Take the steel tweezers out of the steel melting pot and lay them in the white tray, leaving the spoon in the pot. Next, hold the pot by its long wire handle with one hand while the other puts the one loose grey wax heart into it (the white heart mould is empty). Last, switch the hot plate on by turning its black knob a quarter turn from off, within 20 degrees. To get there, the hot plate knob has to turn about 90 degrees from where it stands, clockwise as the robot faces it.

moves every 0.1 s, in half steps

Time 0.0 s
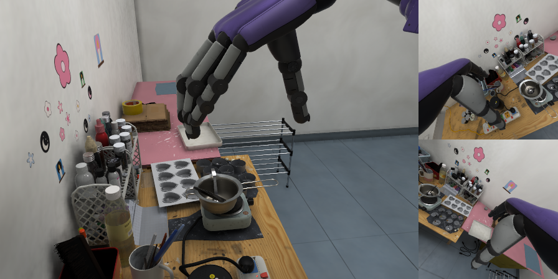C526 R539550528500600500401500486168t526481716i537682718m507683719r478684713l451681680e669491614 L518551377500600500599500513168t526519716i537318718m507317719r478316713l451319680e595505270

R507498504e485460486 L502498498
L502498500
Li502500500m501500500r500518502l500504502
Li503500500m502500500r501572489l503539511
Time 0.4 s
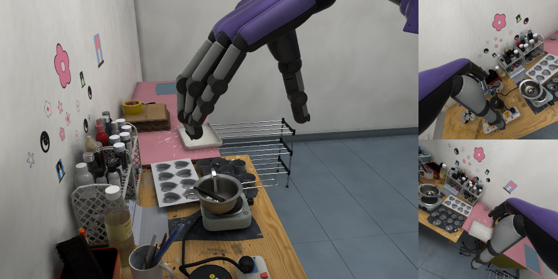C526 R539550528500600500401500486168t526481716i537682718m507683719r478684713l451681680e669490614 L518551377500600500599500513168t526519716i537318718m507317719r478320713l451320681e595505270

L504498501i504500500m503500500r503602448l510593492
Lm503500500r504585407l513605443
Lr503537420l509565421
Lr501506459l502517439
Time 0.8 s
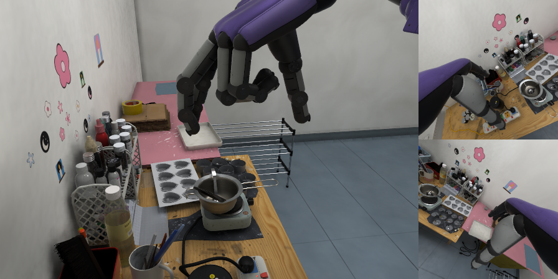C526 R539550528500600500401500486168t526481716i537682718m507683719r478684713l451681680e669490614 L518551377500600500599500513168t526519716i541318718m511317719r482430621l463435620e595505270

Ll500499478
Lr501500497l502500496
Ri499500500m500497500 Ll501500497
Ri496500500m500466497r500482502l500496502 Ll501500497
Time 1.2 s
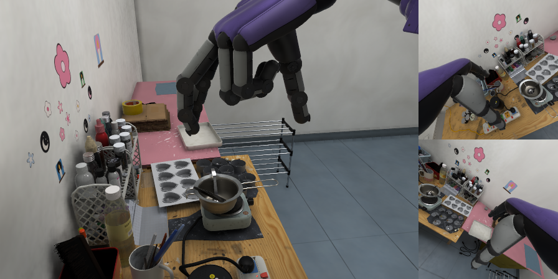C526 R539550528500600500401500486168t526482716i536682718m507680719r478683713l451681680e669490614 L518551377500600500599500513168t526519716i541318718m511317719r483430616l463434608e595505270

Ri493500499m501423474r501428488l503461511
Ri492500499m503407433r503398448l510407492 Ll501499498
Ri494500499m503434426r504415408l513395443
Rm503474449r503463421l509435421
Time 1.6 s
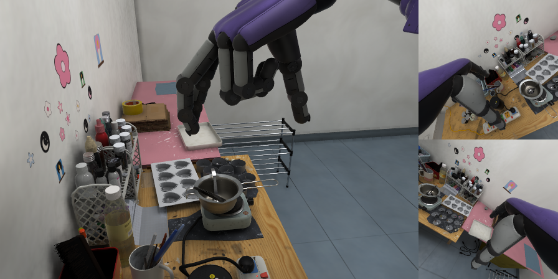C526 R539550528500600500401500486124t526481716i528682717m510582656r481576658l460584669e669490614 L518551377500600500599500513168t526519716i541318718m511317719r483430615l463433606e595505270

Rm501494480r501494459l502483439 Ll500499499
Rm501498489l500501478
Rm500500492r501500497l501500496
Rl501500497
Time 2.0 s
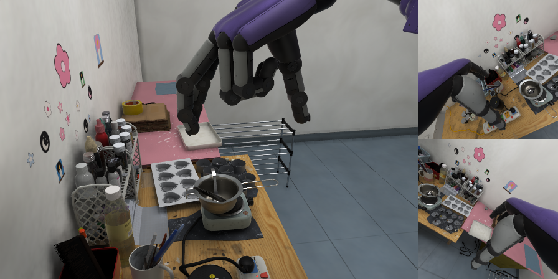C526 R539550528500600500401500486121t526481716i527682717m511576631r483570617l463566610e669490614 L518551377500600500599500513168t526519716i541318718m511317719r483430615l463432605e595505270

R507500506t500502501i500495502l501502495 Lt500498501i500503501m500502500
R513518505502494502500t500510501i500482502e487490495 L515510507500500508500t500490502i500513501m500510500
R520544504503484503500t500513502i500482502e496506501 L531530517500502520500t500489501i500514501m500512500
R523562499503478505500t500513501i500488500e500498498 L544544524500504529500t500487501i500511500m500512500
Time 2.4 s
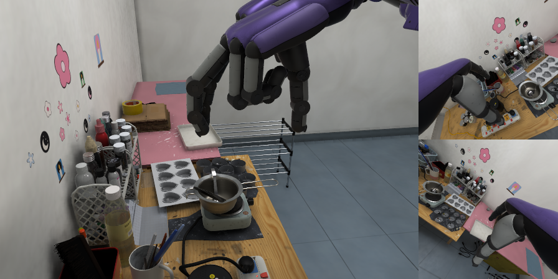C526 R541557528499600502402499478102t526491717i527664720m511576630r483570616l463568605e670494615 L521555379490599500599510512152t527508718i541332720m511328719r483430615l463432605e595507268

R523568491505472507500i500489500e502500500 L549550529499504533500t500489500i500510500m500512500
R522570484505470507500i500488500e489532506 L551554528499504534500t499489500i500511500m500512500
R517572477505470507500i500488500e469568510 L553556530499506533500t500490500i501511500m500512500
R511570470505468507500t499503498i499489500e453586510 L550558531497506532500t500489500i501510500m500512500
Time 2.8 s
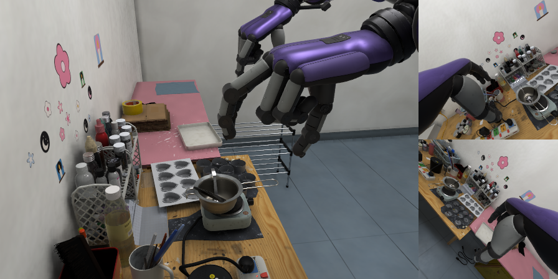C526 R543570524494600504409496459090t527497718i527651720m511576630r483570616l463568605e674494615 L529564385465594501593535510127t526496718i541343720m511341719r483430615l463432605e595515267

R505562458505468507500t500510500i500488500e440610512 L549558529498504530500t500490500i500511500m500512500
R502550451503470507500t500512500i500488500e430638509 L547556527498504528500t500490500i500511500m500512500
R500538453503476507500t500511500i500488500 L542550525499504524500t500491500i500511500m500512500
R496528454501480506500t500511500i500488500 L532542521498504520500t500491500i500512500m500512500
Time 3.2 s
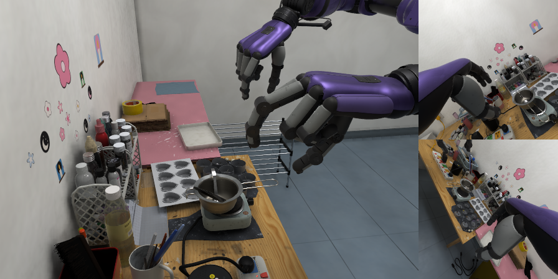C526 R542583513488599506422495438068t526511718i526634720m511576630r483570616l463568605e665510617 L538576391440580502580559507097t526482718i542359720m511359719r483430615l463432605e593525272

R492522453499482506500t500511500i500488500e420680483 L529538519498504518500t500491500i500512500m500512500
R489520446501480504500t500511500i500487500e410682470 L531538517498504518500t500490500i500513500m500512500
R487516440501480504500t500511500i500487500e403674456 L533540519498502520500t500490500i500513500m500512500
R484510433501480504500t500511500i500487500e399652445 L532544521499502524500t500490500i500513500m500512500
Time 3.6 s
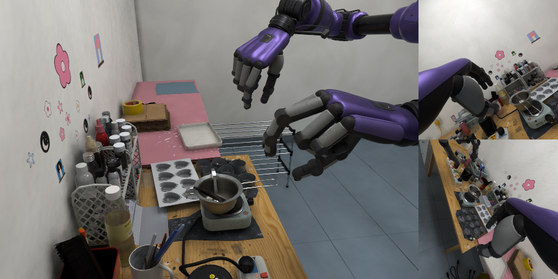C526 R538587500485599506432494427046t526525718i527619720m511576630r483570616l463568605e652538613 L543583395427568504569573505068t526470718i542376720m511374719r483430615l463432605e591532280

R481508426503478507500t500511500i500487500e397630437 L536552522498502528500t500490500i500513500m500512500e496560538
R477506419503476507500t500512500i500489500 L540556525498504530500t500489500i500512500m500512500e505594532
R475504417503476507500t500513500 L542556525498504530500t500489500i500507500m500505500e521626517
R475504417501478506500t500515500i501496500 L540558525499504531500t500488500i500504500m500505500e536640504
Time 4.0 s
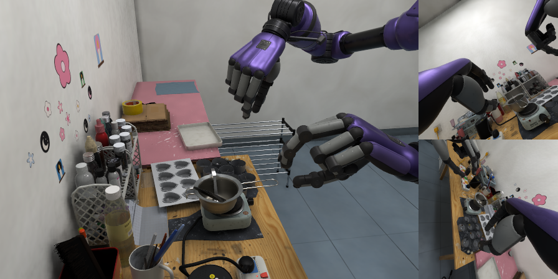C526 R533589485481598506445494417027t526538718i527607720m511576630r483570616l463568605e632560600 L550592399414552505552586502044t526458718i542389720m511387719r483430615l463432605e591552289

R476502415501478506500t500514500 L540560525501504533500t500488500m500503500e545636500
R476502413500476508500t500513500 L542562523501504535500t500494499i499504499m500505499r500500499l500499498e551626501
R474504412500476508500t500503499i500499499 L542564523501506535500i500500499m500502500r499500500l500500499e557618500
R476506413500476508500t501509498i501490497m500500497r500500497l500501497 L539566527501508535500t500498500i500499500e562614499
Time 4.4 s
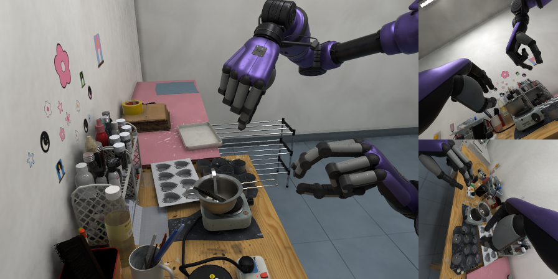C526 R526590463477597505463496407011t526553717i528604719m511576630r483570616l463568605e614569585 L559604406403524507524597501031t527448717i541391719m511391719r482430615l462432604e601579294

R476506413500476508500t500505500i499501500m500500501r499500500l500500499 L524566538501508535500r500500501l501500501e564606506
R474506412500476508500t500503501m500500501r500500501 L502564546499508533500e563596514
R472504414498476508500t499498501i498505501 L480550545499506524500e557576510
R474506414498476508500t499501500i499502500 L467536538499506514500e551560503
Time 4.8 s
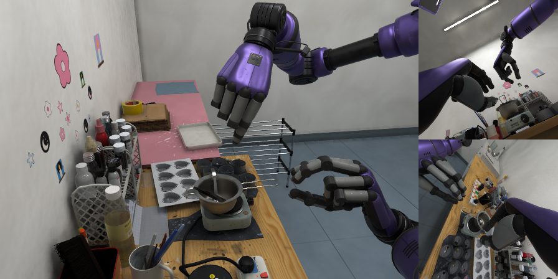C526 R520591446473596503480498402007t527557718i528604719m511577630r483570616l463568604e599573568 L559614414400502509502600501030t527446718i542390720m511390719r483430616l463432604e614601299

R474504414498476508500 L474516523499506506500e530532494
R474508412498476508500t500502500 L490506506
R471512416498478508500
R470516422498480508500
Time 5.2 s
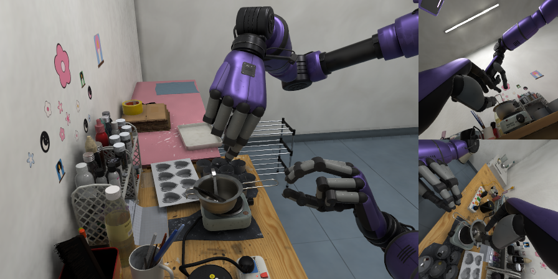C526 R513594424469595500501500400005t526559718i527604719m511577630r483570616l463568604e588574551 L555616417401499511499600500030t527446718i542390720m511390719r483430616l463432604e618605299

R471528434498484508500
R471542447497488505500
R474548468497492505500
R480548487
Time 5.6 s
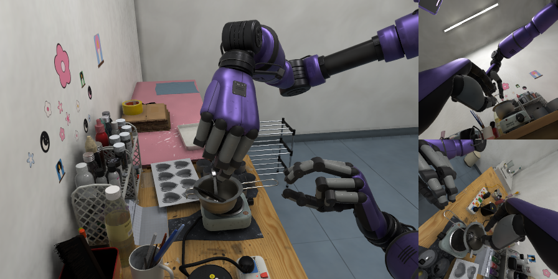C526 R507602413467595498510502401005t526559718i527604719m511577631r483570616l463568604e583576539 L555616417401500511500600500030t527446718i542390720m511390719r483430616l463432604e618605298

R489532502
R497514505
hold
hold
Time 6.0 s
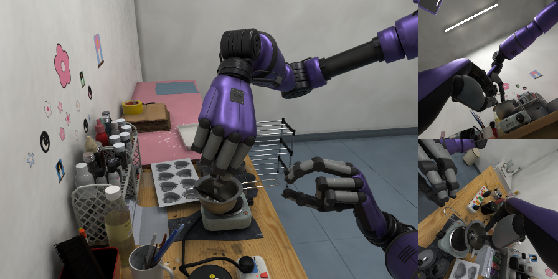C526 R505605413466594497510500400005t526559718i527604719m511577631r483570616l463568604e584578540 L555616417401500511500600500030t527446718i542390720m511390719r483430616l463432604e618605298

hold
hold
hold
R503498503 L504498501
hold
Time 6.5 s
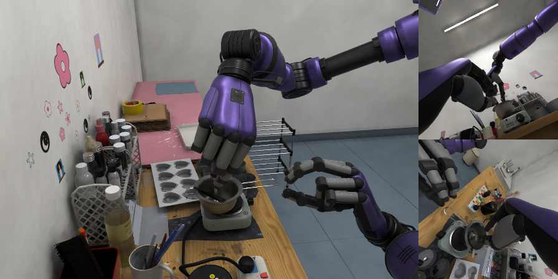C526 R505606413466594497509500400005t526559718i527604719m511577631r483570616l463568604e585579540 L555616417401500511500600500030t527446718i542390720m511390719r483430616l463432604e618605298

L504498501
hold
hold
R494518501
R484538500
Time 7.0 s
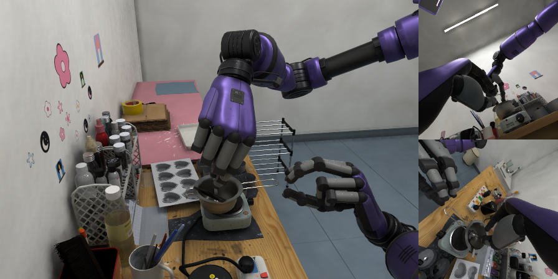C526 R505607414466594497509500400005t526559718i527604719m511577631r483570616l463568604e585579540 L555616417401500511500600500030t527446718i542390720m511390719r483430616l463432604e618605298

R482546500
R486536499
R494522499
R498516500t500504500i500497500
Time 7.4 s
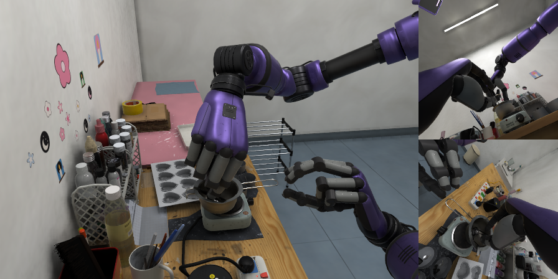C526 R501615414467594497509500400005t526559718i527604719m511577631r483570616l463568604e586582539 L555616417401500511500600500029t527446718i542390720m511390719r483430616l463432604e618605298

R498512500t500505500i500496500
R500508500t500505500
Rt500505500i500496500
Rt500505500i500496500
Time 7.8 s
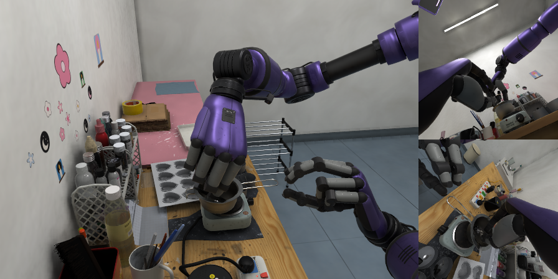C526 R501618414466594497509500400000t526564718i528600719m511576630r483570616l463568604e587583539 L555616417401500511500600500029t527446718i541390720m511390719r483430616l463432604e618605298

Rt500500499i501496500
Rt500503499i500497499m500500499r500500499
Rt500508497i501493497m500500495r500500495l501501496
Rt501512496i501491496m500499494
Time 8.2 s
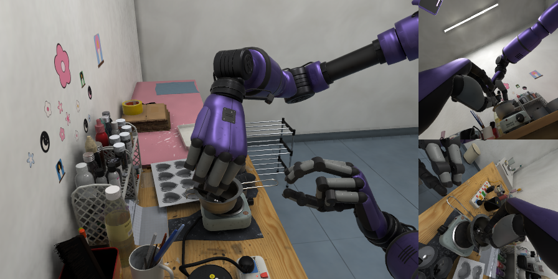C526 R501618414466594497509500400000t526565718i528598720m511576630r483570615l463568604e587583539 L555616417401500511500600500029t527446718i542390720m511390719r483430616l463432604e618605298

Rt501511497m500499494r500500495l502501495
Rm500500494r500500495l501501496
R502496498m500500494r500501495l501501496
Rm500500495r499501495l500501496
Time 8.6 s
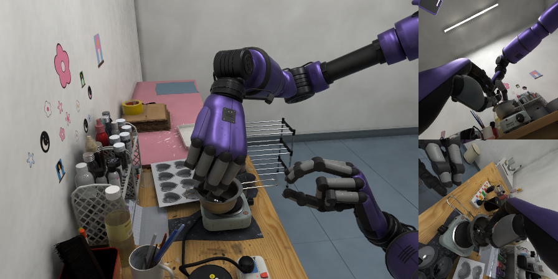C526 R501617413466594497509500400000t526566717i528598719m511577621r483570607l463570597e587583539 L555616417401500511500600500029t527446718i541390720m511390719r483430616l463432604e618605298

R502496498m500500495r499501495l500501496
Rm500500495r499501495l500501496
Rm500500495r500501495l500501496
Rm500501495r500502496l500501497
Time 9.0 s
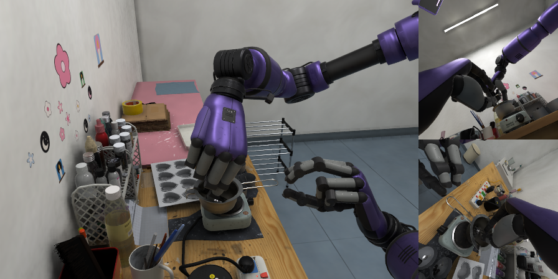C526 R501617413466594497509500400000t526566717i528598719m511577615r483571601l462572591e587583539 L555616417401500511500600500029t527446718i542390720m511390719r483430616l463432604e618605298

R502480500
R502450500m500502496r499502498l500501499
R501420504
R501404515500502498500t502510497r499503499
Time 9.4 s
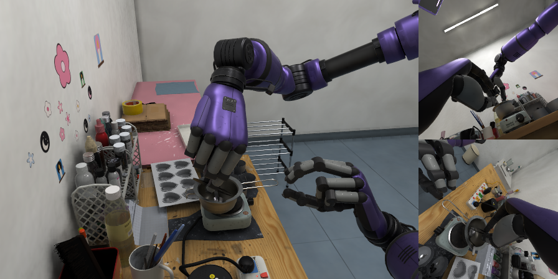C526 R501608414466594497509500400000t526566717i528598719m511579610r482573599l461573589e584579539 L555616417401500511500600500029t527446718i542390720m511390719r483430616l463432604e618605298

R495418540499506494500
R489452577498510489500
R486486603497512485500
R484502611497514485500
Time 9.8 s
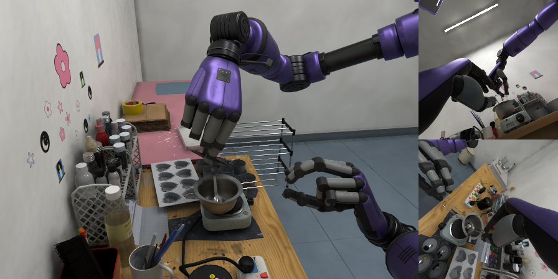C526 R499596428471596497503498400000t527567717i528598719m511579610r482575598l461573589e585573546 L555616417401500511500600500029t527446718i542390720m511390719r483430616l463432604e618605298

R486506612499514485500
R486506612499516485500
R483504613499516487500
R486508612501516486500
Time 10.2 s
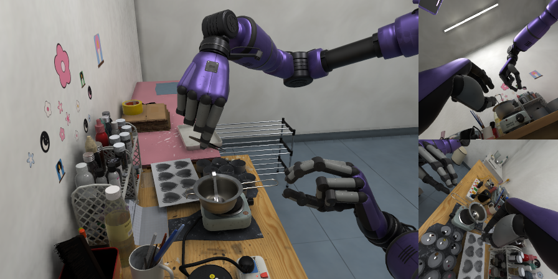C526 R496598452480598497492495400000t527567717i528598719m511579610r482575598l461573589e592572559 L555616417401500512500600500029t527446718i542390720m511390719r483430616l463432604e618605298

R486508612501516486500e512482529
R484506611501514486500
R485506614501514486500
R486506612501516488500
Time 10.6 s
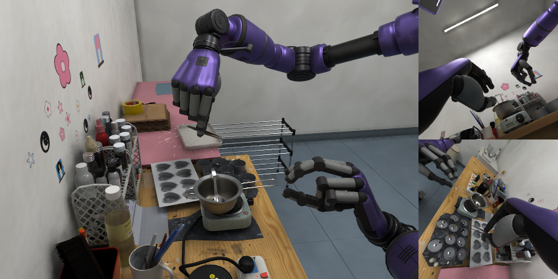C526 R493599473488599497483495402000t527567717i528598719m511579610r482575598l461573589e598569569 L555616417401500512500600500029t527446718i542390720m511390719r483430616l463432604e618605298

R486506610501516488500 L502498500
R486506610501514486500
R486506612501514486500
R486506610501516488500
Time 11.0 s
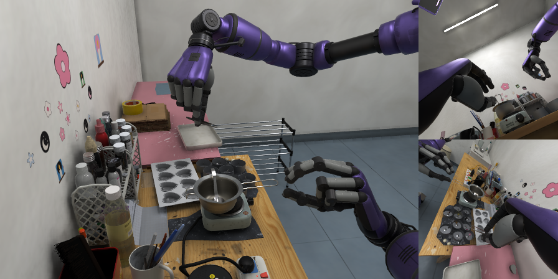C526 R490601499499600495470495405000t527567717i528598719m511579610r482575598l461573589e602566576 L555616417401500511500600500029t527446718i541390720m511390719r483430616l463432604e618605298

R486510610503516488500
R486518610503514488500e486478497
R488532604502512490500
R488544602502512492500
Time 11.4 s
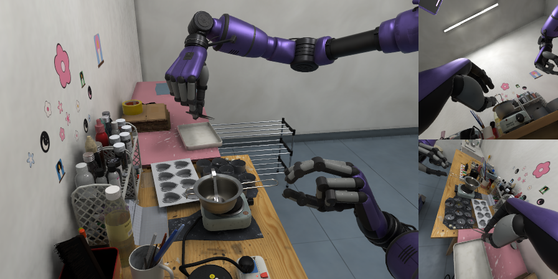C526 R487605523508599493460497408000t527567717i528598719m511579610r482575598l461573589e604562580 L555616417401500511500600500029t527446718i541390720m511390719r483430616l463431604e618605298

R490552592503510495500
R493562580503508495500
R494564564505506495500
R497556551505504497500
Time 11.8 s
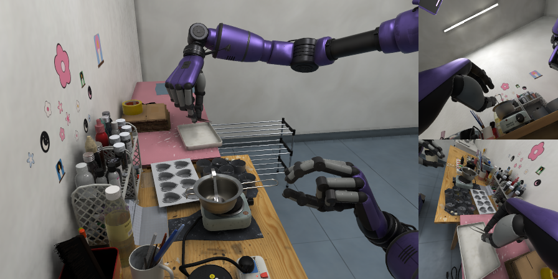C526 R484617541513599491455498411000t527567717i528598719m511579610r482575598l461573589e604563579 L555616417401500511500600500029t527446718i542390720m511390719r483430616l463432604e618605298

R499538531
R501516513
hold
hold
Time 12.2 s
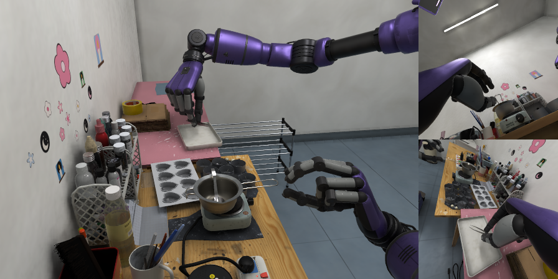C526 R484622545513599492454499411000t527567717i528598719m511579610r482575598l461573589e604563578 L555616417401500511500600500029t527446718i542390720m511390719r483430616l463432604e618605298

R504498499
R504510501
R504530501502502502500
R504544499
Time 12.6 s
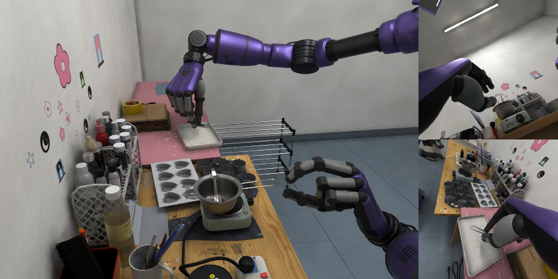C526 R484625545512599494454500411000t527567717i528598719m511579610r482575598l461573589e605565579 L555616417401500511500600500029t527446718i541390720m511390719r483430616l463431604e618605298

R504544499
R504532499
R504522499502500502500
R502512500t501505499i501495499
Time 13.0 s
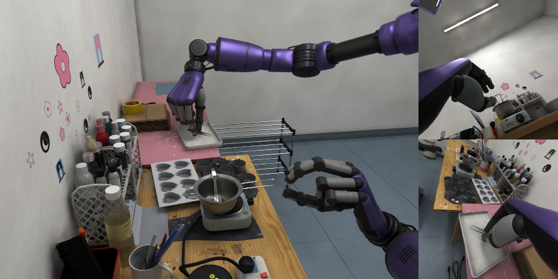C526 R484634545512599494454500411000t527567717i528598719m511579610r482575598l461573589e606568578 L555616417401500511500600500029t527446718i541390720m511390719r483430616l463431604e618605298

R502508500t499500500i500499500l500500501
R504504499t500498500i500501500l500500501
R504502499t500497500i499503500l501500500
R504484501t500497500i499504500l501500500
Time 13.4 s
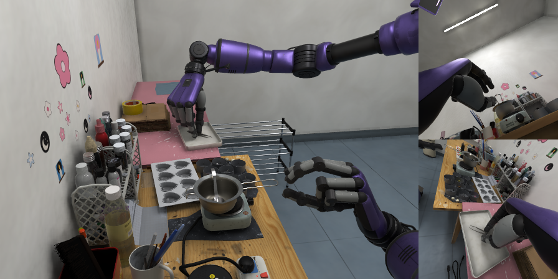C526 R484635545512599495454501411000t526564718i528599719m511579610r482575599l461573590e606569578 L555616418401500511500600500029t527446718i542390720m511390719r483430616l463432604e618605298

R502458500t501491500i499509500m500499503r500499503l501499502e471478483
R491436494501500504500t500484500i498517500m500494508r501494506l502495505
R470426485504498511500t500477500i499523500m499498508r501497506l500498505
R447444472508494518500t500482500i500518500m499500513r501498512l501498509
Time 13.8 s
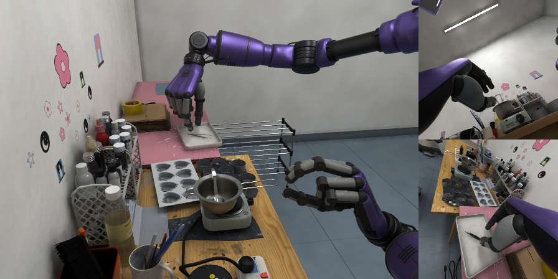C526 R481624544508600496454500411022t526548718i526617719m511575617r483571604l462569594e605564579 L555616418401500511500600500029t527446718i542390720m511390719r483430616l463432604e618605298

R425476461511492527500t500489500i500510500m499501511r500500510l501499508
R413502456514490532500m500500509l502499507
R411508456513490536500r499500503l501500503
R412506454512492537500m500500503l501500502
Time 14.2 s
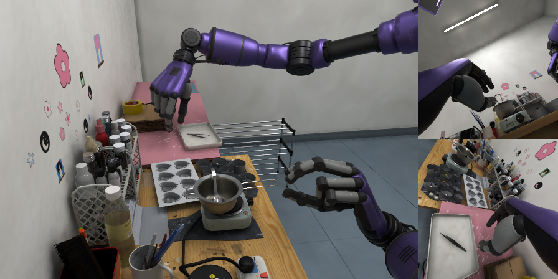C526 R461622536488599504461499408039t526537718i527628719m511576628r483571614l463569603e597564571 L555616418401500511500600500029t527446718i542390720m511390719r483430616l463432604e618605298

R414504455514492538500
R412506454514490540500r500500501e464512447
R411508456514490540500
R415508459512492539500
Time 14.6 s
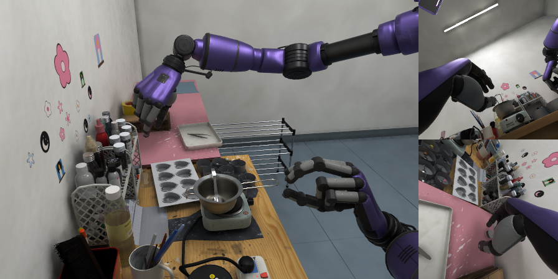C526 R439623526463592512468500405039t526537718i527628719m511575630r483571615l463568604e591566563 L555616417401500511500600500029t527446718i541390720m511390719r483430616l463432604e618605298

R417508457512492537500
R426508463511492533500
R441506469508494528500
R463502482506496522500
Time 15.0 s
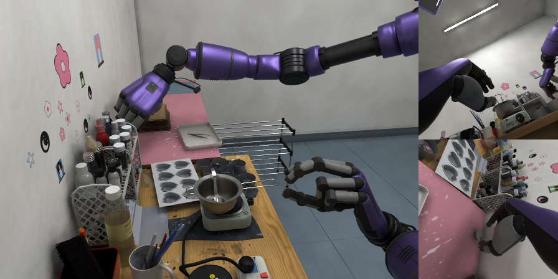C526 R421624519445582516473500404039t526537718i527628719m511575630r483571616l463568604e586568553 L555616417401500511500600500029t527446718i542390720m511390719r483430616l463431604e618605298

R487498493503498513500
R502498500
hold
hold
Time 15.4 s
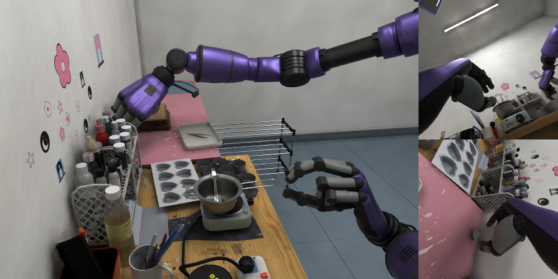C526 R419624518440579517474501403039t526537718i527628719m511576630r483571616l463568604e587570552 L555616418401500511500600500029t527446718i542390720m511390719r483430616l463431604e618605298

R504498501500500502500
R504502501 L498498502
R499518504 L476500505e516516491
R496536507498498500500 L454502506e532530486
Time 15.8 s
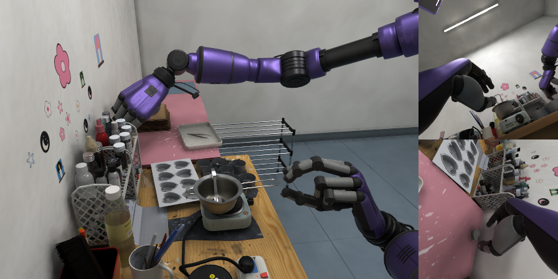C526 R418626518440578516474500403039t526537718i527628719m511576630r483571616l463568604e587571552 L553616418401500511500600500029t527446718i541390720m511390719r483430616l463431604e619606298

R497544505 L448506505e531530488
R501536504 L454502504500502500500e524522491
R504524501 L467500503e520516494
R504514501t500508500i500497500 L475498501t499495500i500505500m500504500e513510497
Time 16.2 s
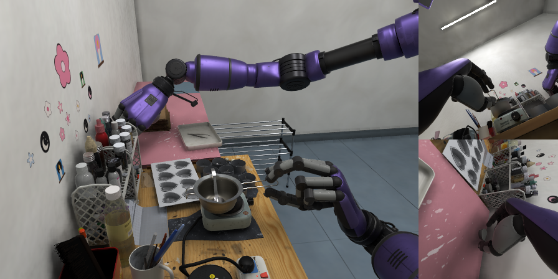C526 R418635519440579515475499403039t526537718i527628719m511576630r483571616l463568604e586573549 L542617419401500511500600500029t527446718i541390720m511390719r483430616l463431604e625612297

R504510501t500509500i499496500 L485500501t499494500i500506500m500505500e506504499
R504506501t500508500 L492500500i500506500m500505500
Rt500507500i500496500 Lt500495500i500506500m500505500
R504498501t501506500i500495500 Lt500495500i500506500m500505500
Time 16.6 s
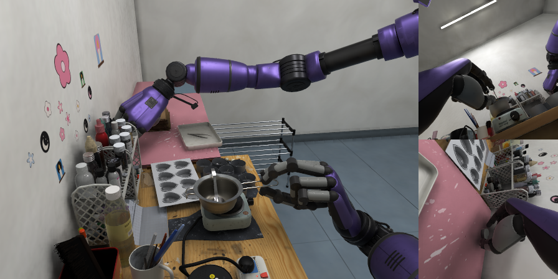C526 R418637519440578515475500403028t526546718i526625719m511575630r483571616l463568604e586573548 L540617419401500512500600500017t526440718i542397720m511396719r483430616l463431604e626613297

Rt501506500i500495500 Lt500495500i500506500m500505500
Rt501505500i500495500 Lt500495500i500507500m500505500
Rt501504500i500495500 Lt500495500i500507500m500505500
Rt501504500i500494500 Lt500495500i500506500m500505500
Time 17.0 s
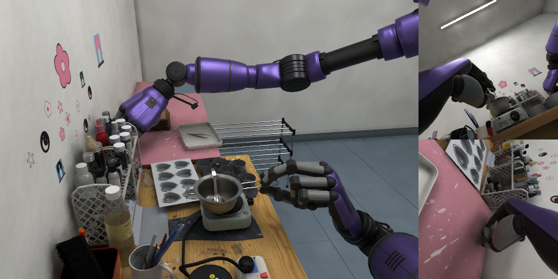C526 R418637519440578515475500403020t526552718i527621720m511575630r483571616l463568604e586573548 L540617419401500512500600500003t526433718i542405720m511403720r483430616l463431604e626613297

Rt501500500i500499500 Lt500495500i500504499m500505500
Rt501504499i500495499m500501499r500500499l500500499 Lt500498499i499503499m500501499
Rt501508498i500491498m500500495r500500495l500501496 Lt500495497i499504498m500501498r500500496l500500497
Rt501511497i501488497m500499494l501501495 Lt501492497i499505498m500502498r500500495l501500495
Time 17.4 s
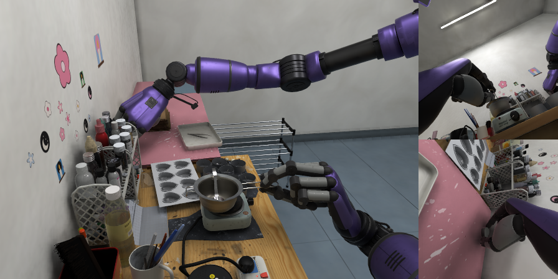C526 R418637519440578515475500403019t526553718i527619720m511576628r483571614l463569603e586573548 L540617419401500512500600500000t527430717i541409720m511407718r483430615l463431604e626613297

R504494501m500500494r500500495l502501496 Lr500500495l501499495
R512470501t502512497i501489497m500500494r500501495l501501496 Lt500496499i499502499m500501500r500500495l501499496
R524440503t501511498i501490498m500500494r500501495l501501496 Lt500498499r500499495l501499496
R540416505t501512497i501489498m500500495r500501495l500501496 Lt500497499r500499495l501499496
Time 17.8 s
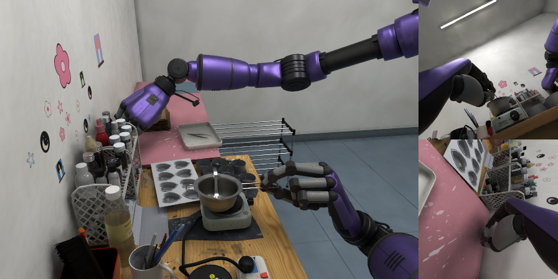C526 R420631519440578516475500403017t526553717i527618719m511576619r483571607l463570597e589573553 L540617419401500512500600500000t527427716i541410719m511408718r483430608l463430597e626613297

R554410504498502498500m500500495r500501495l500501496 Lt500496498i499503499r500499495l500499496
R565418502497504493500t501511497m500500495r499501495l500501496e514480538 Lt500494498i499504499m500502499r499499495l500499496
R574426498496504491500m500501495r499501495l500501496e514478538 Lt500496499i500503499m500501499r499499495l500499496
R578436480494504490500 Lt500495499i499504499r499499496l500499496
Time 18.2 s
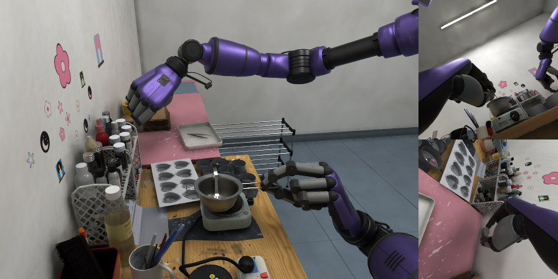C526 R434614519441579518472500404017t526554717i526619720m511576613r483572601l462572591e598571568 L540617419401500512500600500000t527426716i541410719m511408718r483429602l462429592e626613297

R576444461494504490500m500502497r500502497l500502498 Lt501494498m500502499r500498497l500499497
R570458442496504489500 Lr500498498l500498498
R567468427496504489500 Li499504498r499497499l500499499
R561476417496504489500t500511498m500501499r499502499 Lr499497499
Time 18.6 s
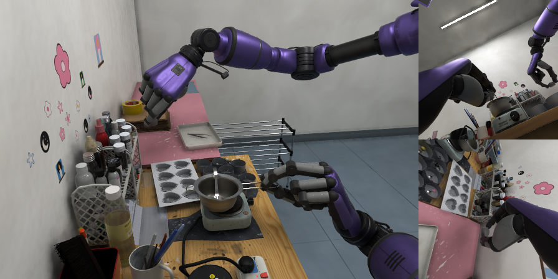C526 R450605507446582517468499405018t526554717i526619719m511578610r483574599l462574589e603570574 L540617419401500512500600500000t527425716i541411719m511408717r483427598l461427589e626613297

R558480414498502491500 Lt500496499i500503499m500501500r499498499
R555482410498502491500 Lt500498499
R555484408496502491500
R555484408496504491500
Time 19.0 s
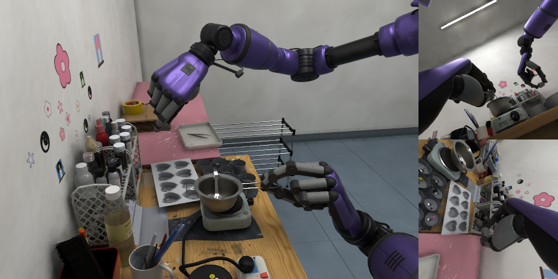C526 R462601488451585518465499406019t526554718i526618719m511579609r482575598l461574589e602572572 L540617419401500512500600500000t527426716i541411719m511408718r482425598l461427589e626613297

R555482410497504493500 Li499502499
R555482408497502493500
R557484410497502493500 Lt500496499
R557484410498502491500 Lt500497499
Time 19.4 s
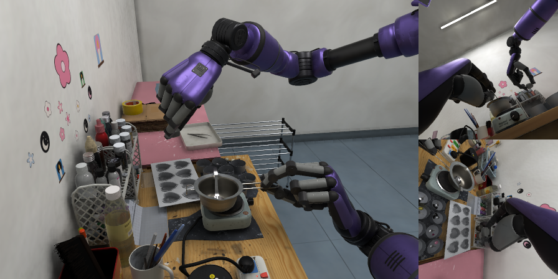C526 R474598468455587518461499408019t526554718i526618719m511579609r482575598l461574589e598574566 L540617419401500511500600500000t527426716i541411719m511409718r482425598l461427589e626613297

R555484410498502491500
R555484410497504493500
R555486410497504493500
R554484412497502493500
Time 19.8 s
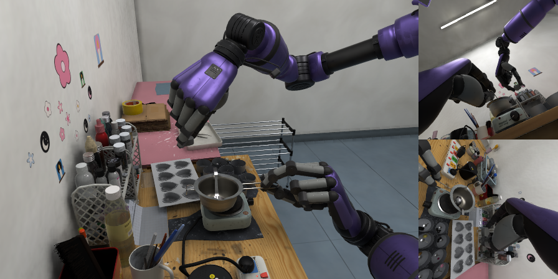C526 R485596451459589518458500409019t526554718i526618719m511579609r482575598l461574589e592576556 L540617419401500511500600500000t527426716i541411719m511409718r482425598l461427589e626613297

R555484410497502493500
R557490410497504493500
R554498412497504493500
R551516417
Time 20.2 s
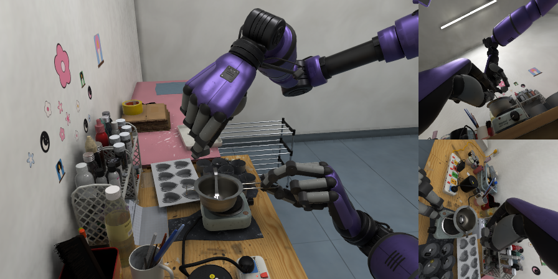C526 R497594432464591518455500411019t526554718i526618719m511579609r482575598l461574589e585578543 L540617419401500511500600500000t527426716i541411719m511409718r482425598l461427589e626613297

R547530426499500496500
R539536441
R528530457498500500500
R515518477t499511497e501510486
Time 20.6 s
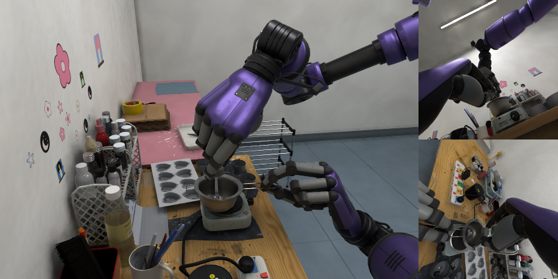C526 R506601416466592519453501412019t526554718i526618719m511579609r482575598l461574589e584583533 L540617419401500512500600500000t527426716i541411719m511409718r482425598l461427589e626613297

Re501502496
hold
Rt500509498i501490498
R502498500498500498500t500508498i501491498r500501499
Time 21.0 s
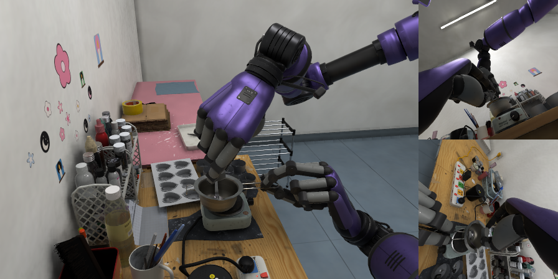C526 R507602415466592518454500411019t525554718i526619720m511579609r482575598l461574589e585583534 L540617419401500512500600500000t527426716i541411719m511409718r482425598l461427589e626613297

Rt500504499i501494499m500500501
R504508501498500500500m500500502r500500501l501499501
R505528503m500499503r500499502l501498502
R505544505t501506499m500499503
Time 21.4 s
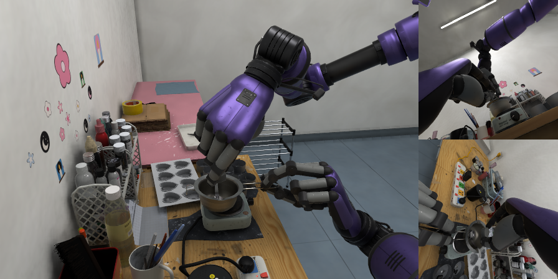C526 R507605415467593517454500411019t525553718i527619720m511578611r483575599l462573590e586584534 L540617419401500512500600500000t527426716i541411719m511409718r482425598l461427589e626613297

R503544503
R502532498r500500501l501500501
R504522499l501500500
R502514500t500503499i500497499r499500500
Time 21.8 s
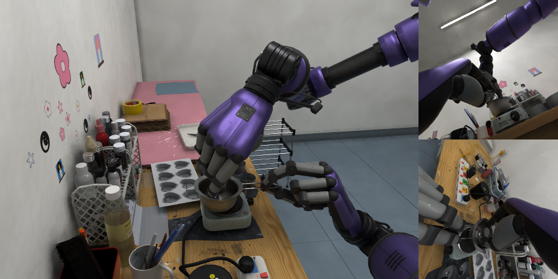C526 R507613415467593517454500411019t525553718i527619720m511578613r483574601l462572591e589588536 L540617419401500512500600500000t527426716i541411719m511409718r482425598l461427589e626613297

R502508500t499500500i500499500r500500499l500500499
R502504500t500498500i500502500 Lt500496499
Rt500497500i500503500 Lt500495499i499504499
Ri500503500 Lt500494499
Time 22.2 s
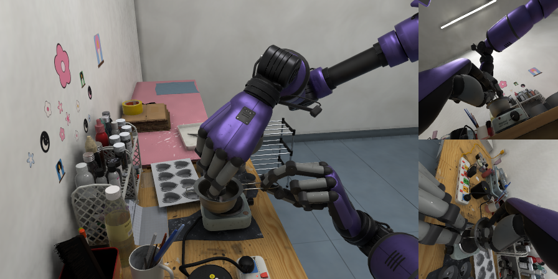C526 R507615416467593517454500411022t525550718i527620719m511578613r483574600l461572591e590589536 L540617419401500512500600500000t527426716i541410719m511409718r482425598l461427589e626613297

Ri500503500 Lm500501499
Lt500494498i499505498m500502499
Ri500503500 Lt500494498
hold
hold
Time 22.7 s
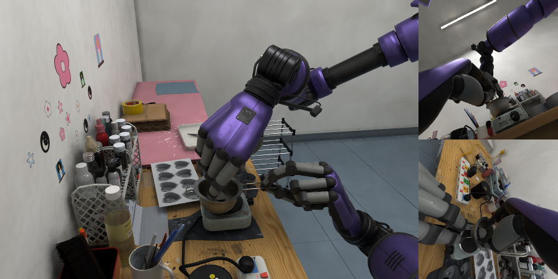C526 R507615416467593517454500411024t525550718i527621719m511578613r483574600l461572591e590589536 L540617419401500511500600500000t527425716i541410719m511409717r482425598l461427589e626613297

Ri499503501
Ri499504501
Rl500500501
R502482498
R502456498
R502426502r501500500 L504498501t500496499i499503499m499500500r500500501l501501501
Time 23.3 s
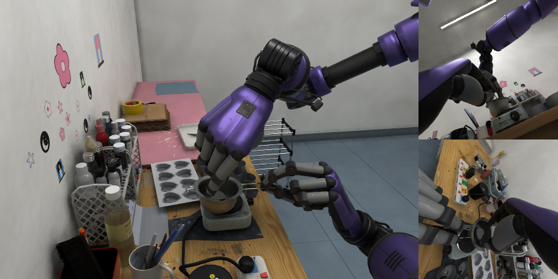C526 R507609416467593517454500411026t525549718i526625720m511578613r483574600l461572591e588587536 L540617419401500511500600500000t527425716i541411719m511409717r482425598l461427589e626613297

R502406511t501496500i500497500m500499507r500500505l500499503 Lt500506500i500493501m500493501r501504505l501501503
R498408530i500494500m500500510r500499507l501497508 Lt500517501i500487501m500485501r500501509l501502508
R493424560m500500511r500498505 Lt500520501i501484501m501483501r500502510l501503509
R490442582500500498500m500502506r500499503l500501505 L510498500t500516501i501485500r500501507l501502506
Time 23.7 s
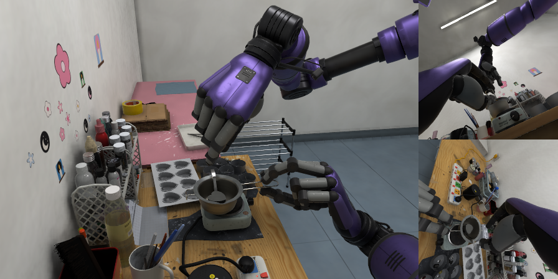C526 R506591424466593517454499411027t526546718i526620720m511577624r483572607l461569599e584579539 L540617419401500512500600500022t527442717i541396720m511393719r483428608l462430598e626613297

R490452594i500498499m500500504r499499503l501500503 L527498498t500507501i500491500m500495501r500500503l500500503
R490460592m499500503r499499503l501500503 L550498495r500500504l501500503
R492464584m499500503r499500504 L572498491
R494474564m500500503r500500504l501500502 L580500491r500500503l501500503e545534479
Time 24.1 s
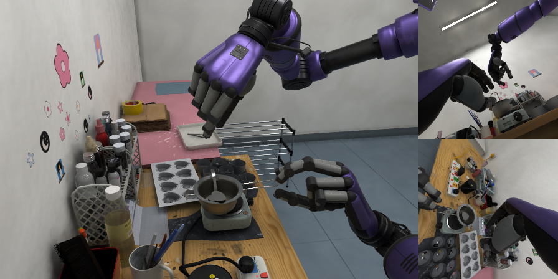C526 R504584441466593516455498411026t526546718i527619719m511577627r482571610l462569602e589574553 L550617418401501512501600500031t527447718i541390720m511390719r483428613l462430601e630615294

R498488530m500499503r500500504l501499502 L575500492r500501503l500501502e549536482
Rr500500503 L557500494l501501502
Rr500499503l501499501 L526498495
Ll501500501
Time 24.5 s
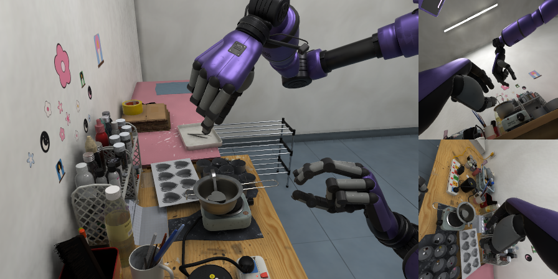C526 R503582445467593517454500411026t526545718i527619719m511576630r483571615l463568604e589572555 L561617417401501512501600500031t527447718i541390720m511390719r483429615l463431604e637621291

R502498502
Ri500499500m499500500
Lt499502500i500496501m500501499
Lt499516503i499479504m499513490
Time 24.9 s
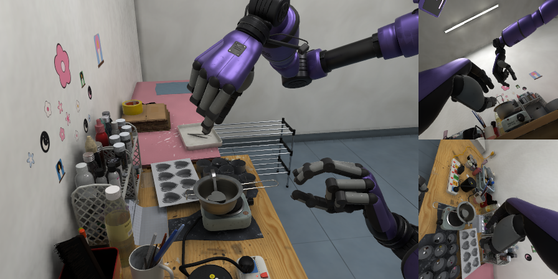C526 R503582445467593517454500411026t526545718i527619719m510576630r483570616l463568604e589572555 L561617417401500512500600500031t526447718i541389720m511390719r483429616l463431604e637620291

Ri500499500 Lt499542504i494459504m498532459
Lt501554501i488441498m499531433
Lt501552495i489456495m501518434
Rm499500500 Lt501533494i492472493m502502456
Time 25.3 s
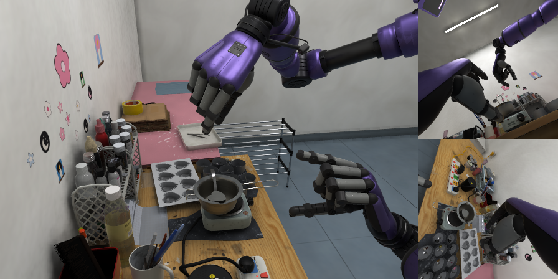C526 R503582445467593517454500411025t526545718i527619719m510576630r483570616l463568604e589572555 L561617417401500512500600500100t526503720i530328721m510425651r483429616l463431604e637620291

Ri501500500 Lt500516496
Li498495498m501499492
Rm499500500
Lm500500499
Rm499500500 L502500502498500500500t500497501i500511502
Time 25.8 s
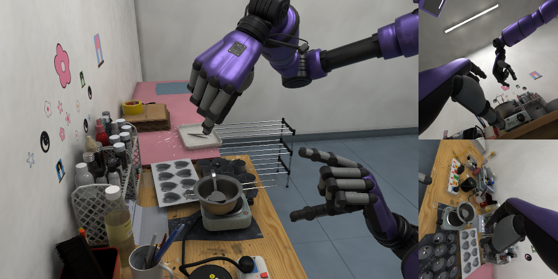C526 R503582445467593517454500411025t526545718i529618719m509576630r483570616l463568604e589572555 L561617417401500512500600500121t526519716i527318717m511424630r483429616l463431604e637620291

Ri501500500m498500500 L503504507490500500500t500489501i500519502
L506510511479498502500t500489501i500518501
Ri501500500 L507514514473498500500t500488500i500513500
L507514514471498500500t500489500i500513500
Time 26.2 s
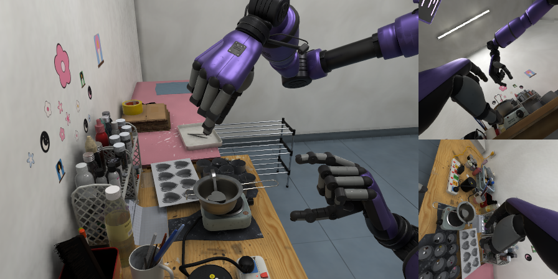C526 R503582445467593517454500411025t526545718i531618720m508576630r483570616l463568604e589572555 L561619419400502510501599487098t526506718i527340719m511424630r483429616l463431604e637620290

Rm499500500 L505512515471498500500t500488500i500514500
L505514515473498500500t500487500i500514500e484484490
Rm498500500 L505514513473500500500t500488500i500513500
L507514514471500500500t500488500i500513500
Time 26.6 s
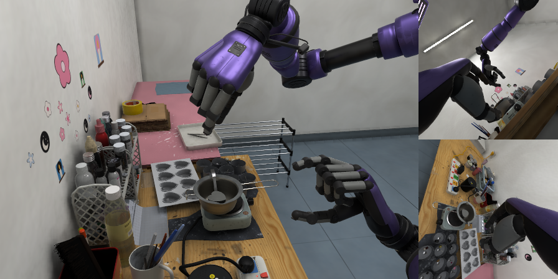C526 R503582445467593517454500411025t526545718i531618720m507576630r483570616l463568604e589572555 L562622421400503506501595468076t526492718i527355719m511424630r483429616l463431604e635618288

Ri500500499 L507512514471498500500t500489500i500512500
Ri500500499m498500500 L505512513473498500500t500489500i500511500
Ri500501500 L505512513474500498500t500489500i500511500
Ri500501501 L505514513474500498500t500489500i500511500e484482490
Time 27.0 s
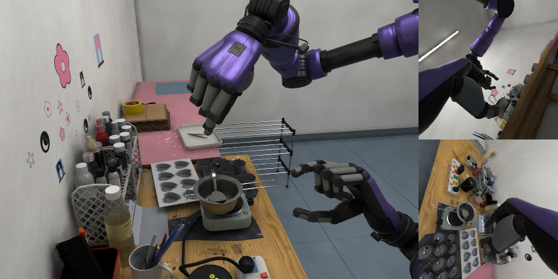C526 R503582445467593517454500411025t526545718i533618719m505576629r483570616l463568604e589572555 L563626425400505502503584446051t526476718i527372719m511424630r483429616l463431604e634617287

Rm498500501 L505514513473500500500t500489500i499511500e481482494
Ri500499500 L505514513473500500500t500489500i499511500e485486495
Ri500499500m498501501 L505514513474500498500t500489500i500504500e487488495
Ri500499500m498501500 L505512513474500498500t500488500i500505500e487488495
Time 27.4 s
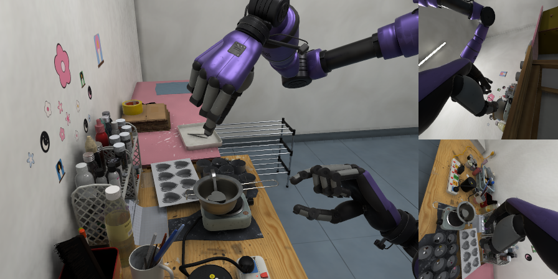C526 R503583445467593517454500411025t526546718i534619720m504575630r483570616l463568604e589572555 L564629427400505500504573432034t526464718i526384719m511424630r483429616l463431604e631614287

Rm498501500 L505514513472498498500t500487500e488488497
L505516513472498498500t500497499i500505499m500500499r500500499l500500499e487490501
L505512513473498500500t500498500i500501500m499500500r500501500l500501500e487488503
L507514514474500498500t500499500i500502500e487490503
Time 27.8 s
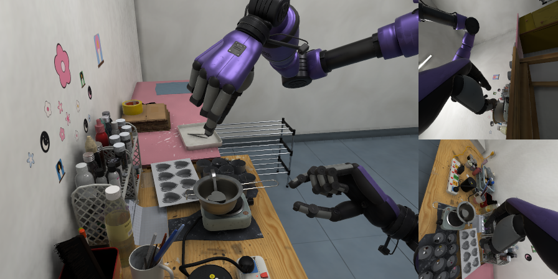C526 R503582445467593517454500411025t526546718i535619720m503576629r483570616l463568604e589572555 L564633430400504495506554416021t526453717i527388719m511424629r483429615l463432604e630613288

L505514515474500498500t500493499i501505499m499500497r500500498l501500498e485488503
L503516515474500498500t500499500i501500500m499499500r500499500l501500500e484488507
L494512511474498498500t500499500i501501500e482484506
L484512507474498498500t500496499i501504499m499500498r500500497l500499498e479482504
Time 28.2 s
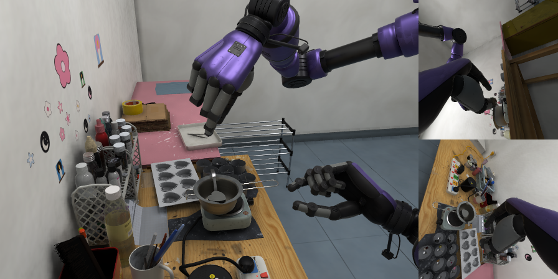C526 R503582445467593517454500411025t526546718i535619720m503576629r483570616l463568604e589572555 L564636433400503493508537408017t526450717i528389719m510424628r483429615l463432603e627612291

L471510504474498498500t500501500i500499500m499500501r500500501l500500501e473476500
L459510499474500498500t500500501i500497501e468470497
L449506497474500498500i500495501m499500503e464464496
L444506494474498496500i501498500m498500501e464462496
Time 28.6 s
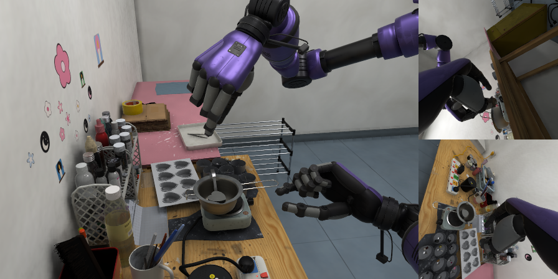C526 R503582445467593517454500411025t526546718i535619720m503576629r483570616l463568604e589572555 L555639433401501489511514402017t526449718i529388720m509424630r483429616l463432604e622607292

L448504495476498497500e467462499
L456502495482500498500i501499500m498500500e472466498
L476500497490500498500
Li501499501m498500500
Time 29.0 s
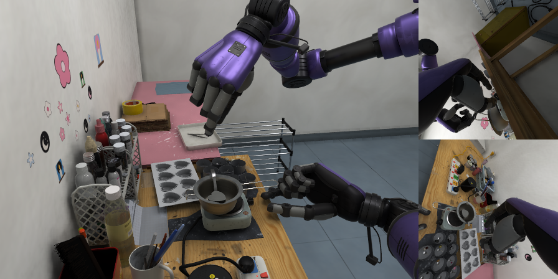C526 R503582445467593517454500411025t526546718i535619720m503576629r483570616l463568604e589572555 L545640432401499487513499401017t526449718i531388719m507424631r483429616l463432604e616602293

hold
Li501499500m498500500
L498498500
L482498496i501499500m498500499
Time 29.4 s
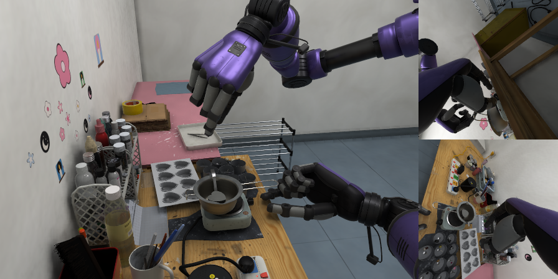C526 R503582445467593517454500411025t526546718i535619720m503576629r483570616l463568604e589572555 L545640432401501488512500401017t526449718i533388719m506423631r483429616l463432604e616601293

L462498494
L457498493502502500500i501499500m498501499
L460498493i501499500m498501500e486478491
L472498496500502500500m497500500
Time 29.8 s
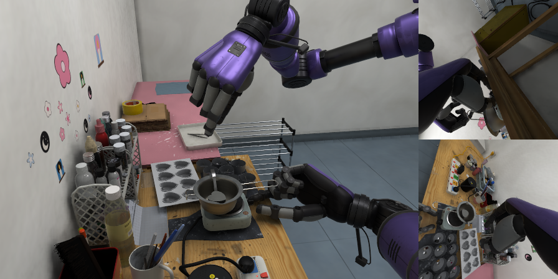C526 R503582445467593517454500411025t526546718i535619720m503576629r483570616l463568604e589572555 L537640430401500488512501401017t526449718i535388720m504424630r483429616l463432604e615599291

L480496498t500495500i499498500m499500500
L490498500t500494500i498499500
L494498501t500494500
L498498500t500495500
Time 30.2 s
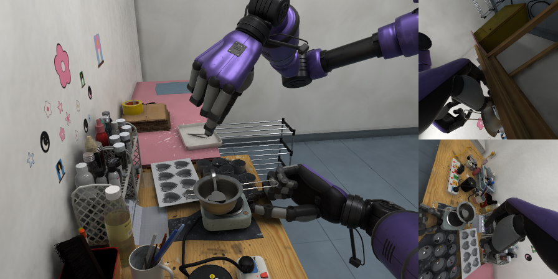C526 R503582445467593517454500411025t526546718i535619720m503576629r483570616l463568604e589572555 L533640430401500488512500401012t527444718i535388720m504424630r483429616l463432604e614597291

Lt500495500
Lt500495500
Lt500495500i499495500
Lt500495500
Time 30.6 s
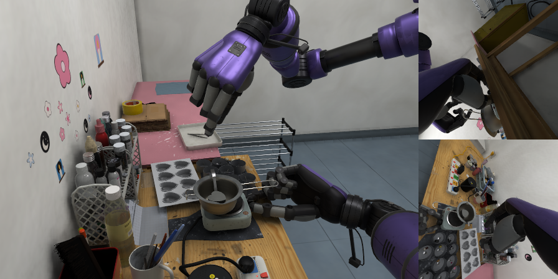C526 R503582445467593517454500411025t526546718i535619720m503576629r483570616l463568604e589572555 L533640430401500488512500401006t527437718i535387720m504424630r483429616l463432604e613597291

Lt500495500i499495500
Lt500495500i499495500
Lt500498499i499497500m499500499r500500499l500500499
Lt500495498i499502499m499500496r500500496l500499497
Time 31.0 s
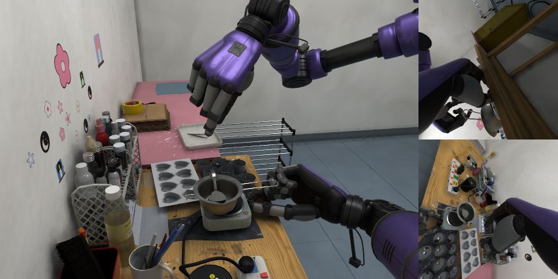C526 R503582445467593517454500411025t526546718i535619720m503576629r483570616l463568604e589572555 L533640429401500488512500401006t527434718i536380720m504424630r483429616l463432604e614597291

L502498502t501490496i500509498m499501494r500500495l501499495
Lt501488495i501511497m500501494r500500495
Lt501489496m500501494r500500495l502499496
L504498499i498504499m502501494r500499495l501499496
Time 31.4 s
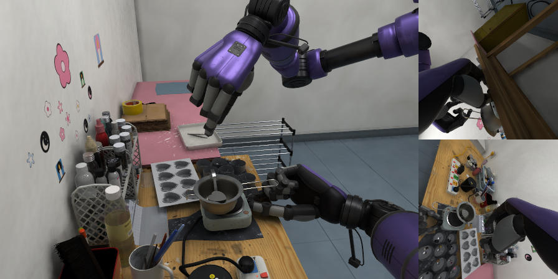C526 R503582445467593517454500411025t526546718i535619720m503576629r483570616l463568604e589572555 L533640429401500488512500401000t527431716i537388718m503425624r483429610l463431599e613597291

L506498493i496503499m503500494r500499495l501499496
L506498491i496504499m503500494r500499495l500499496
Lt501495498i497504499m503500495r499499495l500499496
Lt502494498i498506499m502499495r499499495l500499496
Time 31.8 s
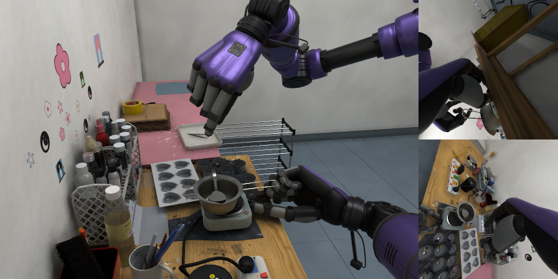C526 R503582445467593517454500411025t526546718i535619720m503576629r483570616l463568604e589572555 L533640428401501489511500401000t526429716i533386718m507425615r483428603l463429593e614597289

Li498506498m502499496r499499496l500499496
Lm502498497r500498497l500499497
Lt501494498i498506498m501498498r500498498l500498498
Li499506499m501497498r500497498l500499499
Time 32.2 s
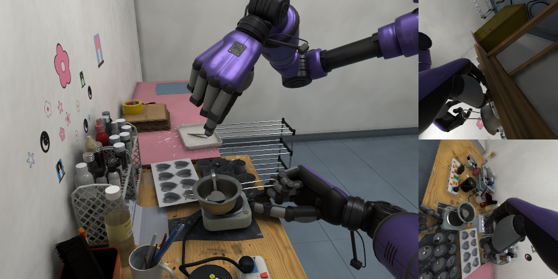C526 R503582445467593517454500411025t526546718i535619720m503576629r483570616l463568604e589572555 L533640428401500488512500401000t526429715i530387717m510422610r483426599l462427589e614597289

Li499506499
Rr499500500 Lr499498499
Lt501494499
Lm501500500
Lt500494498
Li500508499
Lt500494498i500508498
Rr501500500
Lt500493498
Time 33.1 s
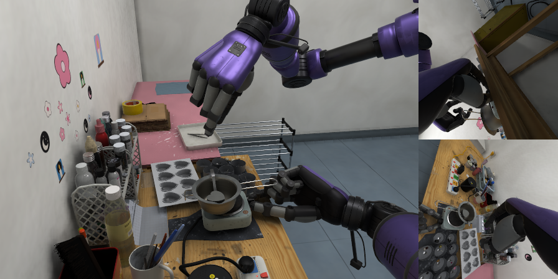C526 R503582445467593517454500411025t526546718i536619720m503576629r482570616l463568604e589572555 L533640428401500488512500401000t524429716i529387718m511421609r482425598l461427589e614597289

Ri497500500m501501501 Lt502489497i501510498m500500501r500500501l500500501
Ri496500500m502501501 Lt500500499i500500499m500500503r500501503l500501502
Ri495499500m503501501 Lt500505500i501495500m500501504r500501504l501501503
Ri496498499 Li500496500m500501505r500501504l501501503
Ri496497499m502501501 L502496500t502504500i498497500m500501504r500501503l501501503
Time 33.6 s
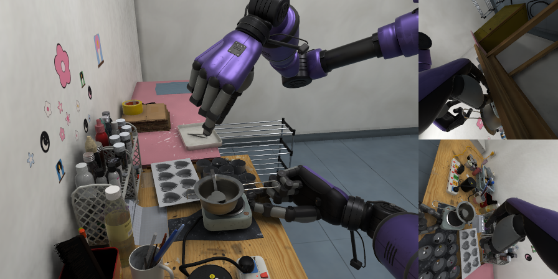C526 R503582445467593517454500411026t526546718i532621720m506575629r483570616l463568604e589572555 L533640428401500488512500401004t524433716i529383718m511422614r482426602l461428592e614597289

Lt503501500i497499500m500500504r500501503l501501503
Ri497498500m502501501 Lt504500500
Lt502497500i499503500m500500503r500500502l501500502
Ri499498500 Lt501491498i501509499r500500502
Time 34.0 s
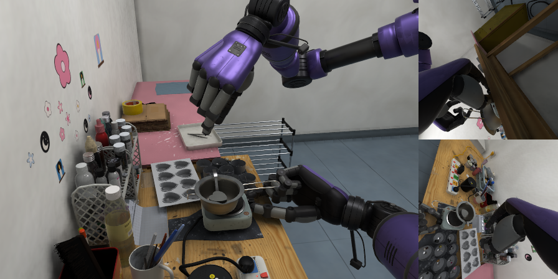C526 R503582445467593517454500411026t526546718i529620720m508575629r483570616l463568604e589572555 L533640428401500488512500401006t528434716i526382718m511422617r483427605l462429595e614597289

Ri499498500 Lt501486497i502515498
Rm500501501 Lt497487497i502516497m500499502l500500501
Lr500500501
Ri498498499m501501501 Lt497488496i503515496
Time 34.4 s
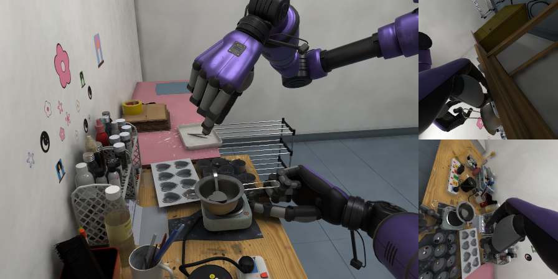C526 R503582445467593517454500411026t526546718i528620720m509576629r483570616l463568604e589572555 L533640428401500488512500401000t527429716i527386718m511422620r483427607l461429596e614597289

Lt497487496i504515496r500500501l501500501
Lt496487496i505515496
Rm501500500 Lt496486496i505516496
Lt497485496i505516496m499500501
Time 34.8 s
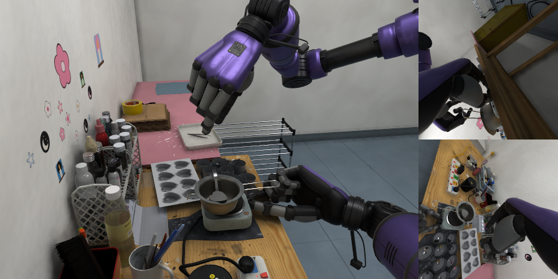C526 R503582445467593517454500411026t526546718i527619719m510576630r483570616l463568604e589572555 L533640428401500488512500401000t521428716i532386718m511421620r483427607l462429597e614597289

Lt498485496i504516496
Lt500485496i503516496r500500501
Lt498499500i503503499
Lt498502500i503500499
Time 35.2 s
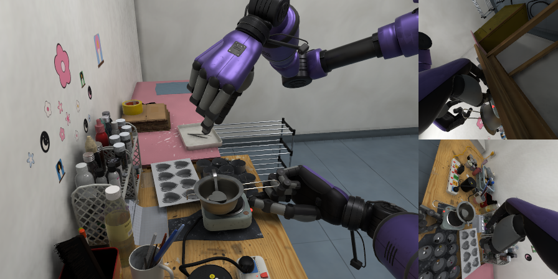C526 R503582445467593517454500411025t526546718i527619719m511576629r483570616l463568604e589572555 L533640428401500488512500401000t514426716i538389719m510421621r483427608l462429597e614597289

Lt497504500i503498499
Lt499504500i501498500
Lt505505500i496496500
Lt511505500i490495500
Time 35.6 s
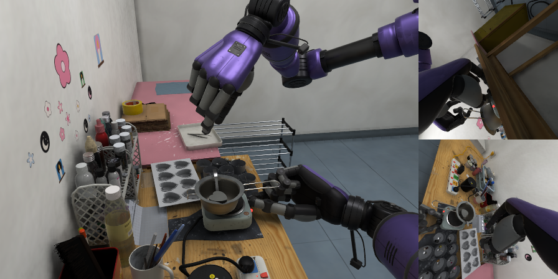C526 R503582445467593517454500411025t526546718i527619719m511576629r483570616l463568604e589572555 L533639428401501488512500401000t512430716i540387718m510421621r483427608l462429597e614597289

Lt514504500i487496500
Lt510501500i491500500
Lt505494499i496506499
Lt502488497i501513498
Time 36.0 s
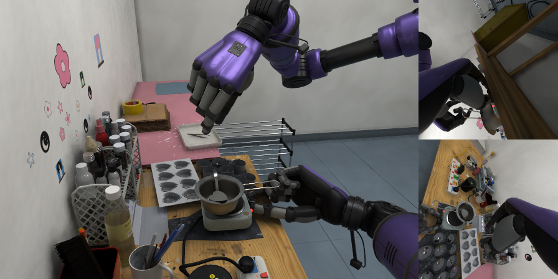C526 R503582445467593517454500411025t526546718i527619719m511576629r483570616l463568604e589572555 L533640428401500488512500401004t527432716i527383718m511422621r483427608l462429597e614597289

Lt501485496i502516497
Lt498488497i502515497m500500501
hold
hold
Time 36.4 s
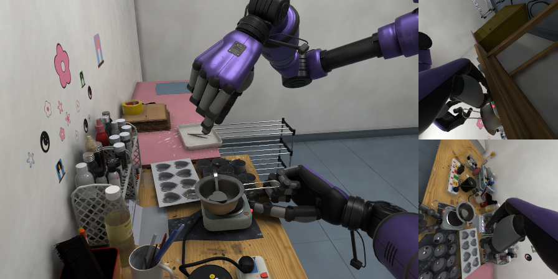C526 R503582445467593517454500411025t526546718i527619719m511576629r483570616l463568604e589572555 L533640428401500488512500401000t526429716i527386718m511422621r483427608l462429597e614597289

Lt499488496
Lt499488496i502514497
hold
Lt499488496i503515496
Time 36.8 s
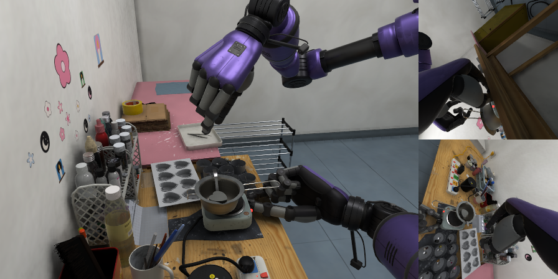C526 R503582445467593517454500411025t526546718i527619719m511576629r483570616l463568604e589572555 L533640428401500488512500401000t525429716i528386718m511422621r483427608l462429597e614597289

Lt499488496
hold
Lt499501500i500500499
Lt499504500i500497500
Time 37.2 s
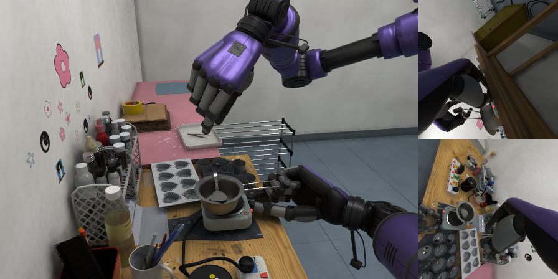C526 R503582445467593517454500411025t526546718i527619719m511576629r483570616l463568604e589572555 L533640428401500488512500401000t524430716i529386718m511422621r483427608l462429597e614597289

Lt500505500i501497500
Lt501503500i499498500
Lt503502500i498499500
Lt504501500i497499500
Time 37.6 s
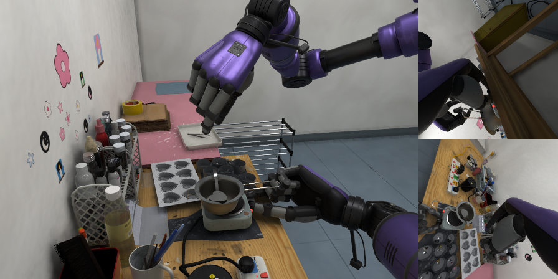C526 R503582445467593517454500411025t526546718i527619719m511576629r483570616l463568604e589572555 L533640428401500488512500401005t525434716i528383718m511422621r483427608l462429597e614597289

hold
Lt502496499i499504499
Lt501489498i500510498
Lt501485497i501515498
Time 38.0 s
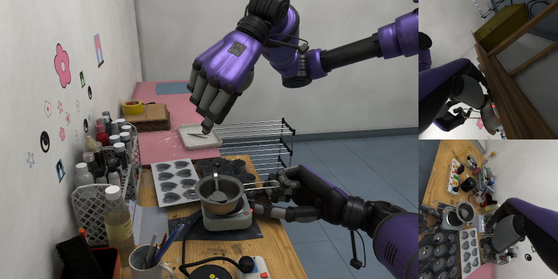C526 R503582445467593517454500411025t526546718i527619719m511576629r483570616l463568604e589572555 L533640428401500488512500401001t528431715i527385718m511422621r483427608l462429597e614597289

Lt498487497i502515497
hold
L500498500t498488496
hold
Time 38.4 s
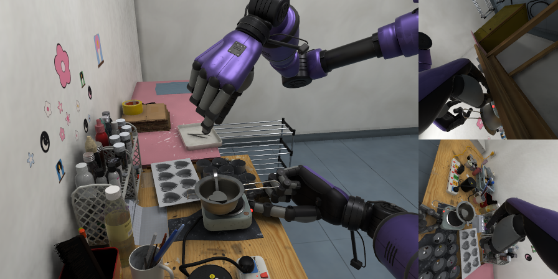C526 R503582445467593517454500411025t526546718i527619719m511576629r483570616l463568604e589572555 L533640428401500488512500401000t526429716i527386718m511422621r483427608l462429597e614597289

hold
hold
Lt500488496
hold
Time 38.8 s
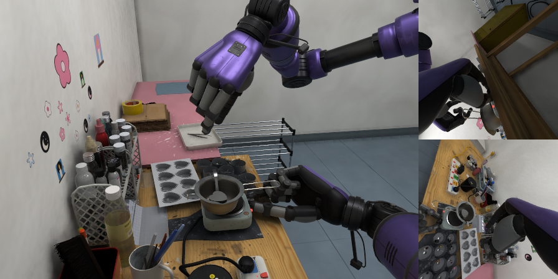C526 R503582445467593517454500411025t526546718i527619719m511576629r483570616l463568604e589572555 L533640428401500488512500401000t525429716i527386718m511422621r483427608l462429597e614597289

hold
Lt503488496i501513497
Lt502494498i500507498
Lt502502499i500499499
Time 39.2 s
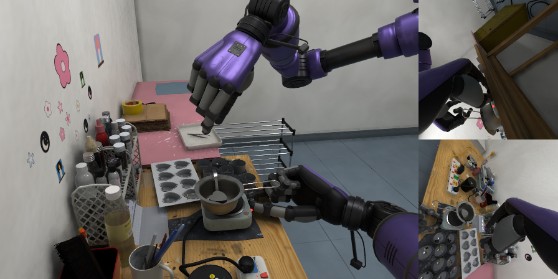C526 R503582445467593517454500411025t526546718i527619719m511576629r483570616l463568604e589572555 L533640428401500488512500401000t526429716i527386718m511422621r483427608l462429597e614597289

Lt501505500i500497500
Lt500504500
Lt498503501i500499500
Lt498501500i501499500
hold
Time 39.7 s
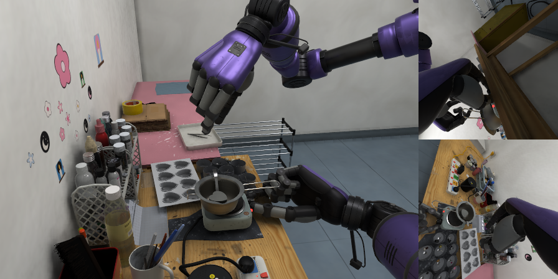C526 R503582445467593517454500411025t526546718i527619719m511576629r483570616l463568604e589572555 L533640428401500488512500401006t525434716i528383718m511422621r483427608l462429597e614597289

Lt501501500i500502500m500500501
Lt502509502i499508502m500502507r500502505l500501503
Lt501510502r500503506l501503505
Li499509500m500501506r500503506l501502505
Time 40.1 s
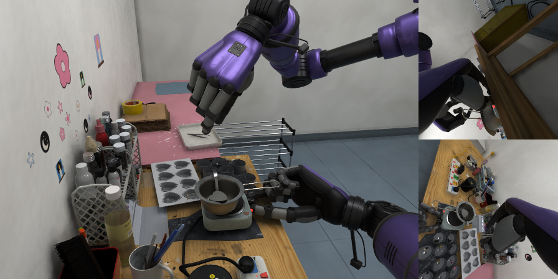C526 R503582445467593517454500411025t526546718i527619719m511576629r483570616l463568604e589572555 L533640428401500489511500401011t526442717i527386721m511424628r483429613l462431601e614597289

Lt500499500i499505499m500500503r500501503l501501504
Lt500495500i499502499
hold
Lt500496500
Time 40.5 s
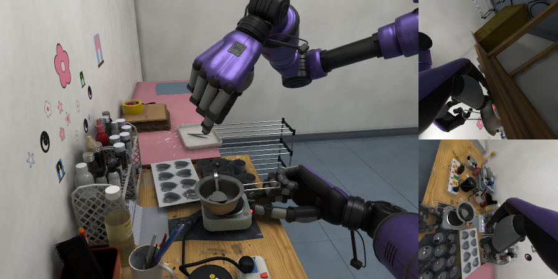C526 R503582445467593517454500411025t526546718i527619719m511576629r483570616l463568604e589572555 L533640428401500489511500401007t526439718i527388720m511424630r483430616l462432604e614597289

Lt500496500
hold
Lt500497500
Lt500496500
Lt500499500
Lt500498499i500506499m500500499r500500499l501500499
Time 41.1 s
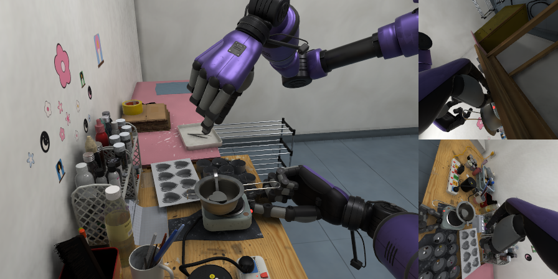C526 R503582445467593517454500411025t526546718i527619719m511576629r483570616l463568604e589572555 L533640428401500489511500401002t526435718i527388720m511424630r483430616l462432604e614597289

Lt500494498i501510498m500500495r500500495l501499496
Lt501490497i502513497m500501494l501499495
Lm500500494r500500495l501499496
Lm500500494r500500495l501499496
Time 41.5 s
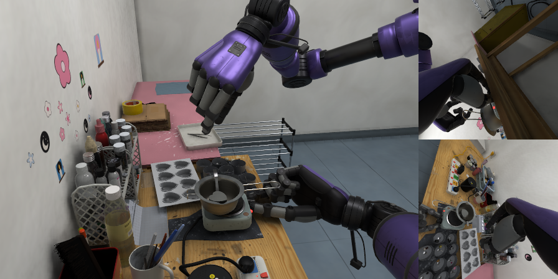C526 R503582445467593517454500411025t526546718i527619719m511576629r483570616l463568604e589572555 L533640428401500489511500401001t526434717i527390720m511424623r483430610l463430599e614597289

Lt501491497m500500494r500499495l501499496
Lm500500495r500499495l501499496
Lm500500495r499499495l500499496
Lm500500495r499499495l500499496
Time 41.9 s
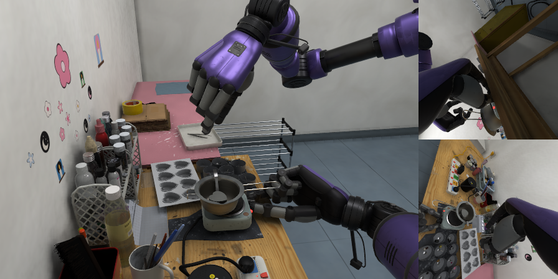C526 R503582445467593517454500411025t526546718i527619719m511576629r483570616l463568604e589572555 L533640428401500489511500401001t527434717i527390720m512423616r483429603l463429593e614597289

Lm500500495r499499495l500499496
Lm500499495r500498496l500499497
hold
Lm500498497r500497498l500499499
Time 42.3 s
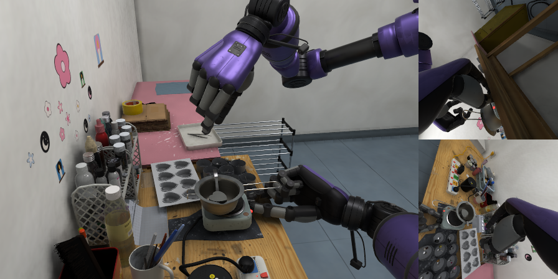C526 R503582445467593517454500411025t526546718i527619719m511576629r483570616l463568604e589572555 L533640428401500489511500401002t527434717i527390720m512422610r483427599l462427590e614597289

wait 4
Lt501492498i501508498m500500502r500501501l500500501
Lt500503500i500497500m500501504r500501503l500501503
Lt500505500i500495500m500501505r500501504l501501504
Lm500500505r500501504l501501504
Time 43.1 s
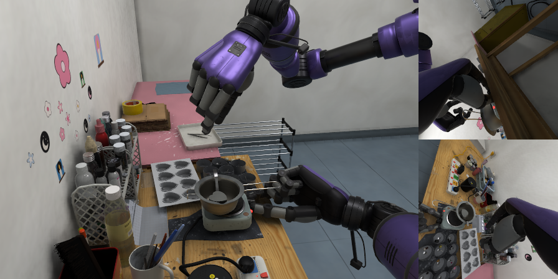C526 R503582445467593517454500411025t526546718i527619719m511576629r483570616l463568604e589572555 L533640428401500489511500401005t527436717i527387720m512422613r483427601l461428592e614597289

Lt502503500i499498500m500500504r500501504
Lm500500503l501501502
Lt502499500i499501500m500500503r500500503l501500502
Lt501495499i500505499
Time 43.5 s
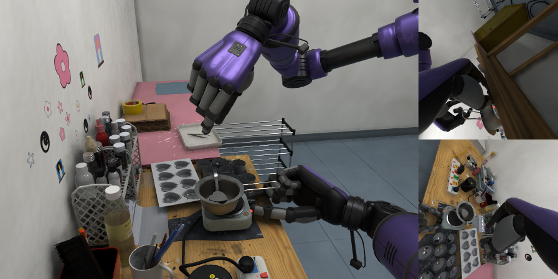C526 R503582445467593517454500411025t526546718i527619719m511576629r483570616l463568604e589572555 L533640428401500488512500401009t528439717i527385720m512422617r483428605l462429595e614597289

Lt501489498i501512498r500500502l500500502
Lt500485497i502516497m499500502
Lt497488497i502516497r500500501
Lr500500501
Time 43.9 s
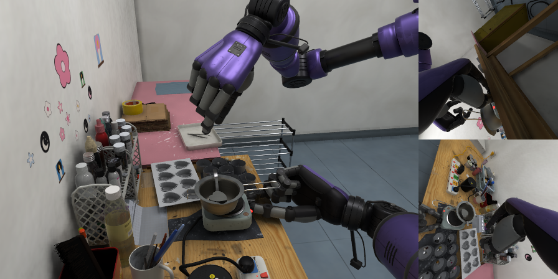C526 R503582445467593517454500411025t526546718i527619719m511576629r483570616l463568604e589572555 L533640428401500489511500401001t528433717i527389720m511423619r483428607l462429597e614597289

Ll501500501
Lt498489497m500500501
Lr500500501
Lt498488497i502514497
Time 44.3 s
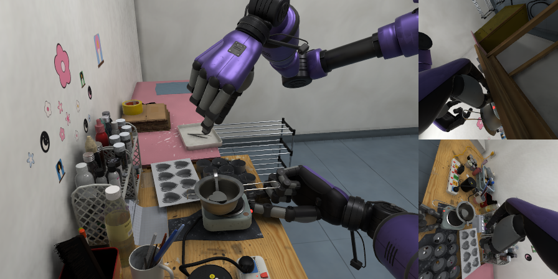C526 R503582445467593517454500411025t526546718i527619719m511576629r483570616l463568604e589572555 L533640428401500489511500401001t527433717i527389720m511423620r483428608l462429598e614597289

Li503514497m500499501
hold
hold
Lt502489496i501513496
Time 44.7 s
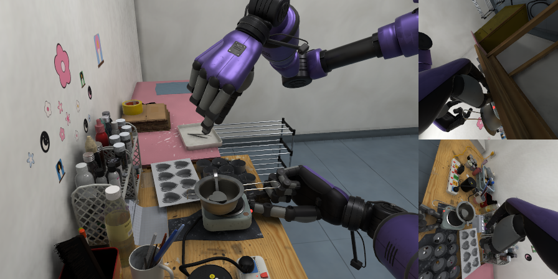C526 R503582445467593517454500411025t526546718i527619719m511576629r483570616l463568604e589572555 L533640428401501489511500401001t526433717i528389720m511422621r483428609l462429598e614597289

Lt501496498i500506498
Lt500504499i500498499
Lt500506500i500496500
hold
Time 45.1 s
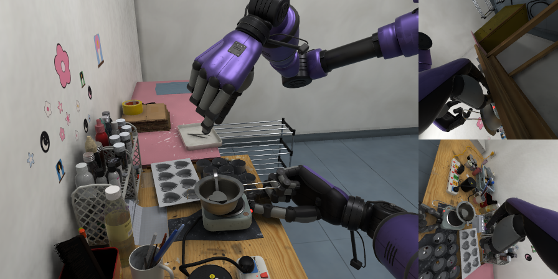C526 R503582445467593517454500411025t526546718i527619719m511576629r483570616l463568604e589572555 L533640428401500489511500401005t526436717i528387720m511422621r483428609l462429598e614597289

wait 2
Li499500500
Lt500501500i500502500m500500501
Lt500506500i499506499m500502507r499500504l500501502
Ll500501503
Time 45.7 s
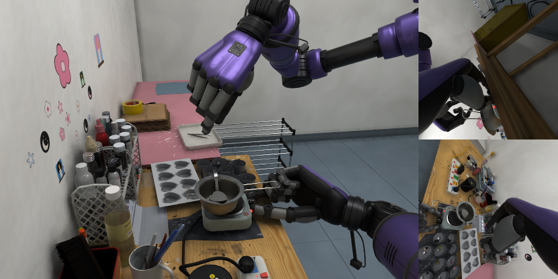C526 R503582445467593517454500411025t526546718i527619719m511576629r483570616l463568604e589572555 L533640428401500488512500401010t526440717i528386720m511423623r483428610l462429599e614597289

L504498501t500508501i498503499m499502506
L516498501t500511500i499495499m499500503r500501503l501501502
L534498503i499494499l501501502e502506502
L560498507t500506500i499493500r500501502e507512504
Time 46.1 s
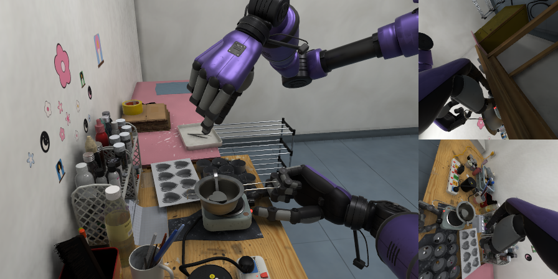C526 R503582445467593517454500411025t526546718i527619719m511576629r483570616l463568604e589572555 L535640428401501488512500401019t526451717i527386719m511424629r483429614l462430602e614598289

L578498509i499497500r500501501l501501502e517522508
L592498512i500499500e522530511
L595500513e524534513
L590500511i501500500e523532515
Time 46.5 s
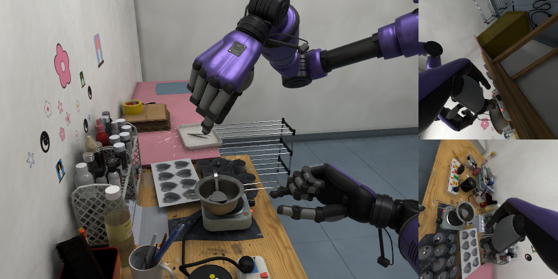C526 R503582445467593517454500411025t526546718i527619719m511576629r483570616l463568604e589572555 L555640431401501489511500401025t526454718i527382719m511424630r483430615l463432604e619603290

L577498511m499500500e523528517
L549498509e514518511
L520500504
hold
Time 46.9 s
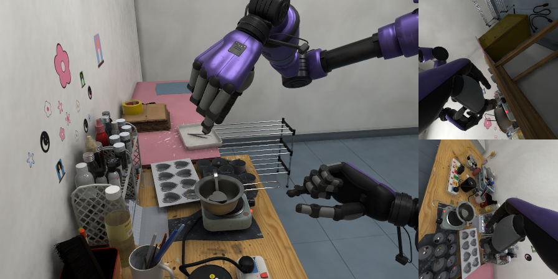C526 R503582445467593517454500411025t526546718i527619719m511576629r483570616l463568604e589572555 L565640432401501489511500401025t526454718i528382719m510424630r483430615l463432604e622608293

hold
Lm499500500
hold
L502498500i501500500
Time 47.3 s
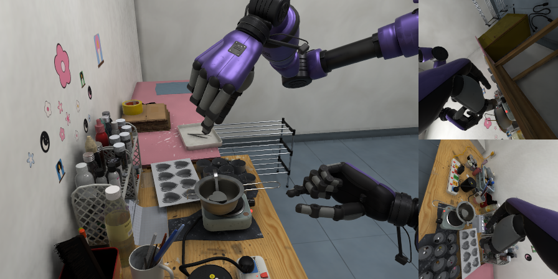C526 R503582445467593517454500411025t526546718i527619719m511576629r483570616l463568604e589572555 L565640432401500488512500401025t526454718i528382719m510424630r483430615l463432604e622608293

Lm499500500
Rm499500501
Lm498500500
Li501500500
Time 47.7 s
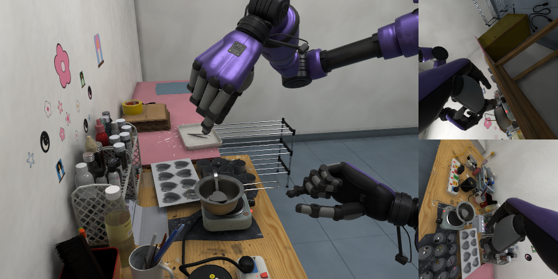C526 R503582445467593517454500411025t526546718i527619719m511576630r483570616l463568604e589572555 L565640432401500488512500401025t526454718i529382719m509424630r483430615l463432604e622608293

Lm498500500
Li501499500
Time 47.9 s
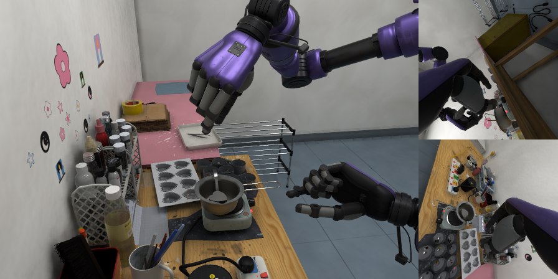C526 R503582445467593517454500411025t526546718i527619719m510576630r483570616l463568604e589572555 L565640432401500488512500401025t526454718i531382719m508424630r483430615l463432604e622608293

Ri501500500 Li501499500
Rm499501500 Lm499500500
Li501500500m498500500
hold
Rm499500500
hold
Rm499500500 Lm499500500
Ri500499500m499500500 Li500500501
Rm498500500 Li501500500m498500500
Ri501500500
Ri501500500
Ri502500500 Lm499500500
Ri500501500m499500500 Li500499500m498500500
hold
Ri499500500m499500500
Rm499500500
Ri501500500
Rm498500500
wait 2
Rm499500500
done
